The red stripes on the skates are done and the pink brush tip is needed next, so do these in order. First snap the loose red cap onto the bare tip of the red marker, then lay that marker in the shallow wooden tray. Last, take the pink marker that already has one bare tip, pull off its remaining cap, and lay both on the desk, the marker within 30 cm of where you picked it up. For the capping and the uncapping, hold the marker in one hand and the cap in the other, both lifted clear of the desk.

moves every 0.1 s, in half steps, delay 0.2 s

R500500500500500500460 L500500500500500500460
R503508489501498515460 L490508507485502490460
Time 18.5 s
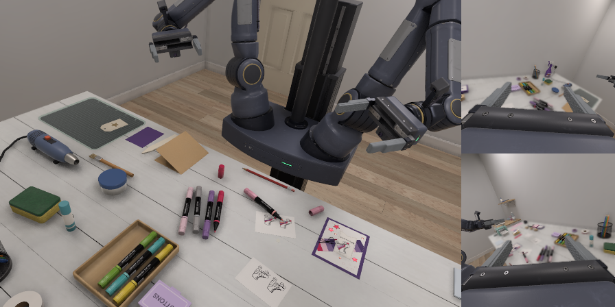C535 R471569457531507405406516470110e510514528 L569570381405507471470483594110e632515457

R506520472503498539460 L473520517461506473460
R507530458504494559500 L458532527439512457460
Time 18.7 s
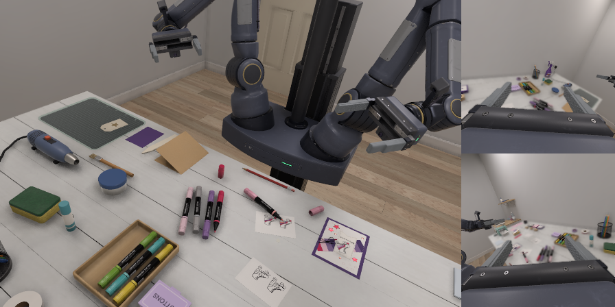C535 R471570457531508405405513470110e510515528 L568571382405508471470486594107e632515457

R508534451505492570460 L449540531427518448460
R507538449505488574460 L445542533424522445460
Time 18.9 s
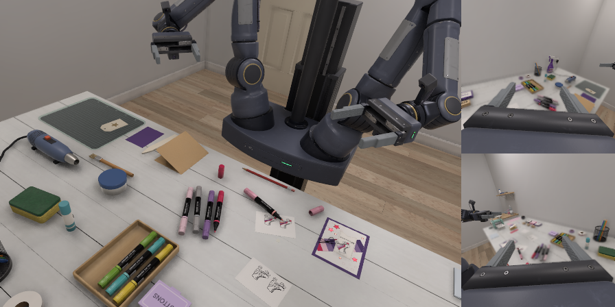C535 R472573452530515406405495469084e511515529 L564574384405515472473509596079e633515460

R507536449504484572460 L446542535426526446466
R507538449506480571460 L448542534426532446500
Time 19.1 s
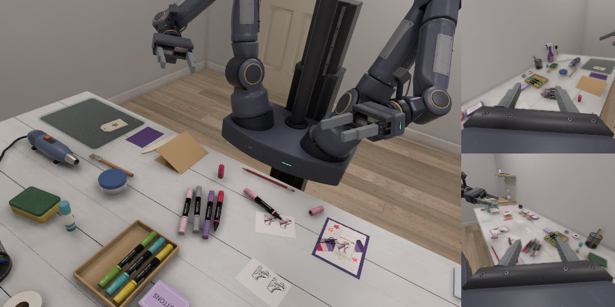C535 R473577447529525408411472465070e511515530 L559578387407526473485539591059e634516462

R505536450508480571460 L450542533430538449500
R507536449508476571471 L448542534431544450500
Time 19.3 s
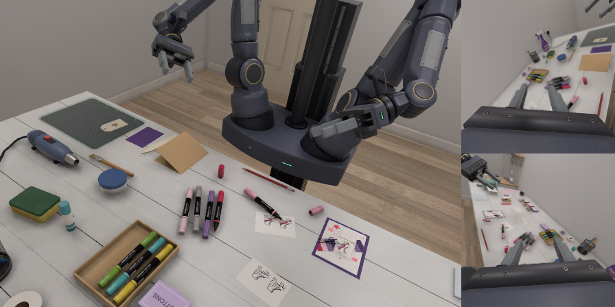C535 R473581442528534410423451458049e509515530 L553583391410537475504562578036e635516463

R508536451509474568500 L448540534434546451500
R508536451509470565500 L450540533435550453500
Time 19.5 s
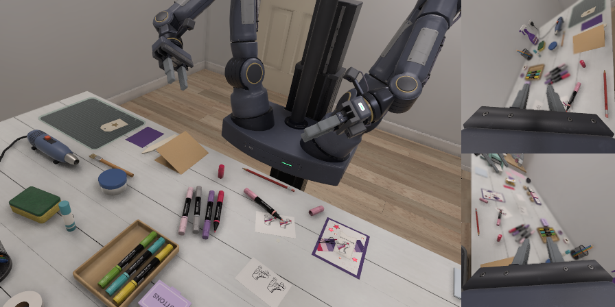C535 R474585436525544414442436451020e508515529 L548587395414547478527577558036e636516460

R508536451509468565500 L450540533436554452500
R506532456509468556500 L455536530446552458500
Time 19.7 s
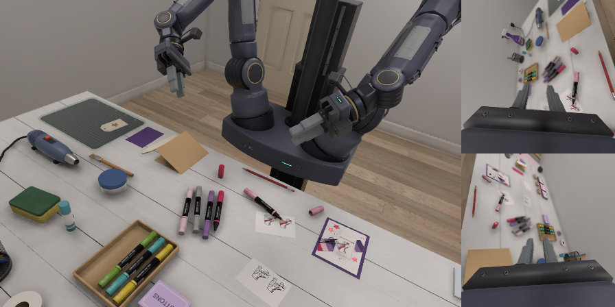C535 R474588432523550417458428445020e507515529 L544590397418554480543581540036e636516458

R505524466508474545500 L463528524459544470500
R503522471507476539500 L471524522465540473500
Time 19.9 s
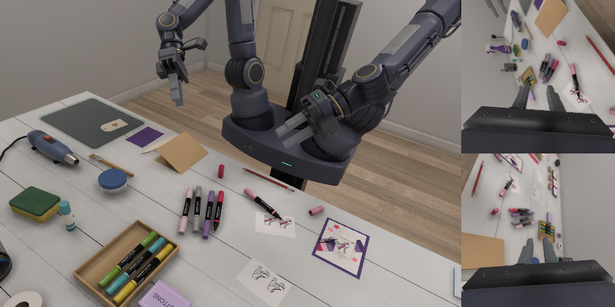C535 R475592426520559422486423438020e502516526 L537595401425564483564576506036e635516450

R504518473507478535500 L474522520469538476500
R504520473509476534500 L473522521470540477500
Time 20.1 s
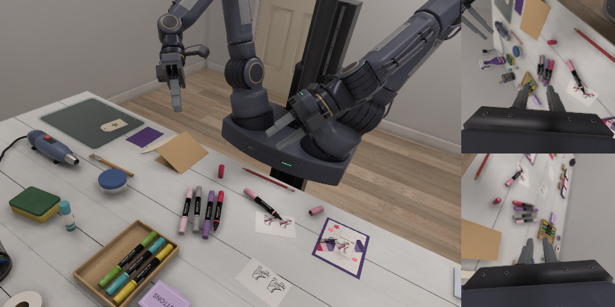C535 R475594423518564426503424435020e499516524 L534598403429569485571570487036e633515444

R506520472509474534500 L470522520470542477500
R506520472509472534500 L470524520469544476500
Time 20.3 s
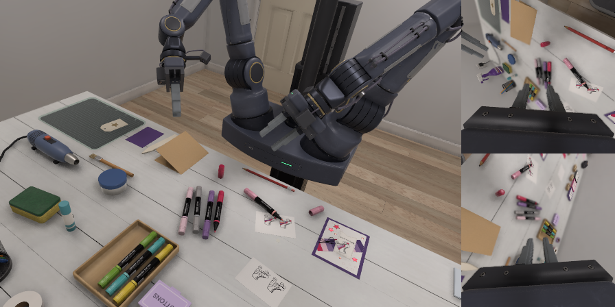C535 R475596420516569429518427434020e497516521 L531600405433573487573562470036e632516438

R507526467512466539500 L464528526466556470500
R505530459513458547500 L458534531462568466500
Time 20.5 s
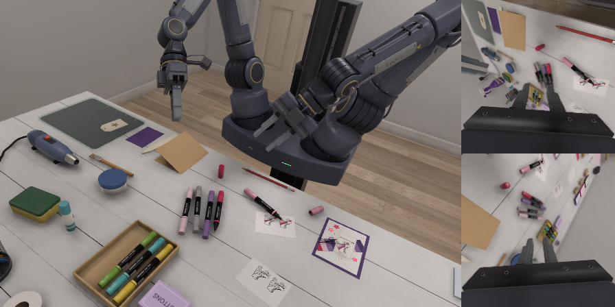C535 R476598418515572432529431434020e495516520 L529602407436576489572554457036e631517434

R506534452515450551500 L452538534462578466500
R505534454519448549500 L452538534464582467500
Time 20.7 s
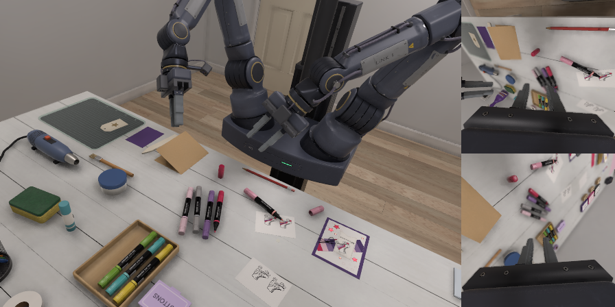C535 R476601414513577437547439436020e493517516 L525605410443581492566540437036e628518426

R506534456520448546500 L454538533468584469500
R505532454520446546500 L453538536472584472500
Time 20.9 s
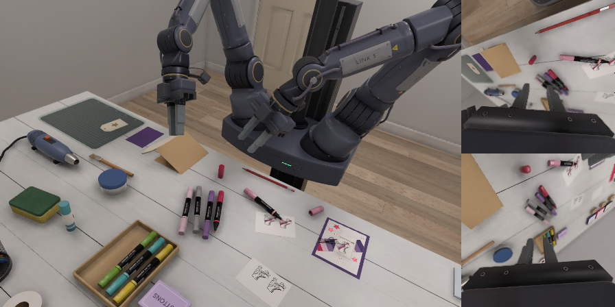C535 R477606408509584446572457446020e488518506 L518610414453588496543519412036e615522412

R507532453522444542500 L459546530479574477500
R506530456522444538500 L467552524487556484500
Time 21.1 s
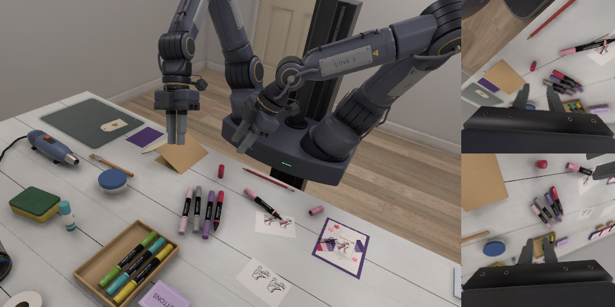C535 R477609403504588453587474459020e486520498 L513614417462593500516506402036e605526405

R505524466518454529500 L481552515493534490500
R505516475513466520500 L489544508
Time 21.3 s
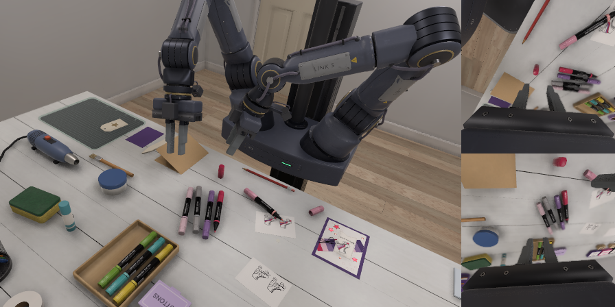C535 R478613398501592462596489476020e485522489 L510620420469595503495501400036e597531400

R504508486508482511500 L496526505500504500500
L501510502
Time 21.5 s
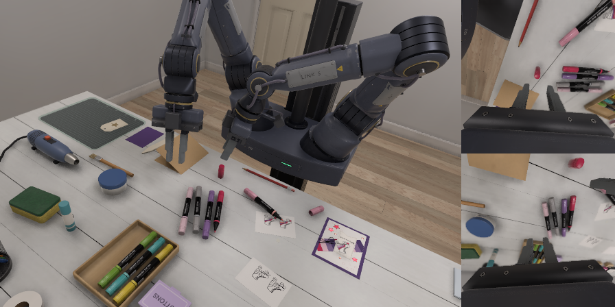C535 R478615395498594466599498488020e484523484 L508625421471596503488500401036e592533398

R501500502501498502500
hold
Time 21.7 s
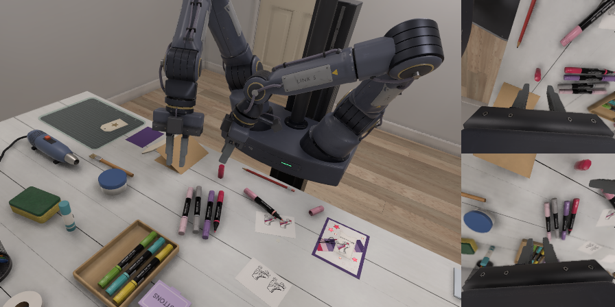C535 R478615394497595468600500491020e484524483 L508626421471596504487500401036e591534398

hold
hold
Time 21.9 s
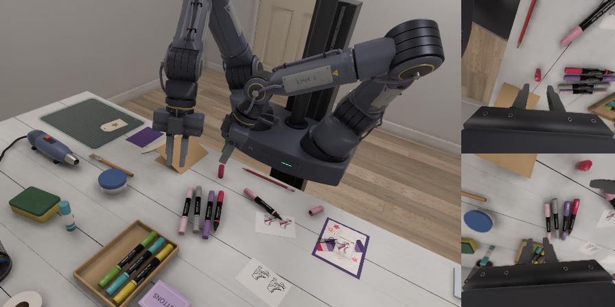C535 R478615394497595468600500492020e484524483 L508626421471596504488500401036e591534398

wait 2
R503496501
L503498501
hold
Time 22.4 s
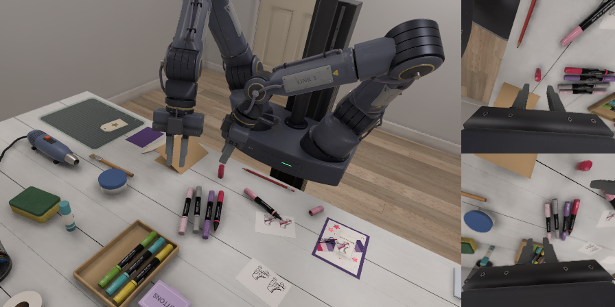C535 R478615394497595468600500492020e484524483 L508626421471595504488500401036e592534398

R501498502
L501498502
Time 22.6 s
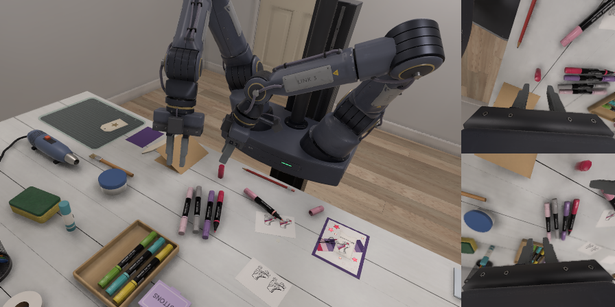C535 R478615394497595468600500492020e484524483 L508626421471595504488500401036e592534398

L501506502
L499524503
L499540503
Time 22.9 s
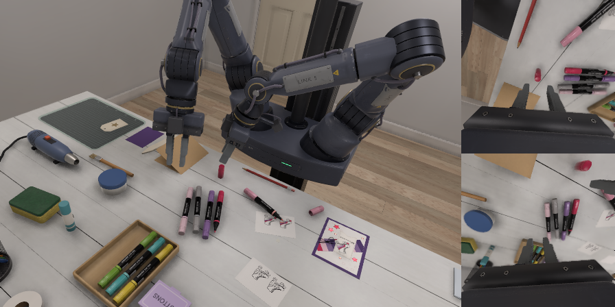C535 R478615394497595468600500492020e484523483 L508626421470595504488500401036e592534398

L497546504
L497540504
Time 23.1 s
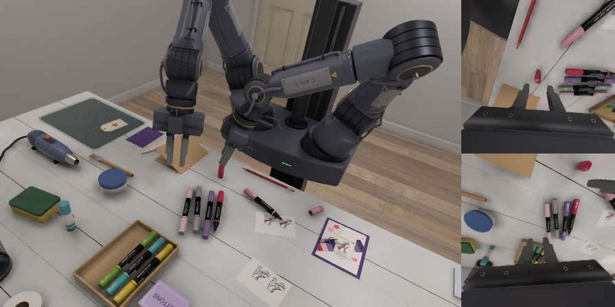C535 R478615394497595468600500492020e484523483 L508629421471595504488500401036e591534397

L499532503e479516491
L501526502e485514492
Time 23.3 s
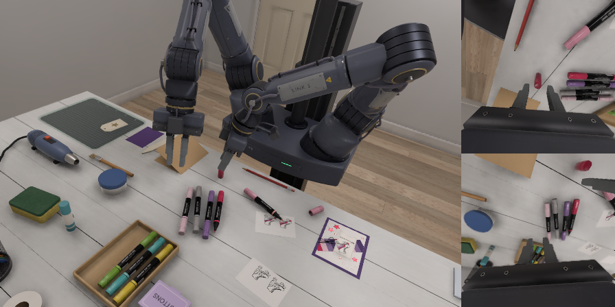C535 R478615394497595468600500492020e484524483 L507634421471595504488500401036e588536397

L499518503e487512493
L499512503500500500464
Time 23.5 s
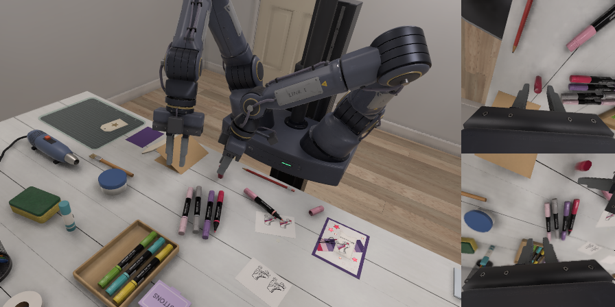C535 R478615394497595468600500492020e484523483 L507638421471595504488500401036e585538396

L500504500
hold
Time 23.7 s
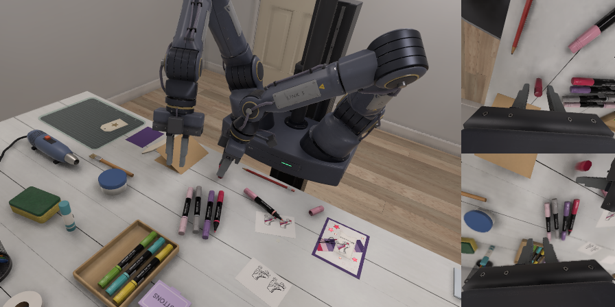C535 R478615394497595468600500492020e484523483 L507639422471596504488500401036e584539395

hold
hold
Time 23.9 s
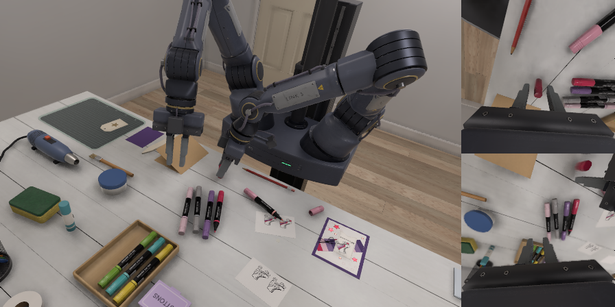C535 R478615394497595468600500492020e484523483 L507639421471596504488500401035e584539395

hold
hold
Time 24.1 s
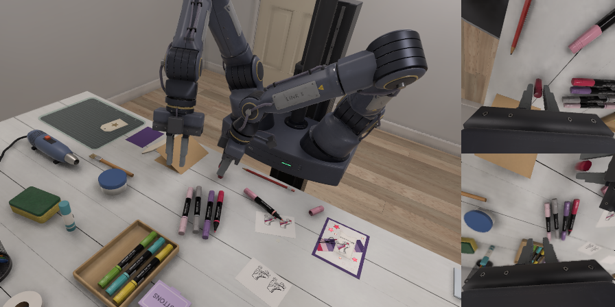C535 R478615394497595468600500492020e484523483 L507639421471596504488500401016e584539395

hold
L501490502
L501470502
R504498503 L504450500
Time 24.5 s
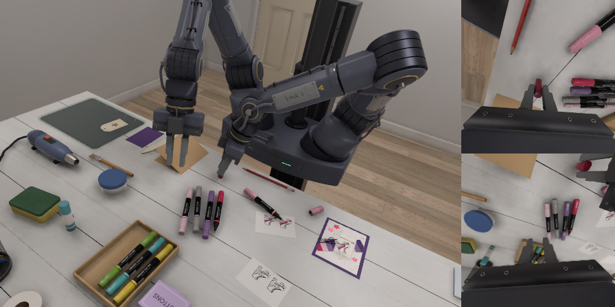C535 R478615394497595468600500492020e484523483 L507639421471596504488500401016e584539395

R510500502 L512442501
R524504499 L527446499
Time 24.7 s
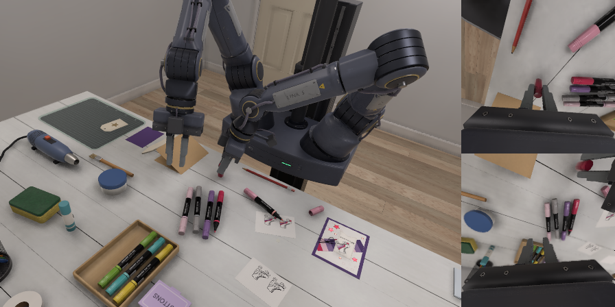C535 R478615394497595468600500492020e484523483 L507637421471596504488500401016e585538396

R550512492 L548456497
R579518488 L568468496
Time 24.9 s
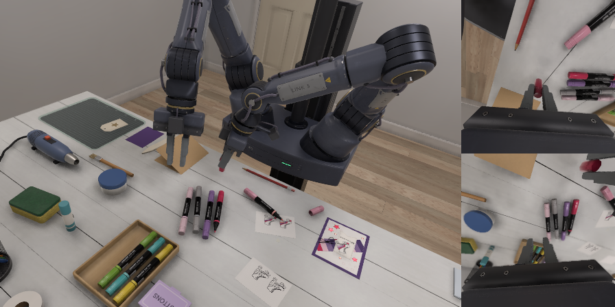C535 R479615394497595468600500492020e485523483 L508630421470595504488500401016e592534397

R606524483 L583474495
R611532483 L588478495
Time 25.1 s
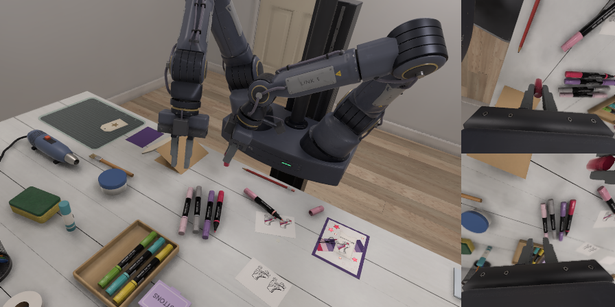C535 R485617393497595468600500492020e487523480 L514626421470595504488500401016e599531399

R591542484 L584482492
R563548487 L571486494
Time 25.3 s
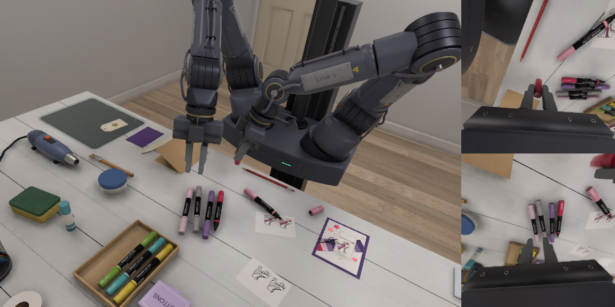C535 R496619391497595468600500492020e492523475 L522623420470595504488500401016e608528402

R531546490 L548490497
R509536495 L528492501499500498500
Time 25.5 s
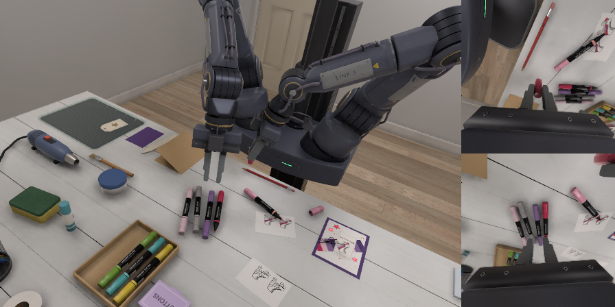C535 R503623390497595468600500492020e494523473 L529622419470595504488500401016e613527404

R500518500 L512496501
hold
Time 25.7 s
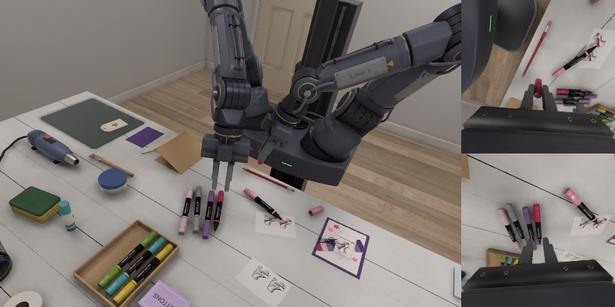C535 R507628388497595468600500492020e496525468 L535621419470595504488500401016e619525408

R501498502
hold
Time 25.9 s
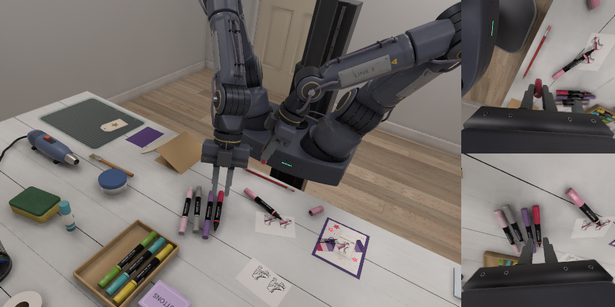C535 R507630388497595468600500492020e496525467 L536620419471596503488500401016e620524409

R500506500
R502524499
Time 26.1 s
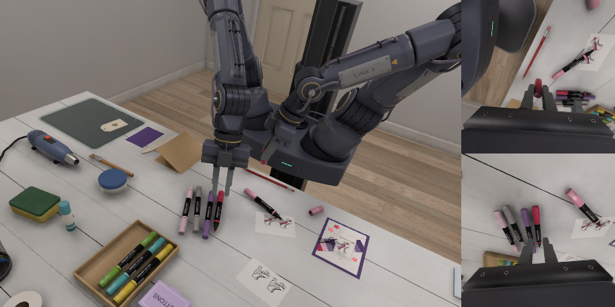C535 R507630388497595468600500492020e496525467 L536620419471596503488500401016e620524409

R504538495
R506544495
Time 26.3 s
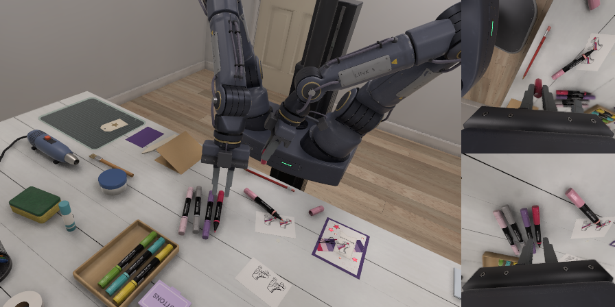C535 R507632388497595468600500492020e496526465 L536620419471596503488500401016e620524409

R504540495
R503534501
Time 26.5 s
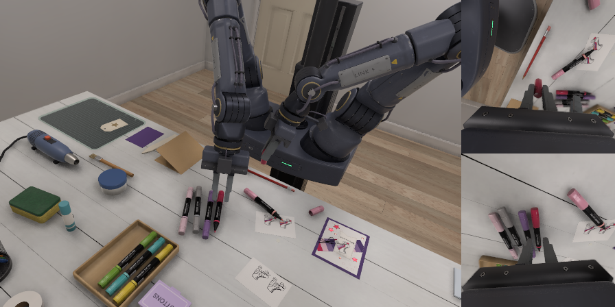C535 R508636387497595468600500492020e497527464 L536620419471596503488500401016e620524409

R503526501
R503518501
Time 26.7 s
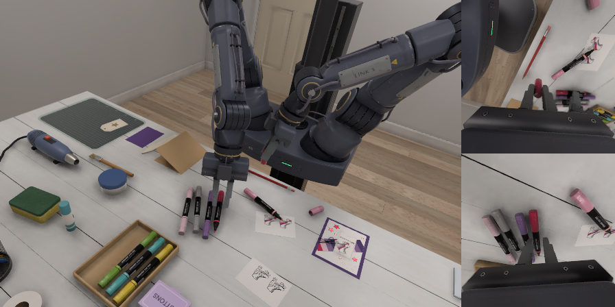C535 R508641387497595468600500492020e498529459 L536620419471596503488500401016e620524409

R501510502500500500480
R501504502
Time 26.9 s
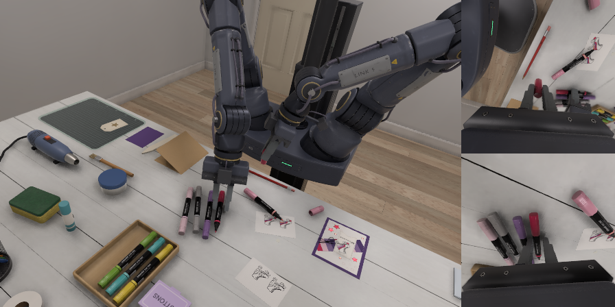C535 R508643387497595468600500492020e498530458 L536620419471596503488500401016e620524409

hold
hold
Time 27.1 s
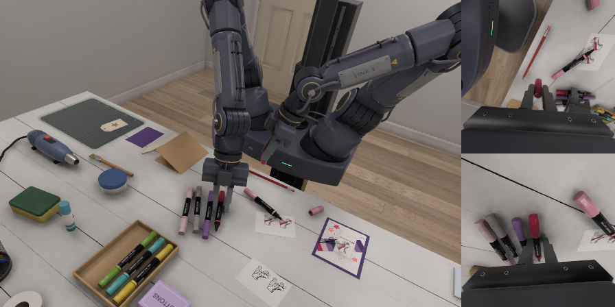C535 R508644387497595468600500492014e499531458 L536620419471596503488500401016e620524409

R501490502
R501470502
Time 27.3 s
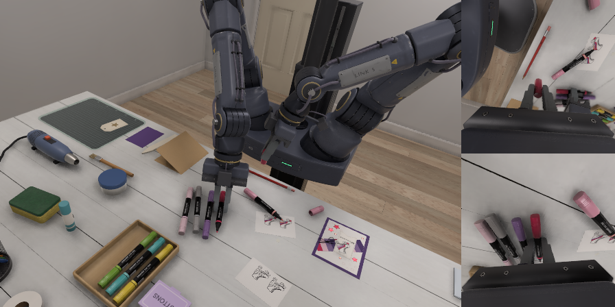C535 R508644387497595468600500492013e499531458 L536620419471596503488500401016e620524409

R499450503497500499500 L498498501e503506492
R495440507496498500500 L496494497504496503500
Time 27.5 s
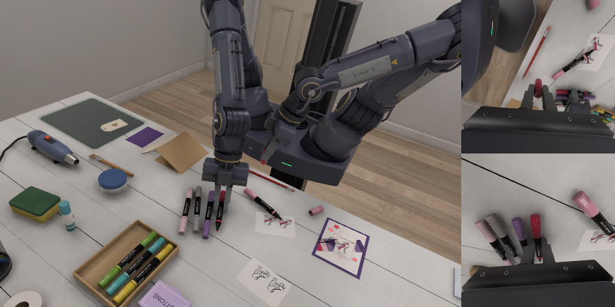C535 R509642387497595468600500492013e498530459 L536620419471596504488500401016e620524409

R490442516488492499500 L485486485511490503500
R481448528479486500500 L467472463522480507500
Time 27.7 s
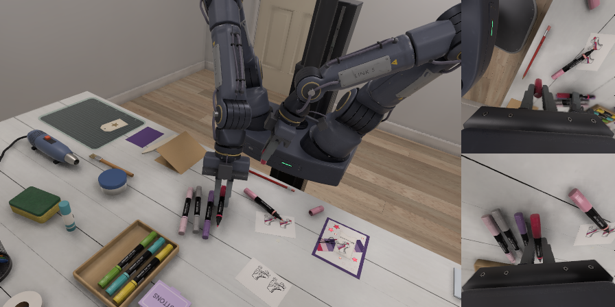C535 R508636387498594467600500492013e497527463 L536620418470595504489501401016e621525408

R473456539468480499500 L448458444533470507500
R466462547462476500500 L431446425543460509500
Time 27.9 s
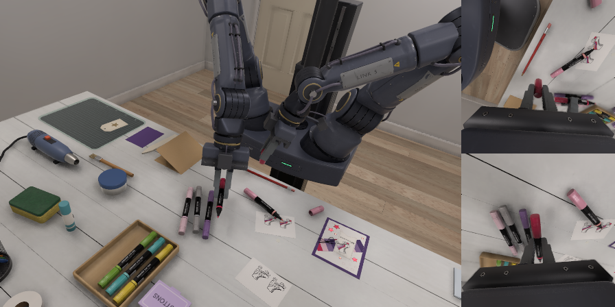C535 R507630390499592461600499497013e495524470 L533618415468594509495507400016e621527406

R465464550458474502500 L425438417549458508500
R464464553459474504500 L422436412555456505500
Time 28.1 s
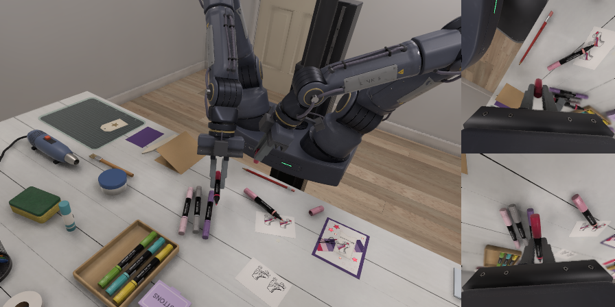C535 R504627393502588452600499503013e493523475 L528614410465593515504518402016e621529404

R466462552457476504500 L423436414556458504500e460562433
R467462549458480506500 L423438418555460501500e450562438
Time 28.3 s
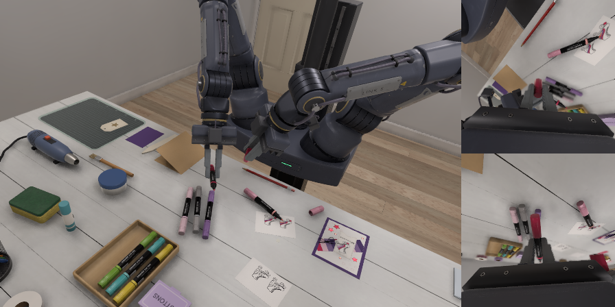C535 R500623399507578437599502514013e488520489 L518606399459586529521540411016e617536394

R473466539463484506500 L431448433547466500500
R483470524473488505500 L442468458538474498500
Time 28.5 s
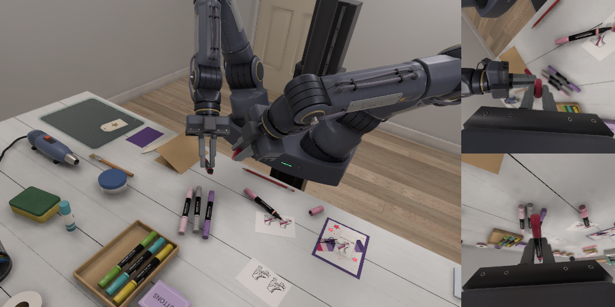C535 R496619404511568427598507521013e485520498 L510600390454580539533557424016e612543388

R493478508484492504500 L458490488524484499500
R500484500 L476504510511492499500
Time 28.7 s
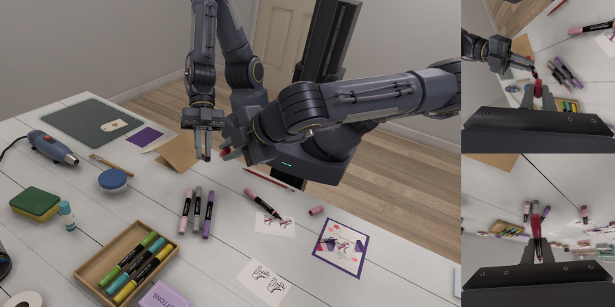C535 R494616407513560421596511524013e484520503 L504596385450574546540566437016e607547384

R502492499 L489510517
R502496499
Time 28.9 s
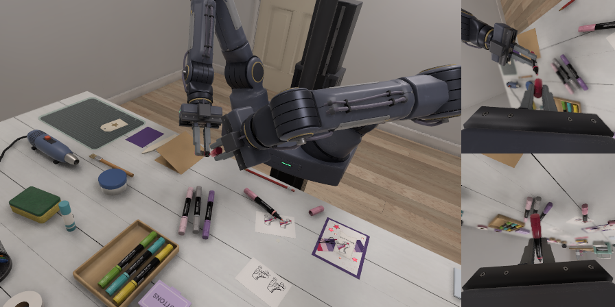C535 R494615407513558419596513525013e484520504 L501596385450572548542569441016e605548383

hold
L503500501500500500500
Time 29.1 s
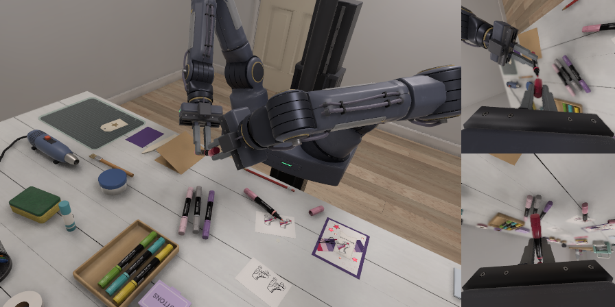C535 R494614407513558419596513525013e484520504 L500597387449572548543569442016e604548383

hold
L501500506
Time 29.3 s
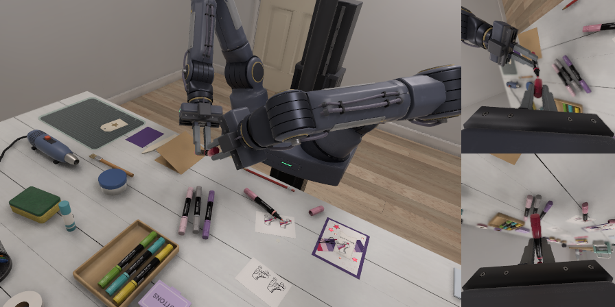C535 R494614407513558419596513525013e484520504 L500597387449572548543569442016e604548383

L498506517
L496512527
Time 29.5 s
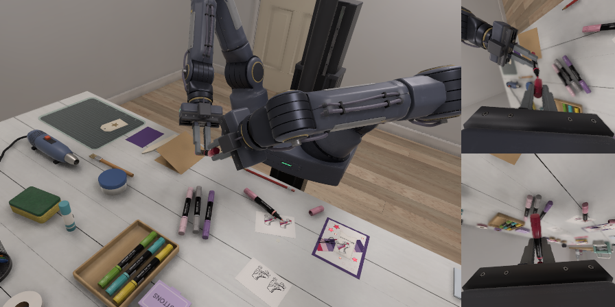C535 R494614407513558419596513525013e484520504 L500598387449572548543569442016e604548383

L494512528
L494510523
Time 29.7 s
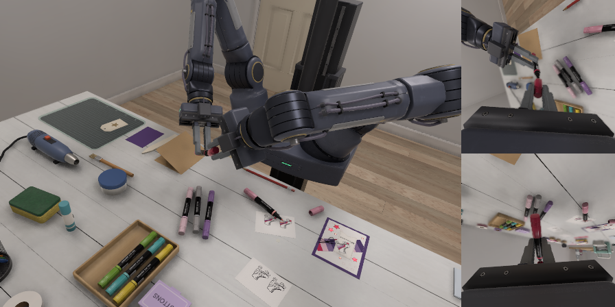C535 R494614407513558419596513525013e484520504 L500599390449572548543569442016e604548383

L495508516
L497506511
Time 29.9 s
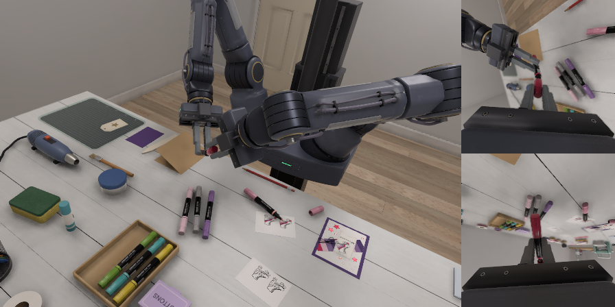C535 R494614407514557419596513525013e484520504 L499600392449572548543569442016e604548384

L499508503503500501500
L502510499
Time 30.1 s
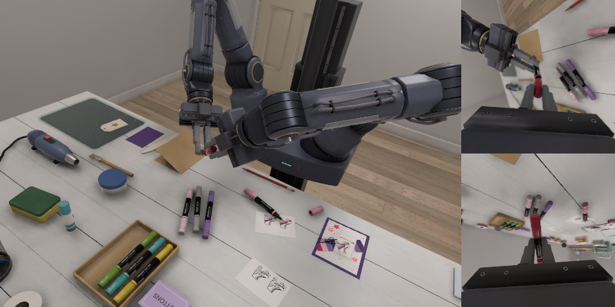C535 R494614407514557419596513525013e484520504 L499601393449572547543569442016e604548384

L501510497503500501500
L500508500506502503500
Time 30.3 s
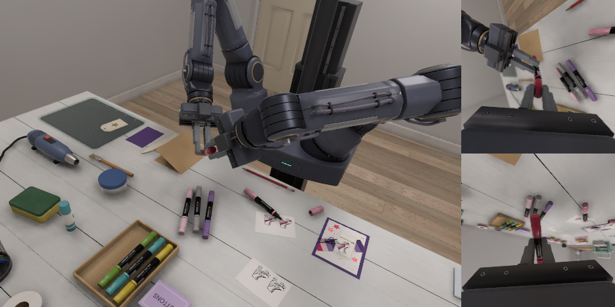C535 R494614407513558420596513525013e484520504 L499602393449571548543570442016e604548383

R501496502497500499500 L498506505516502505500
L498508513521502505500
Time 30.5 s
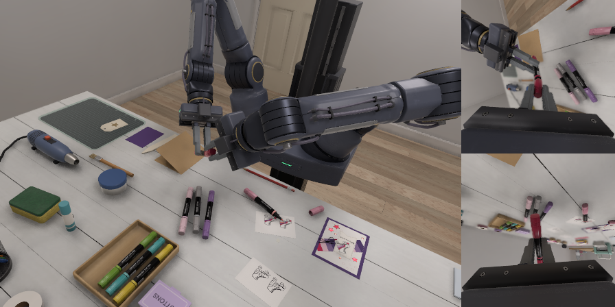C535 R494615407513559420596513525013e484520504 L499603393449570550542571444016e604550382

L495510516521502505500
L495512521514502504500
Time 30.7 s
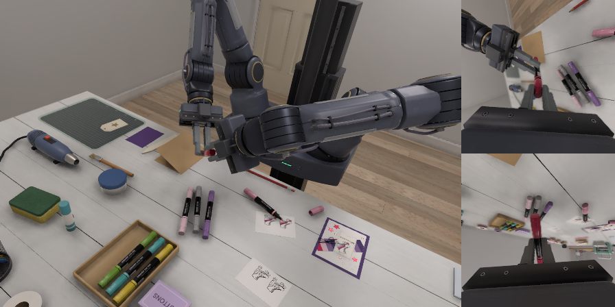C535 R494614407513558420596513525013e484520504 L498603393448565556540576449016e604553380

L493514526
L493514529503502501500
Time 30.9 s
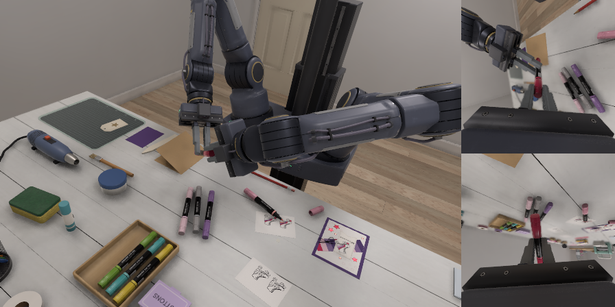C535 R493615408513559420596512525013e484520504 L498604394447561559539580453016e604556379

L494512528
L497508520
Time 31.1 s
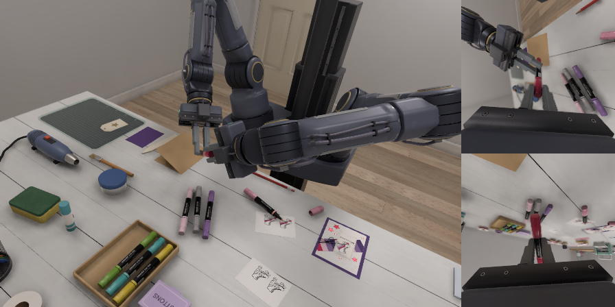C535 R493616409513559421596512524013e484520504 L497605395446560559539580454016e604556379

L501500511
L504494503
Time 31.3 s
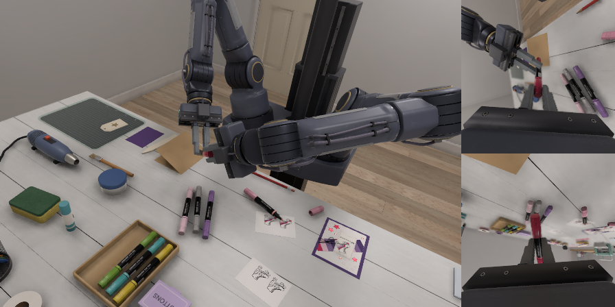C535 R493616409512560421596512524013e484520504 L497605395446560559538580454016e604556379

R507488487 L506488495
L505488493
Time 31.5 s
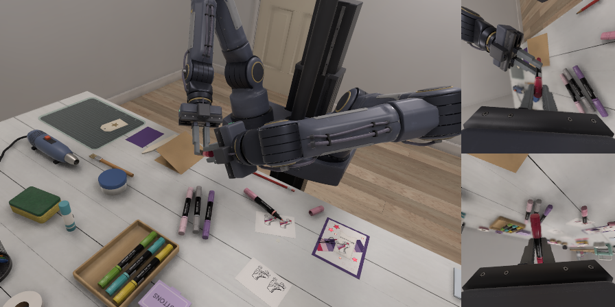C535 R493615408513559420596513525013e484520504 L498604394446560560538580454016e604556379

L504492495
hold
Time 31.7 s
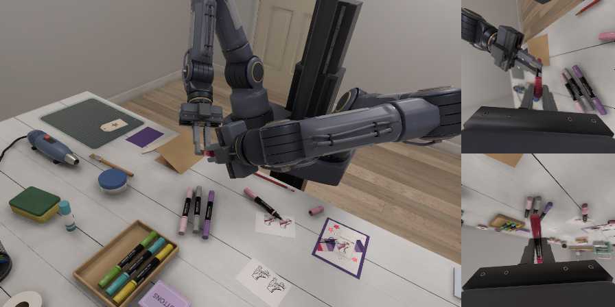C535 R494614407513558419596513525013e484520504 L498603393447560560538580454016e604556379

hold
L497508515
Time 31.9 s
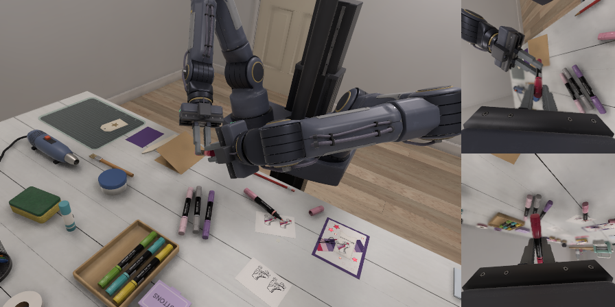C535 R494614407514557419596513525013e484520504 L499603393447560560538580454016e604556379

L490518528
L488524538
L488524542e487514493
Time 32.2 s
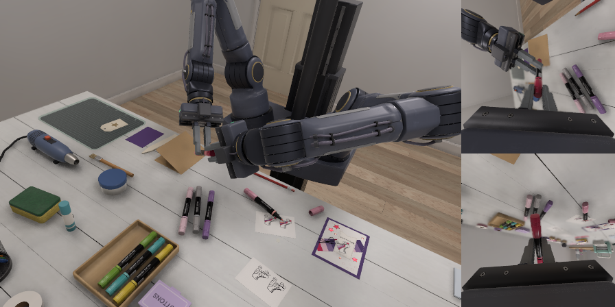C535 R494615407513558420596512525013e484520504 L498604394447560560538580454016e604556379

L491520539
hold
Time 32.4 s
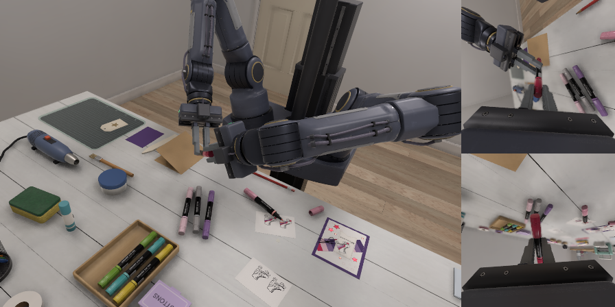C535 R493616409512560421596512524013e484520504 L497606395446560559538580454016e604557378

L499504519
L503494505
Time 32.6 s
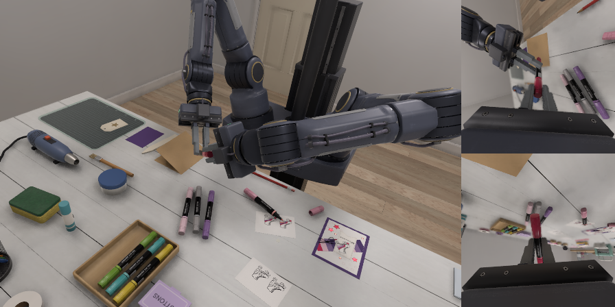C535 R493617409512560421596512524013e484520504 L497606396445560559538580454016e604557378

L506486495
L508484489
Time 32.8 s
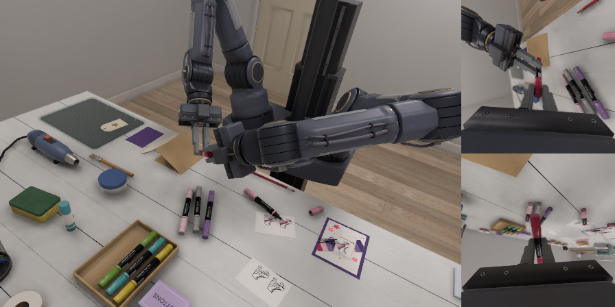C535 R493616409513560421596512524013e484520504 L497605395446560559538580454016e605557378

L505488493
L505494497502502499500
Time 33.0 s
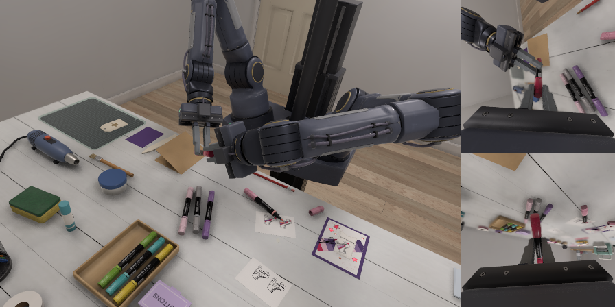C535 R494615407513558420596513525013e484520504 L498604394446560559538580454016e605557378

L502496499
hold
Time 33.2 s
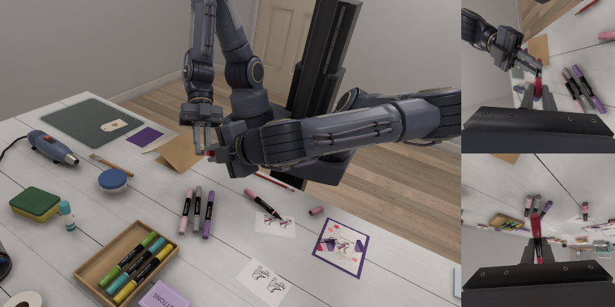C535 R494614407513558419596513525013e484520504 L498603393447560560538580454016e605557378

hold
L504494498502500499518
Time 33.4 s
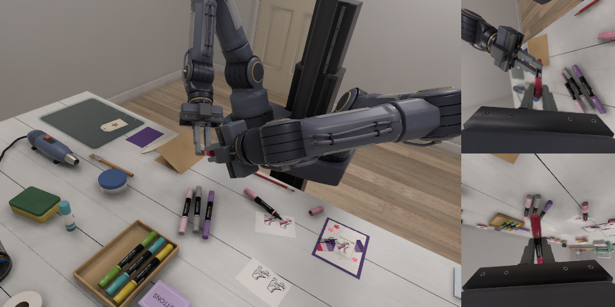C535 R494614406513558419596513525013e484520504 L498603393447560560538580454016e604557378

L508492494
R494504505502500499500 L518482484498502501500
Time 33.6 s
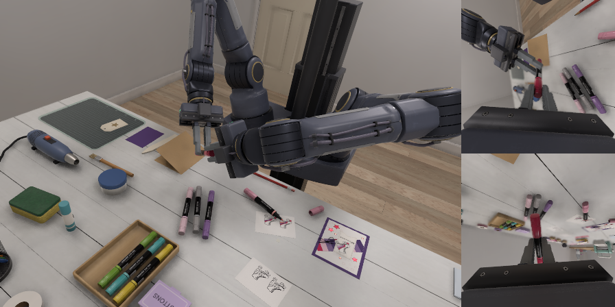C535 R494614406513557419596512525013e484520504 L498603393447560560538580454016e604557378

R484508504504504498500 L533474473495506503511
R472510485512510493500 L546484476481516508500
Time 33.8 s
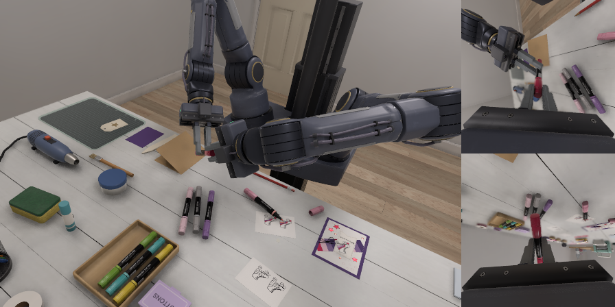C535 R493614407514558420596512525013e484520504 L500602392447560560538580453030e605556379

R463514468520516492500e469518480 L555498480470524511500
R464510462520516492500e472518476 L546508489470524511500
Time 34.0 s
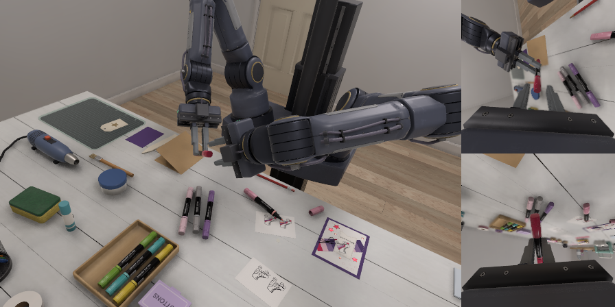C535 R491616406513560421597510523013e483521503 L504600389449562559534578448027e608555379

R475504470512514493500e496506471 L530510498479518507500
R482500474509512495500e525492462 L520510503482516505500
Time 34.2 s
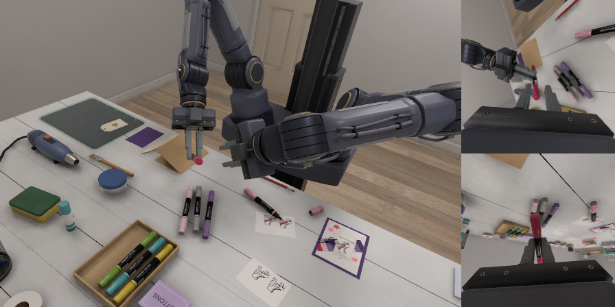C535 R487617402510566425598505518013e479523501 L509601387451567556526573436027e612553380

R484502474511512494500e541484454 L520510503482516505500
R485502476512510496500 L520512503482516505500
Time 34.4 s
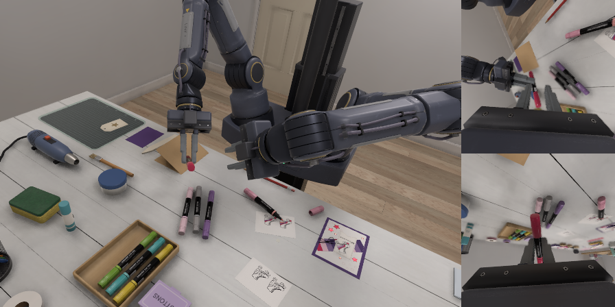C535 R485617399508568427599502514013e481522497 L511602387453569555521569430027e613553381

R485502476512510496500 L520512503482514505500
R486502478512510496500 L520510503485514506500
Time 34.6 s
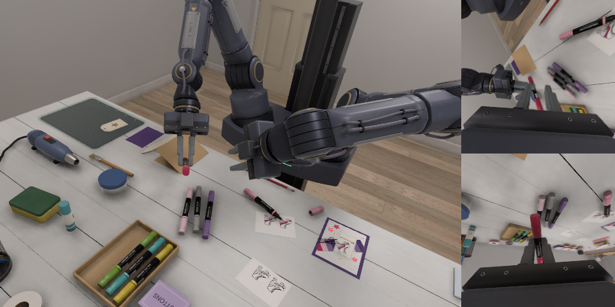C535 R483618396507571430599500510013e486520492 L513603387454572553515565425027e614552381

R484504474512514496500 L522512502482518505500
R472508456517522493500 L533520503472530508500
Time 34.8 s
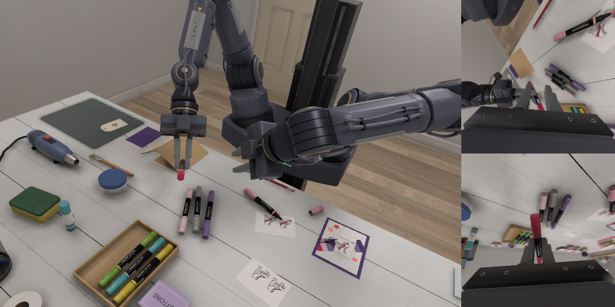C535 R482618394506573432600499508013e488520490 L514604388455573551512561422027e614552381

R459510436525530491500 L547530503460542510500
R449508421529536491500 L560536502454552511500
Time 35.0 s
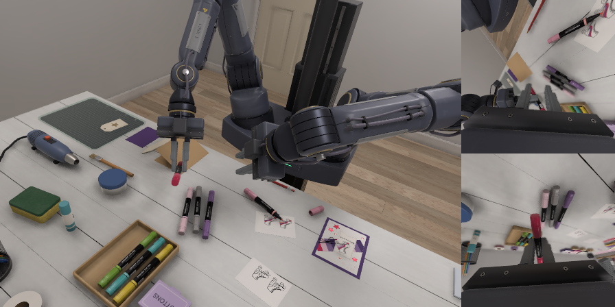C535 R480619391504576435600497502013e493519485 L517606388457576549505556417027e616552382

R441508409532544492500e593566359 L567540503448562509500e535494511
R435510407531548495500e574594357 L570544504447568507500
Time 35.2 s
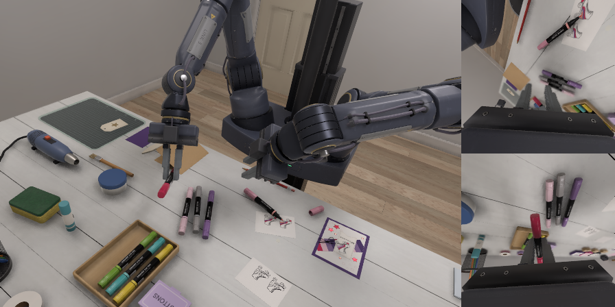C535 R474620381499583445599494488013e507523466 L524610388463583542483539409027e620550383

R435512406529550499500e559622358 L570544504450572504500
R443514413523544501500e534638376 L564546505458568502500
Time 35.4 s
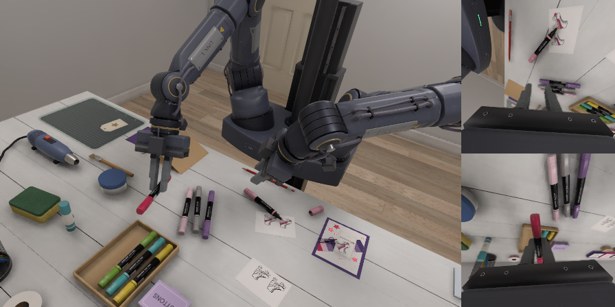C535 R467621372492589456595494471013e515532452 L531615388470589534461521411027e624549384

R452526421516532501500e503642399 L550552505468556499500
R464536435510520502500e475618432 L532554506478538498500
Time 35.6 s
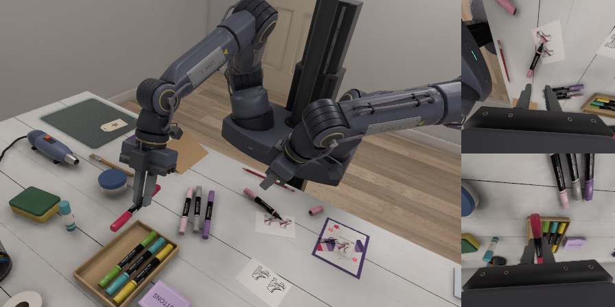C535 R461623362485593467589498455013e519545439 L538620388476593526439507421027e627549386

R476536454e466578461 L516550505487520498500
R485526472e470544482 L505538506
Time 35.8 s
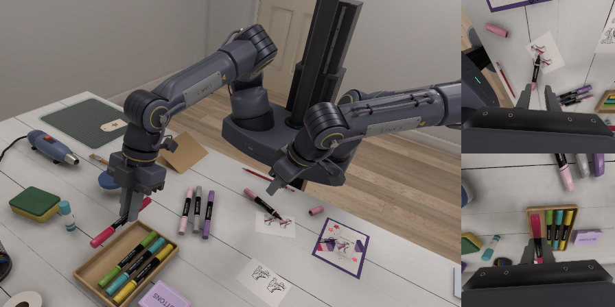C535 R457627356483595472586500448013e517558431 L541625388480596522428501430027e628550385

Re485518492
R497502499 L499504503500500500500
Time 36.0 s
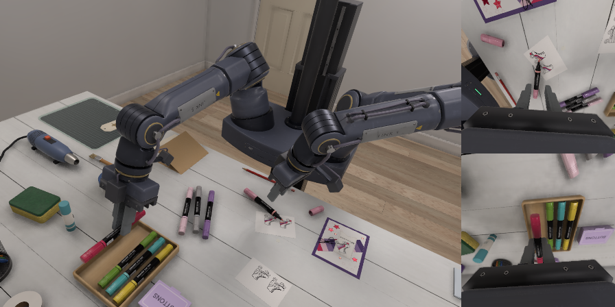C535 R456630352482595473585501447013e515563429 L542630389482596520426500433027e628551385

hold
hold
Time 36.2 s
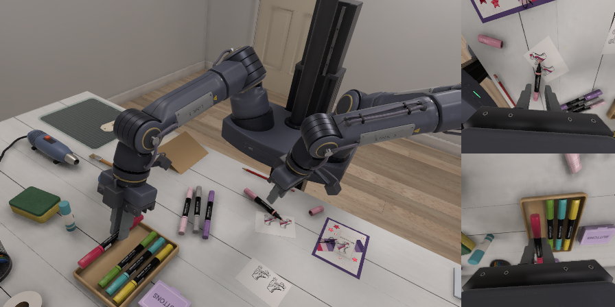C535 R455630352482594472585501447013e514563429 L542630389482596520426500433027e628551384

hold
hold
R497496504 L497498504
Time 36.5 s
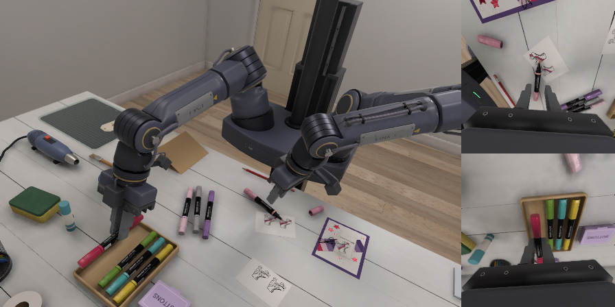C535 R455630352482594472585501447013e514563429 L542631389482596520426500433027e627551384

hold
hold
hold
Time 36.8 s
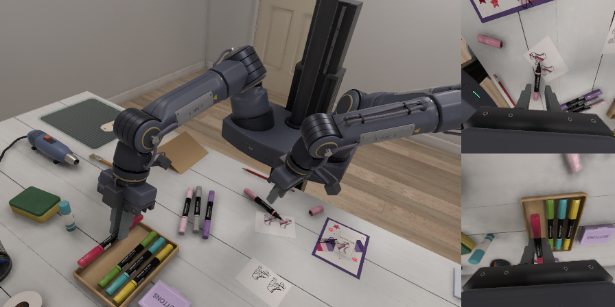C535 R455630352482594472585501447013e514563429 L542630389482596520426500433027e627551384

R501516502 L498518505
R502534504 L497538508
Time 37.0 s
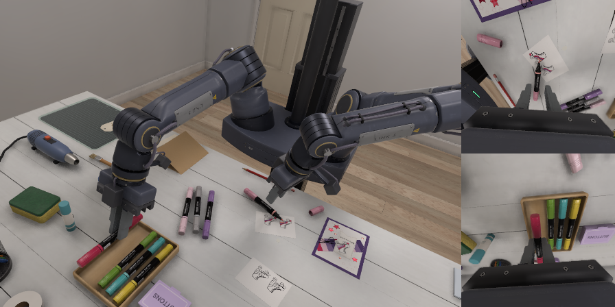C535 R455630352482594472585501447013e514563429 L542630389482596520426500433027e627551384

R500542504 L496546509
R500538504 L497544508
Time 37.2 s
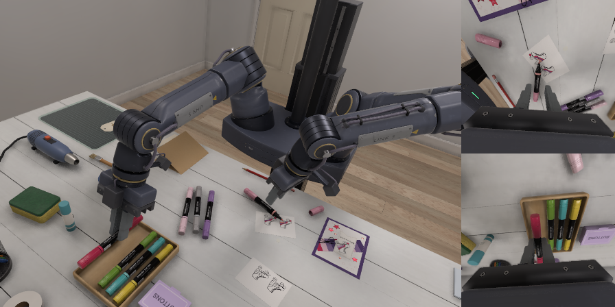C535 R455633352482594472585500447013e514565428 L541634389482596520426500433027e626553383

R500530504 L499536507
R502526504 L498528505
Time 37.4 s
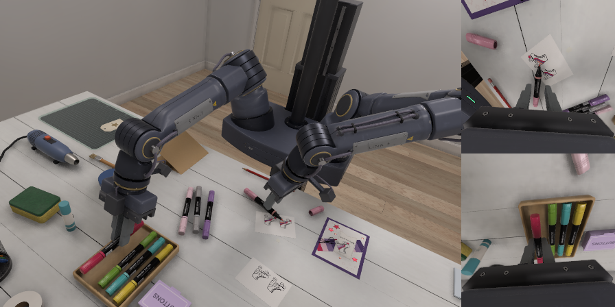C535 R455637352482594472585501447013e515566428 L541639390482596520426500433027e625555382

R502518504 L499520503
R499512503499500498510 L498512501500500500473
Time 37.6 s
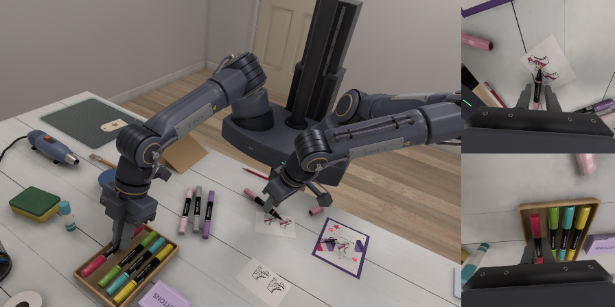C535 R455640352482594472585501447013e515567427 L541642390482596520426500433027e624556381

R499504503499500498507 L501506502
R499502503
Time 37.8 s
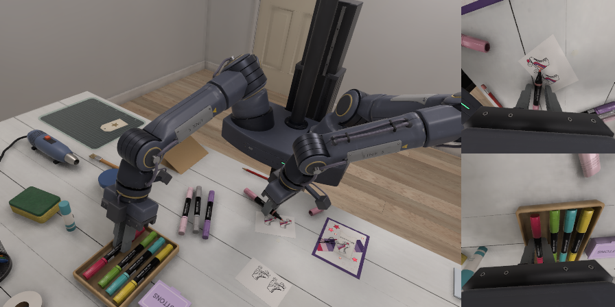C535 R455642352483594472585500447013e515568427 L541644390482596521426500433027e624557380

hold
hold
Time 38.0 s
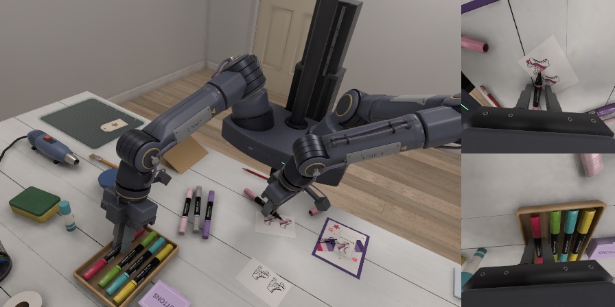C535 R455642352483594472585500447017e515568427 L541644390482596521426500433027e624557380

hold
hold
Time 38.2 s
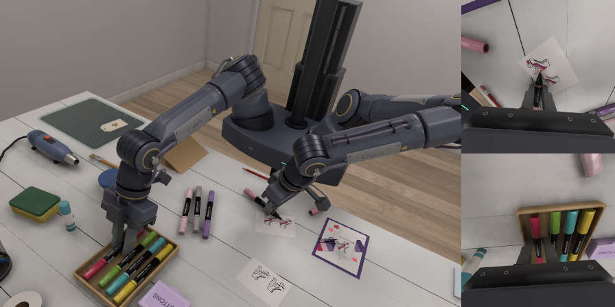C535 R455642352483594472585500447020e515568427 L541644390482596521426500433013e624557380

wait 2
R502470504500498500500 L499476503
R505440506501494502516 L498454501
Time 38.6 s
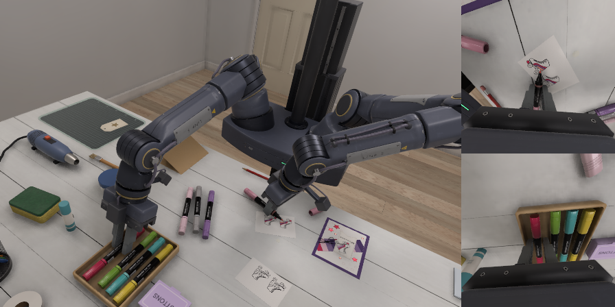C535 R455642352483594472585500447020e515568427 L541644390482596521426500433013e624557380

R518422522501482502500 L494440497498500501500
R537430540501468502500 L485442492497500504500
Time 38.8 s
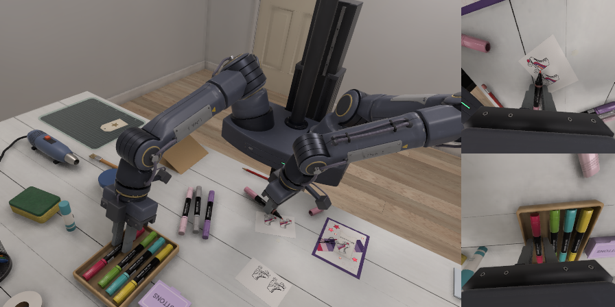C535 R456637352483594472586500449020e515565428 L541640390482596520426500433013e625555381

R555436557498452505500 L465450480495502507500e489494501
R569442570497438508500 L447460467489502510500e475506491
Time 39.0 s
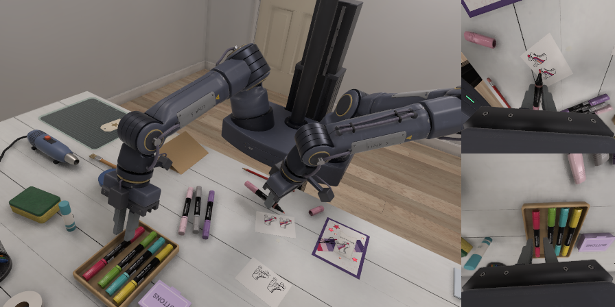C535 R458631355485594471589501455020e516562429 L540635390481596520426499433014e625553382

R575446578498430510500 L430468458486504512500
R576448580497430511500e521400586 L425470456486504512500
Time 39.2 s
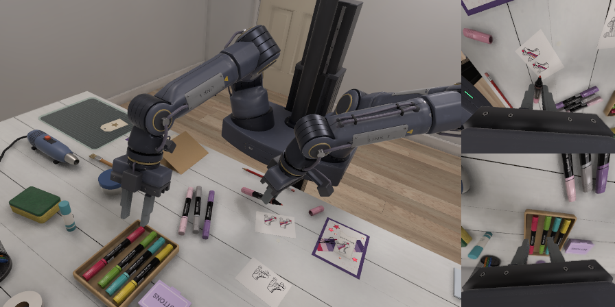C535 R466624363489594467597503478036e524547438 L535630386478596517425495434015e623553382

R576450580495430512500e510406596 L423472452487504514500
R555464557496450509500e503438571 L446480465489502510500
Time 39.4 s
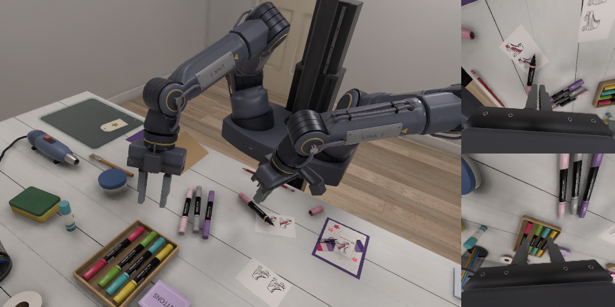C535 R474618370494593463600507503036e526536446 L527627381474596513425488435000e618553381

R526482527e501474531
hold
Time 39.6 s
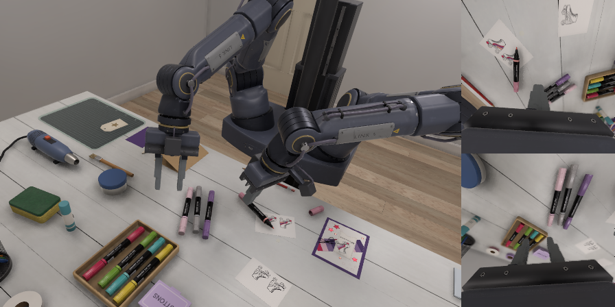C535 R480614377499592461597511523036e527528455 L520625377470595510425483437000e614555380

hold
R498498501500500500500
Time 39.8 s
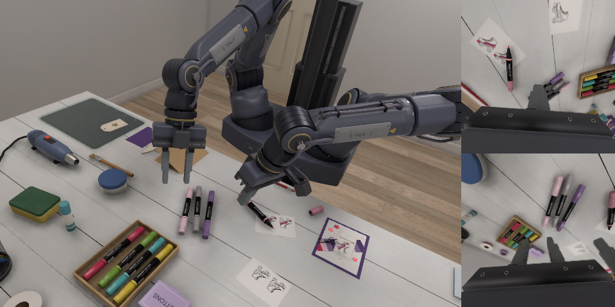C535 R481614377499592461596511524036e527528456 L520625377470595509425482437000e614554380

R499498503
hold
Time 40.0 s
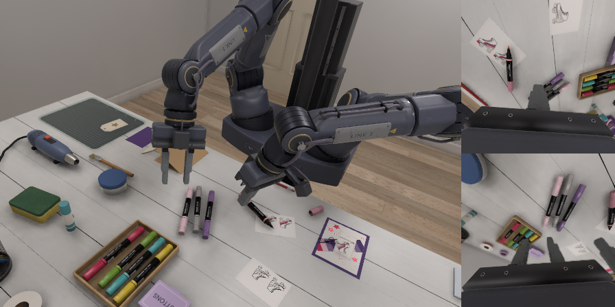C535 R481614377499592461596511524036e527528456 L520625377470595509425482437000e614554380

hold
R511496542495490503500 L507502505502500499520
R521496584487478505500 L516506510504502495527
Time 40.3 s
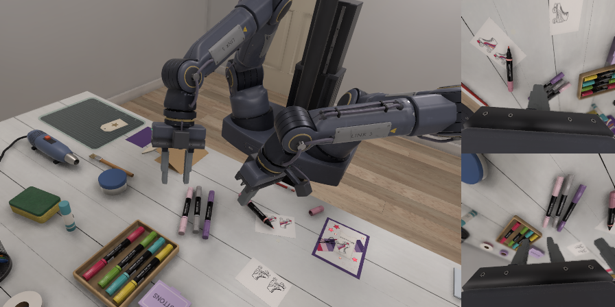C535 R481614377499592461596511524036e527528456 L520625377470595509425482437000e614554380

R531494615483470507500 L535510520507502492500
R532494621482468509500 L550516526512504489500
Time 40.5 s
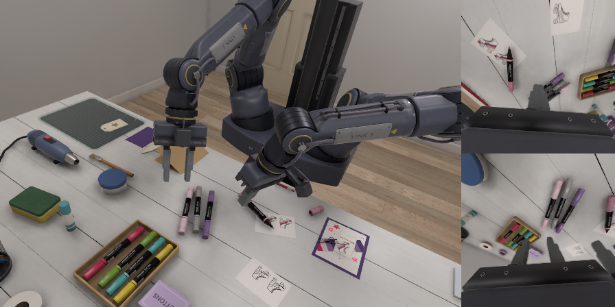C535 R482614382500591459595513528036e527526458 L521625377470595510425483436000e614554380

R534494620482468509500e441450642 L560520527514504488500
R530496613484470508500e436468640 L554520526513504486500
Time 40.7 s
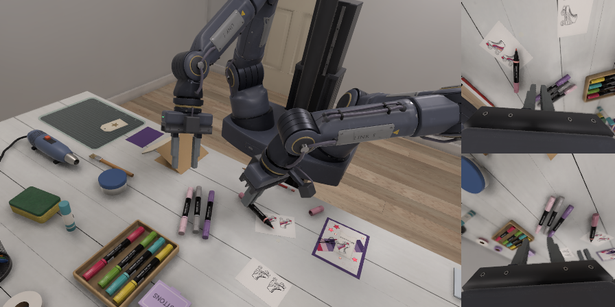C535 R486613397503587452590519540036e522516477 L526627380475596514423489437023e617554380

R524496593487476509500e445484619 L542516521511504490500
R517498568490484507500e461494588 L527510513508502494500
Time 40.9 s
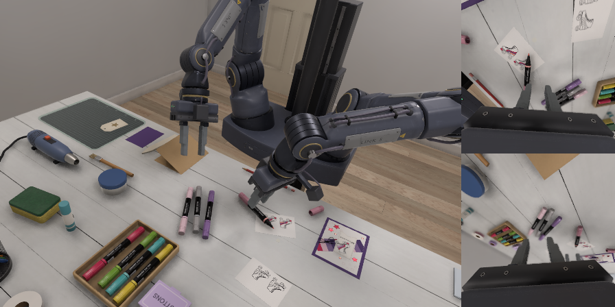C535 R489613408505584447584525548036e515512492 L532629382479596519422495438027e620555380

R511498533496492505500e478498543 L513502507
R503500514e491500514
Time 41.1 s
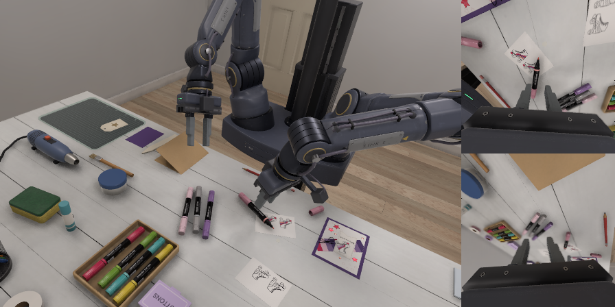C535 R491612416506582444580529552036e511512502 L535630384481596522421499438027e621556380

Re501500497
hold
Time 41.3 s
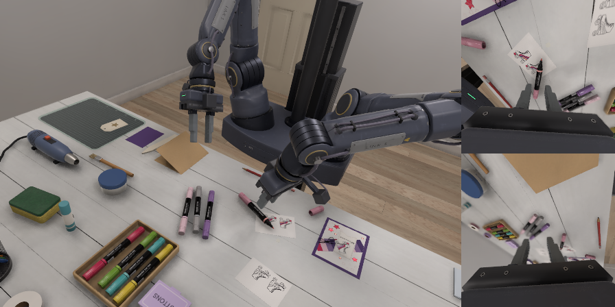C535 R492612417506582443579530553036e510512505 L536630384482596523421500438027e622555380

hold
hold
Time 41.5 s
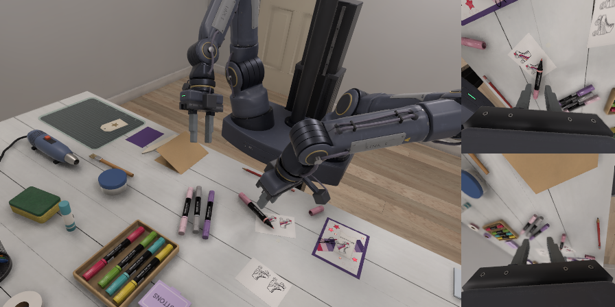C535 R492613417506582443579530553036e510512504 L536630384482596523421500438027e622555380

R503498501
hold
hold
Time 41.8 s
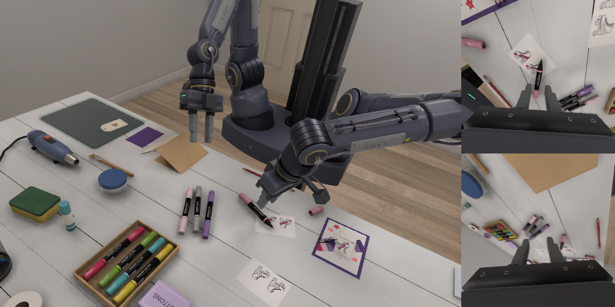C535 R492613417506582443580530553036e510512504 L536630384482596523421500438027e622555380

hold
L499520503499504498500
L499538503499506498500
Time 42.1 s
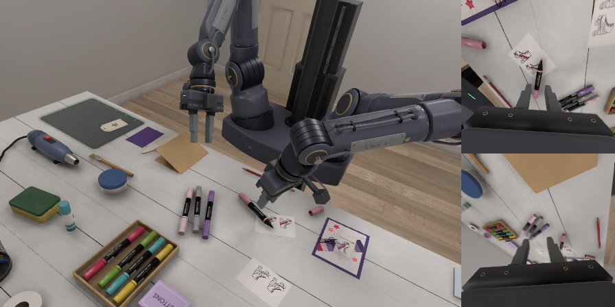C535 R492613417506582443580530553036e510512504 L536630384482596523421500438027e622555380

L499548503500506500500
L499544503498504501500
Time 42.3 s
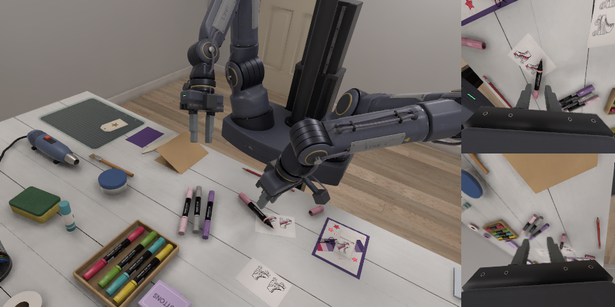C535 R492613417506582443580530553036e510512504 L535633384483596523420500440027e620557379

L499536503
L498528501e494522489
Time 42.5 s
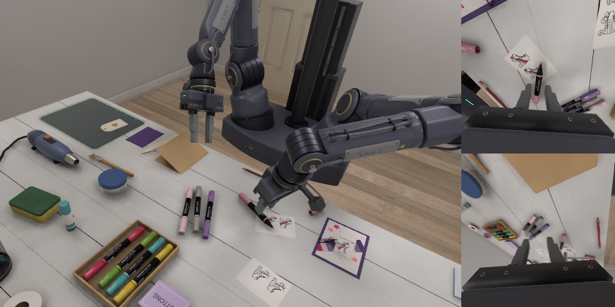C535 R492613417506582444580530553036e510512504 L535638384483596523419500441027e620560378

L500520500
L502512499500500500473
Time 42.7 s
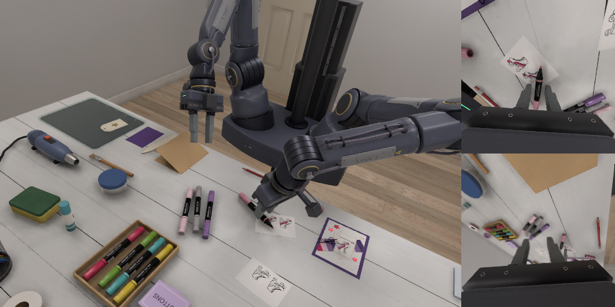C535 R492613417506582443580530553036e510512504 L535642384483596523419500441027e619561377

L501506502
hold
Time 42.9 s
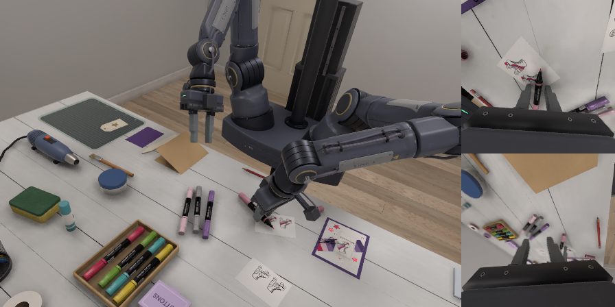C535 R492613417506582444580530553036e510512504 L535644384483596523419500441027e619563376

hold
L501502502
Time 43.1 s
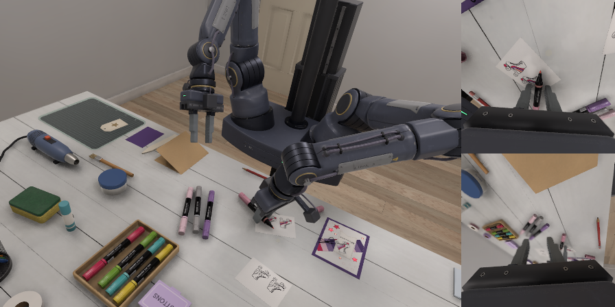C535 R492613417506582443580530553036e510512504 L535644384484596523419500441025e619563376

hold
hold
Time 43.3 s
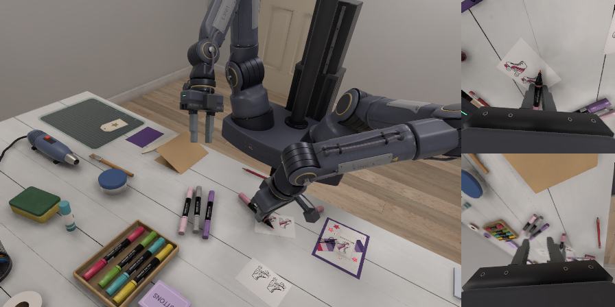C535 R492613417506582443580530553036e510512504 L535644384484596523419500441014e619563376

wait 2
R498484510e508500516 L499470503
R498474517e513500529 L496442505498500501500
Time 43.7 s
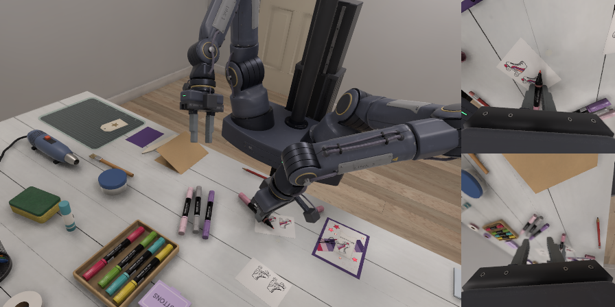C535 R492613417506582443580530553036e510512504 L535644384483596523419500441013e619563376

R499484512499498498500e509500513 L477426512493500504500
R502504499e501500486 L454430520489502506500
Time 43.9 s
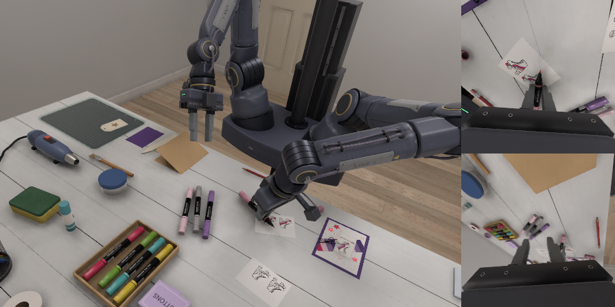C535 R492610419506582443579530553036e511512507 L535639384483596523419500441013e619560378

R499516489e499500471 L425438528483502507500
R502516490e498500474 L407450538478502509500
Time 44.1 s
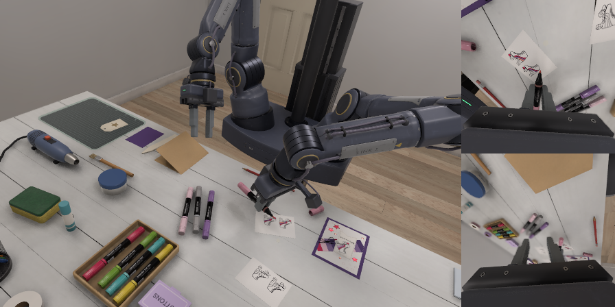C535 R492610419507582443579530553036e512512506 L531632386481596519419496442013e617556379

Re498500483 L396454543474500511500
L402458540475500513500
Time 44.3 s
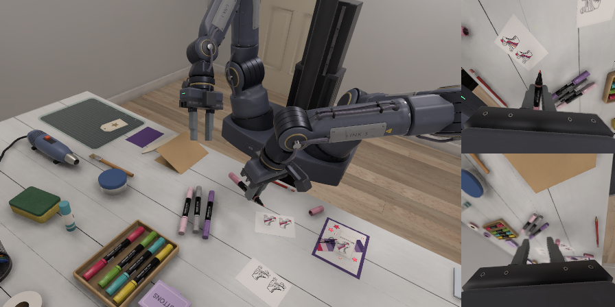C535 R492612417507582443579530553036e511512504 L521626389479597512419489443013e610553381

R501498502 L420466533479500511500
L445476524486502507500
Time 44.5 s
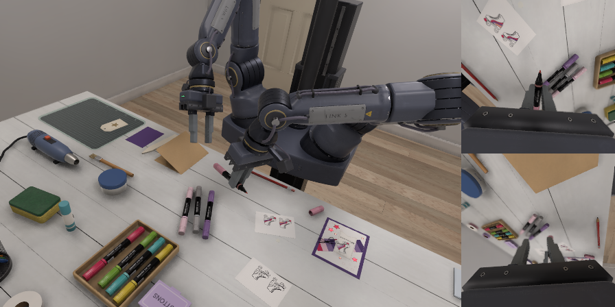C535 R492613417507582444579529553036e511512503 L513623393476597505419483444013e606551382

L471486513493500504500
hold
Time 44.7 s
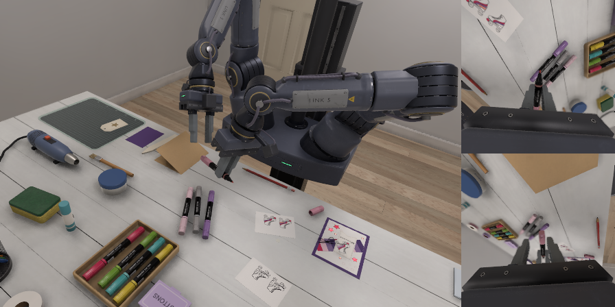C535 R492613417507582443579530553036e511511503 L505620396472596498420476446013e597547385

hold
hold
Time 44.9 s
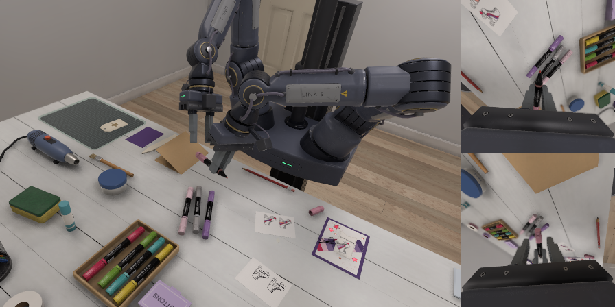C535 R492613417507582443579530553036e511511503 L503619397472596497420475446013e595547385

hold
hold
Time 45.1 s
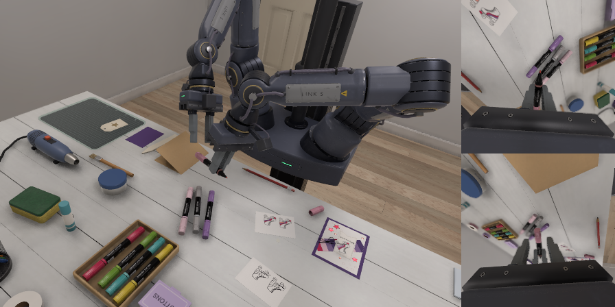C535 R492613417507582443579530553036e511511503 L503619397472596497420475446013e595547385

L504500500
hold
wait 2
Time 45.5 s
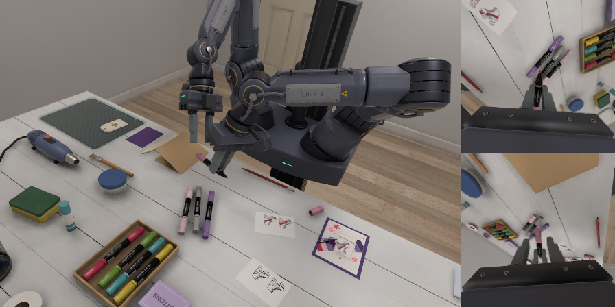C535 R492613417507582443579530553036e511511503 L504619397472596497420475446013e596547385

R502514490
R505530479
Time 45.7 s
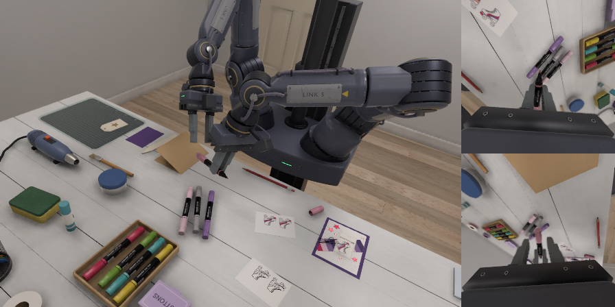C535 R492613417507582443579530553036e511511503 L504619397472596497420475446013e596547385

R505538475
R505534479
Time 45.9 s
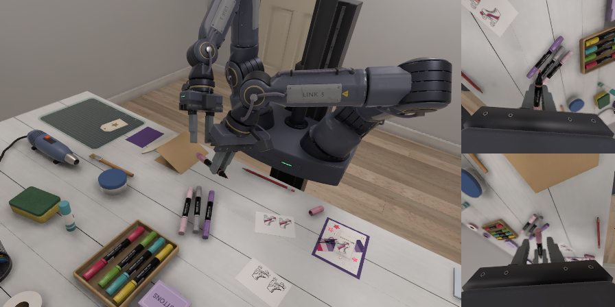C535 R492614416507582443579530553036e511512499 L504619397472596497420475446013e596547385

R504524486
R503516492
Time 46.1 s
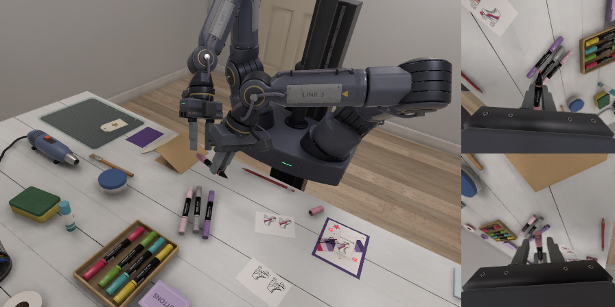C535 R492618413507582444579530553036e509513494 L504619396472596497420475446013e596547385

R503506496
R502502499
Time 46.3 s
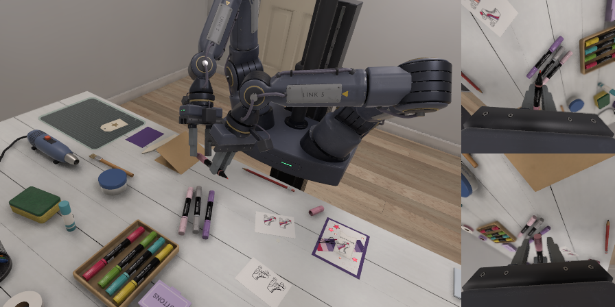C535 R493621411507582444579530553036e508513491 L504619396472596497420475446013e596547385

hold
R501498502500500500464
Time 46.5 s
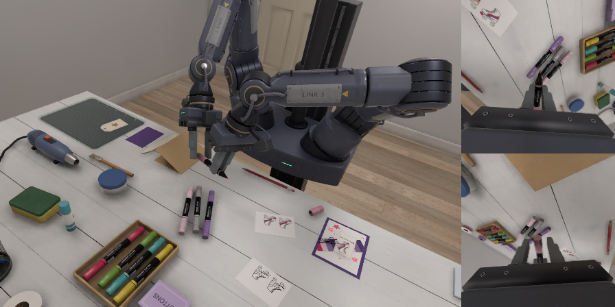C535 R493622411507582443579530553036e508513491 L504619397472596497420475446013e596547385

hold
hold
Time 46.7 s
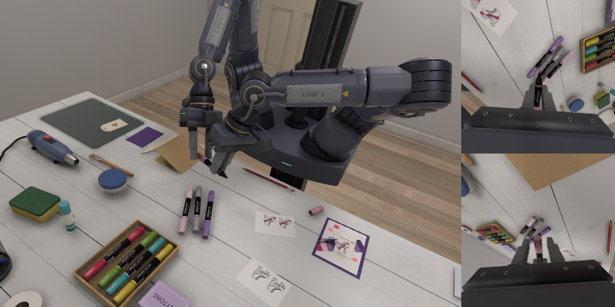C535 R493622411507582443579530553036e508513491 L504619397472596497420475446013e596547385

hold
hold
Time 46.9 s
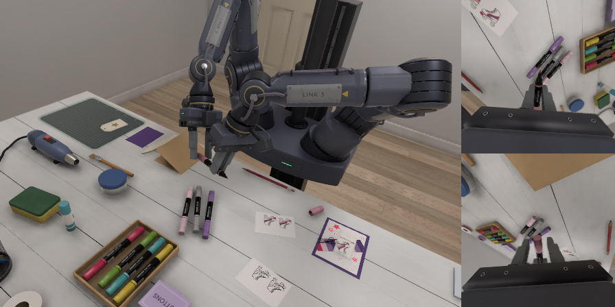C535 R493622411507582443579529553022e508513491 L504619397472596497420475446013e596547385

hold
hold
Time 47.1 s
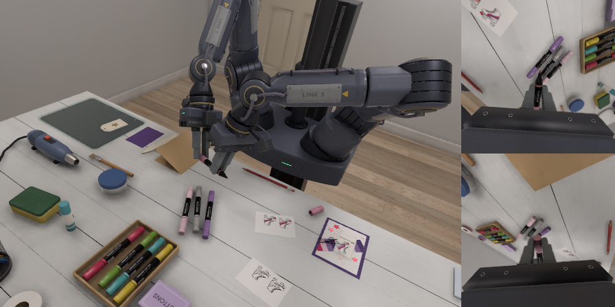C535 R493622411507582443579529553015e508513491 L504619396472596497420475446013e596547385

R497500506 L504498495
R493502513 L509496491
R488502520 L514496484
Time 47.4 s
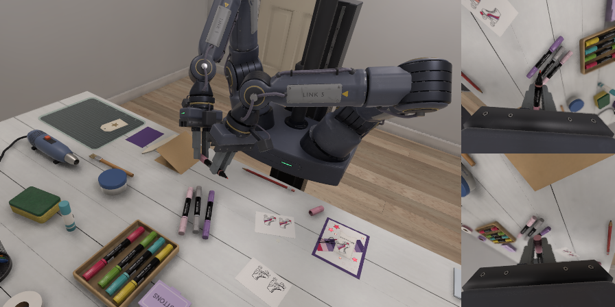C535 R493621411508582443579530553015e508513491 L504619397471596497420475446013e596547385

R486502521 L516494483
R486502521 L516494483
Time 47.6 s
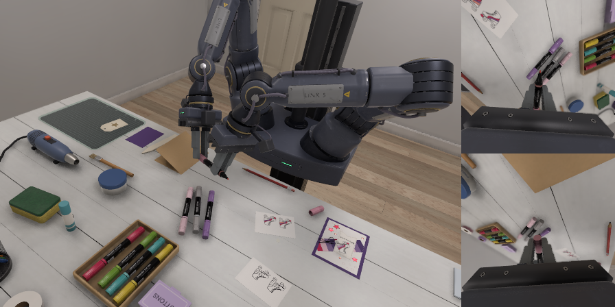C535 R492622413508582443579529553015e507513492 L505619395472596497420475446013e597546385

R484502522 L517494480
R486502521 L516496483
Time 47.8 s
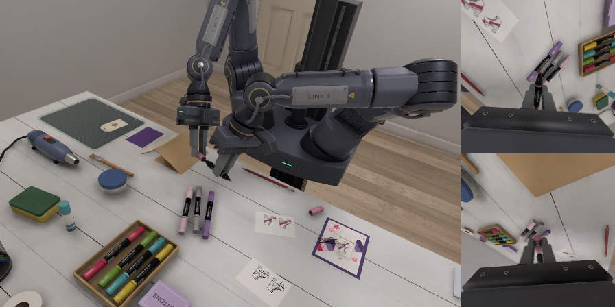C535 R490622415508582443579529553015e506513493 L506618393472596497420475446013e599546385

R490502516 L513496486
R494500510
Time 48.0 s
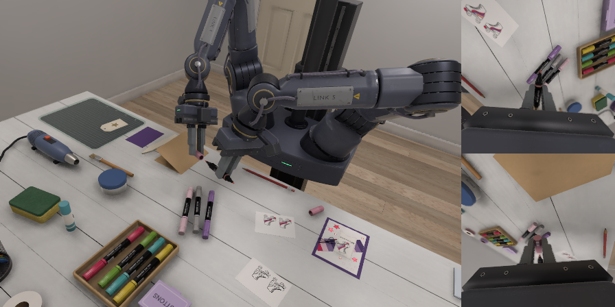C535 R489622416508582443579530553015e505513494 L508618391472596497420475446013e600546385

hold
hold
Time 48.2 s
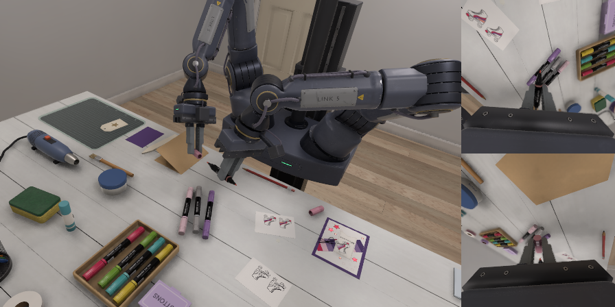C535 R488623418508582443579529553015e504513495 L509618390472596497420475446013e602546385

hold
R516522526516514487500 L522528525514488497500e511514490
R528544549531526477500 L544556549529474494500e519522485
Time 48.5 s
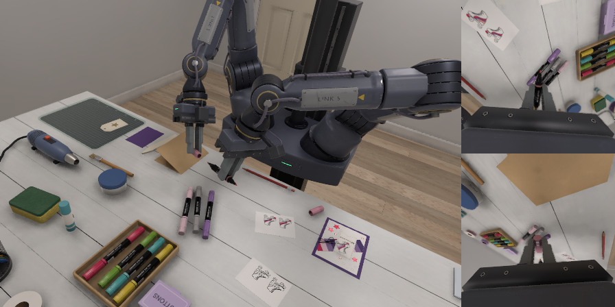C535 R488623418508582443579529553015e504513495 L509618390472596497420475446013e602546385

R535558558538532473500 L557576561536466490500
R530556552534528480500 L553574558533466489500
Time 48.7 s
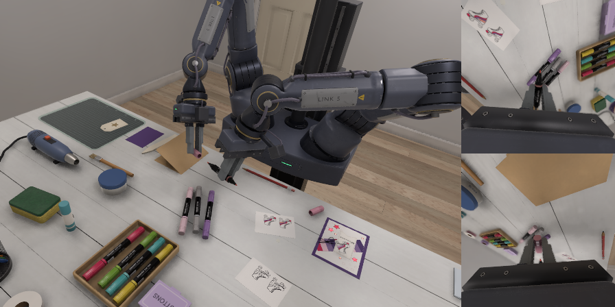C535 R489626421509585449584521550015e508513492 L511622393473596501423479440013e604548383

R520554537524520485500 L537568544525476491500
R510550519512510493500e484516452 L525562530517484493500
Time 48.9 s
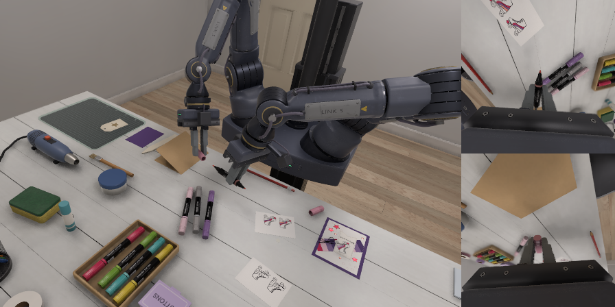C535 R493631426512590459590508543015e512514485 L517629398476596510430490429013e606550382

R502540508504504498500 L509548513
R502530504 L503538505
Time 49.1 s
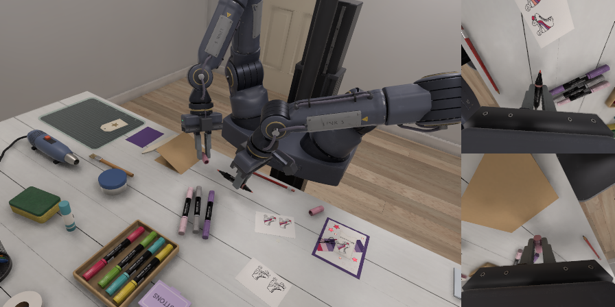C535 R494637430513593465593501537015e511516480 L520636403477596516436498423013e605553381

R501518502 L501524502
R501510502500500500517 L501512502500500500519
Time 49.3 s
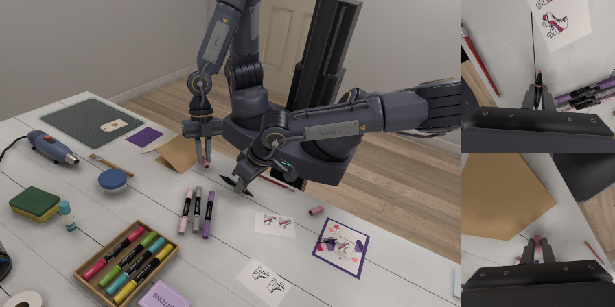C535 R494641430513593466593500536015e508517478 L521641404478596518437500422013e604554380

R501506502 L501506502
hold
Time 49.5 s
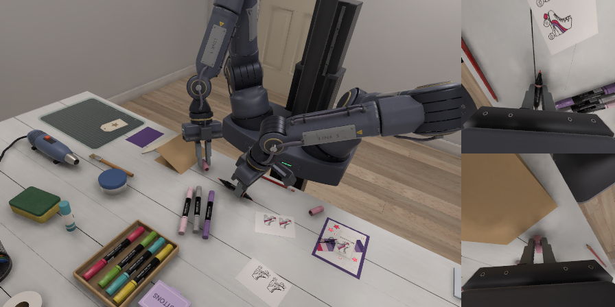C535 R494643430513593466593500536015e507518477 L521643404478596517437500422013e604555379

hold
hold
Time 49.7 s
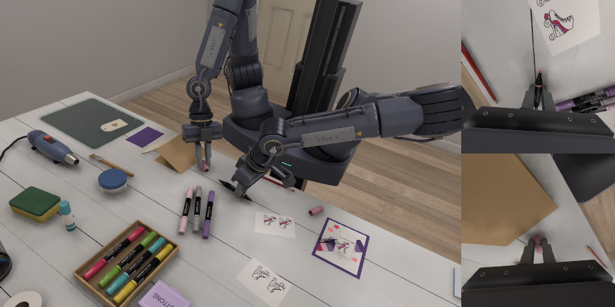C535 R495643430513593466593500536015e507518476 L521644404478596518437500422017e604555379

hold
hold
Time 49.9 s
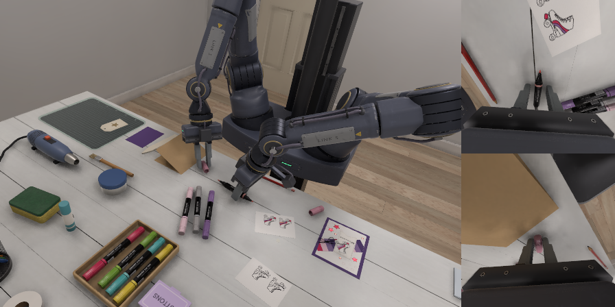C535 R494644430513593466593500536031e507518476 L521644404478596518437500422032e604555379

hold
hold
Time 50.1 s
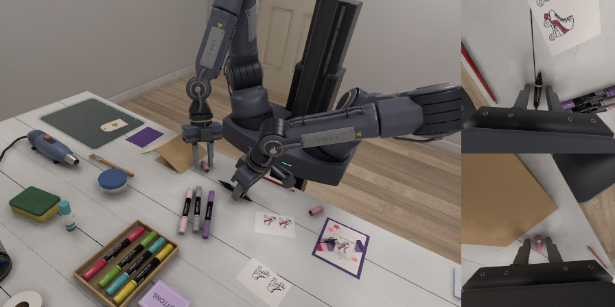C535 R495644430513593466593500536032e507518476 L521644404478596518437500422032e604555379

R501472502 L503472501
R498444505500500500538 L507444501500500500538e523480510
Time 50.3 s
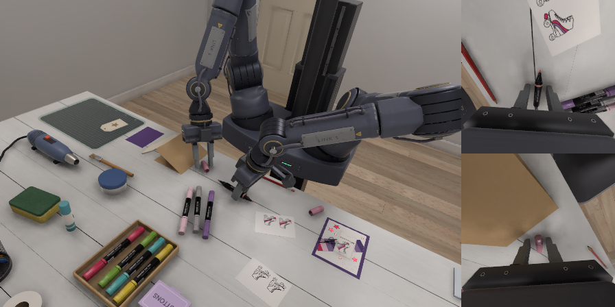C535 R494643430513593466593500536032e507518476 L521644404478596518437500422032e604555379

R494422519 L521422500e542468519
R485420533 L535420502e553464524
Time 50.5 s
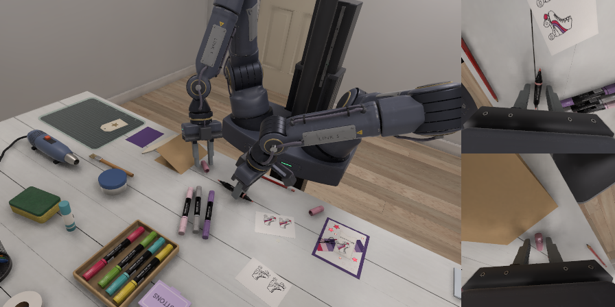C535 R494640430513593466593500536032e508517478 L521641403478596518437500422032e604554380

R478420543 L548420502
R474426550 L555426501
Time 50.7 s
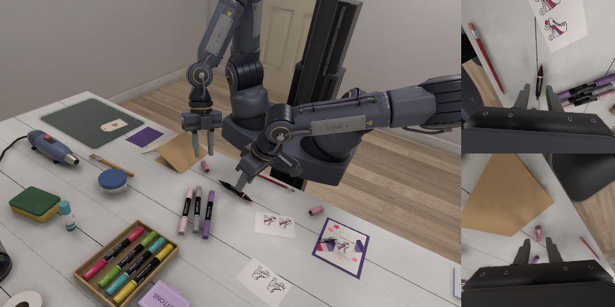C535 R493630433513593466593500536032e515513490 L525631403478596518437500422033e611549383

R477440546e519494576 L550440501
R483452536e535498540 L539452502
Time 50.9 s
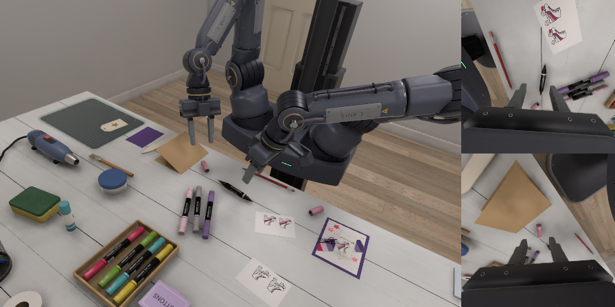C535 R491622438514593465593500536059e517511500 L530623403478596517438500422062e618545387

R491472521e533500512 L523472501
R496486509e516500501
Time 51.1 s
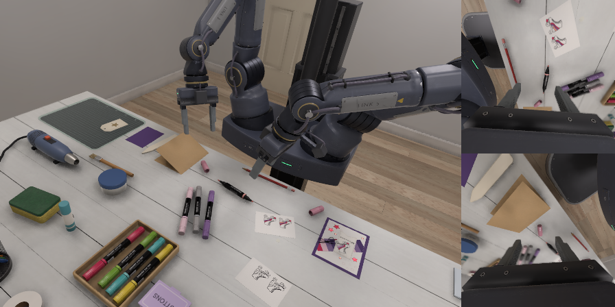C535 R489618442514593466593500536070e520511506 L535618403478596517437500422070e623542390

Re504500498
hold
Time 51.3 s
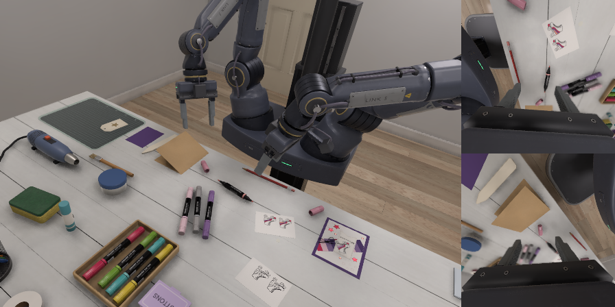C535 R488616443513593466593500536070e522511506 L536616403478596518437500422070e625541391

hold
hold
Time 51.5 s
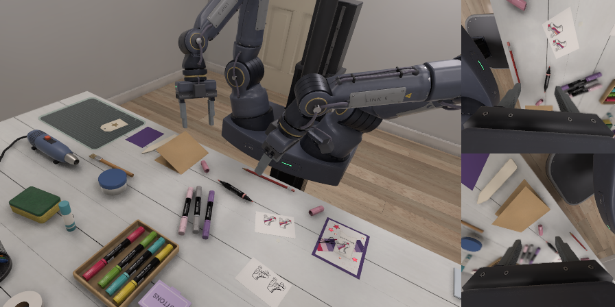C535 R488616443513593466593500536070e522511506 L536617403478596518437500422070e624541391

hold
hold
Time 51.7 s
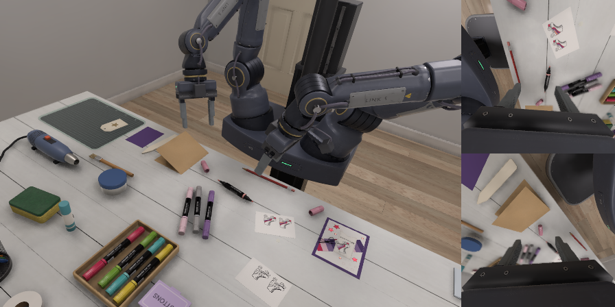C535 R488616443513593466593500536070e522511506 L536617403478596518437500422070e624541391

hold
hold
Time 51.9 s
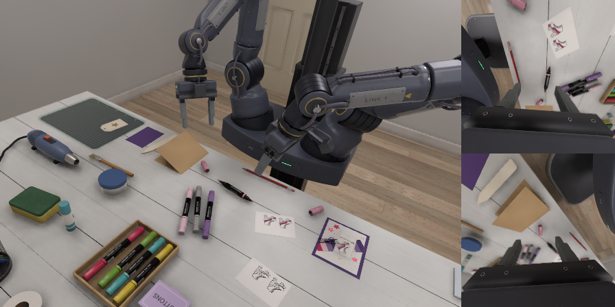C535 R488616443513593466593500536070e522511506 L536617403478596518437500422070e624541391

hold
hold
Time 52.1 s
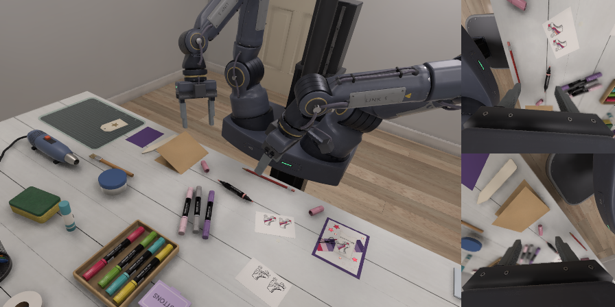C535 R488616443513593466593500536070e522511506 L536617403478596518437500422070e624541391

done
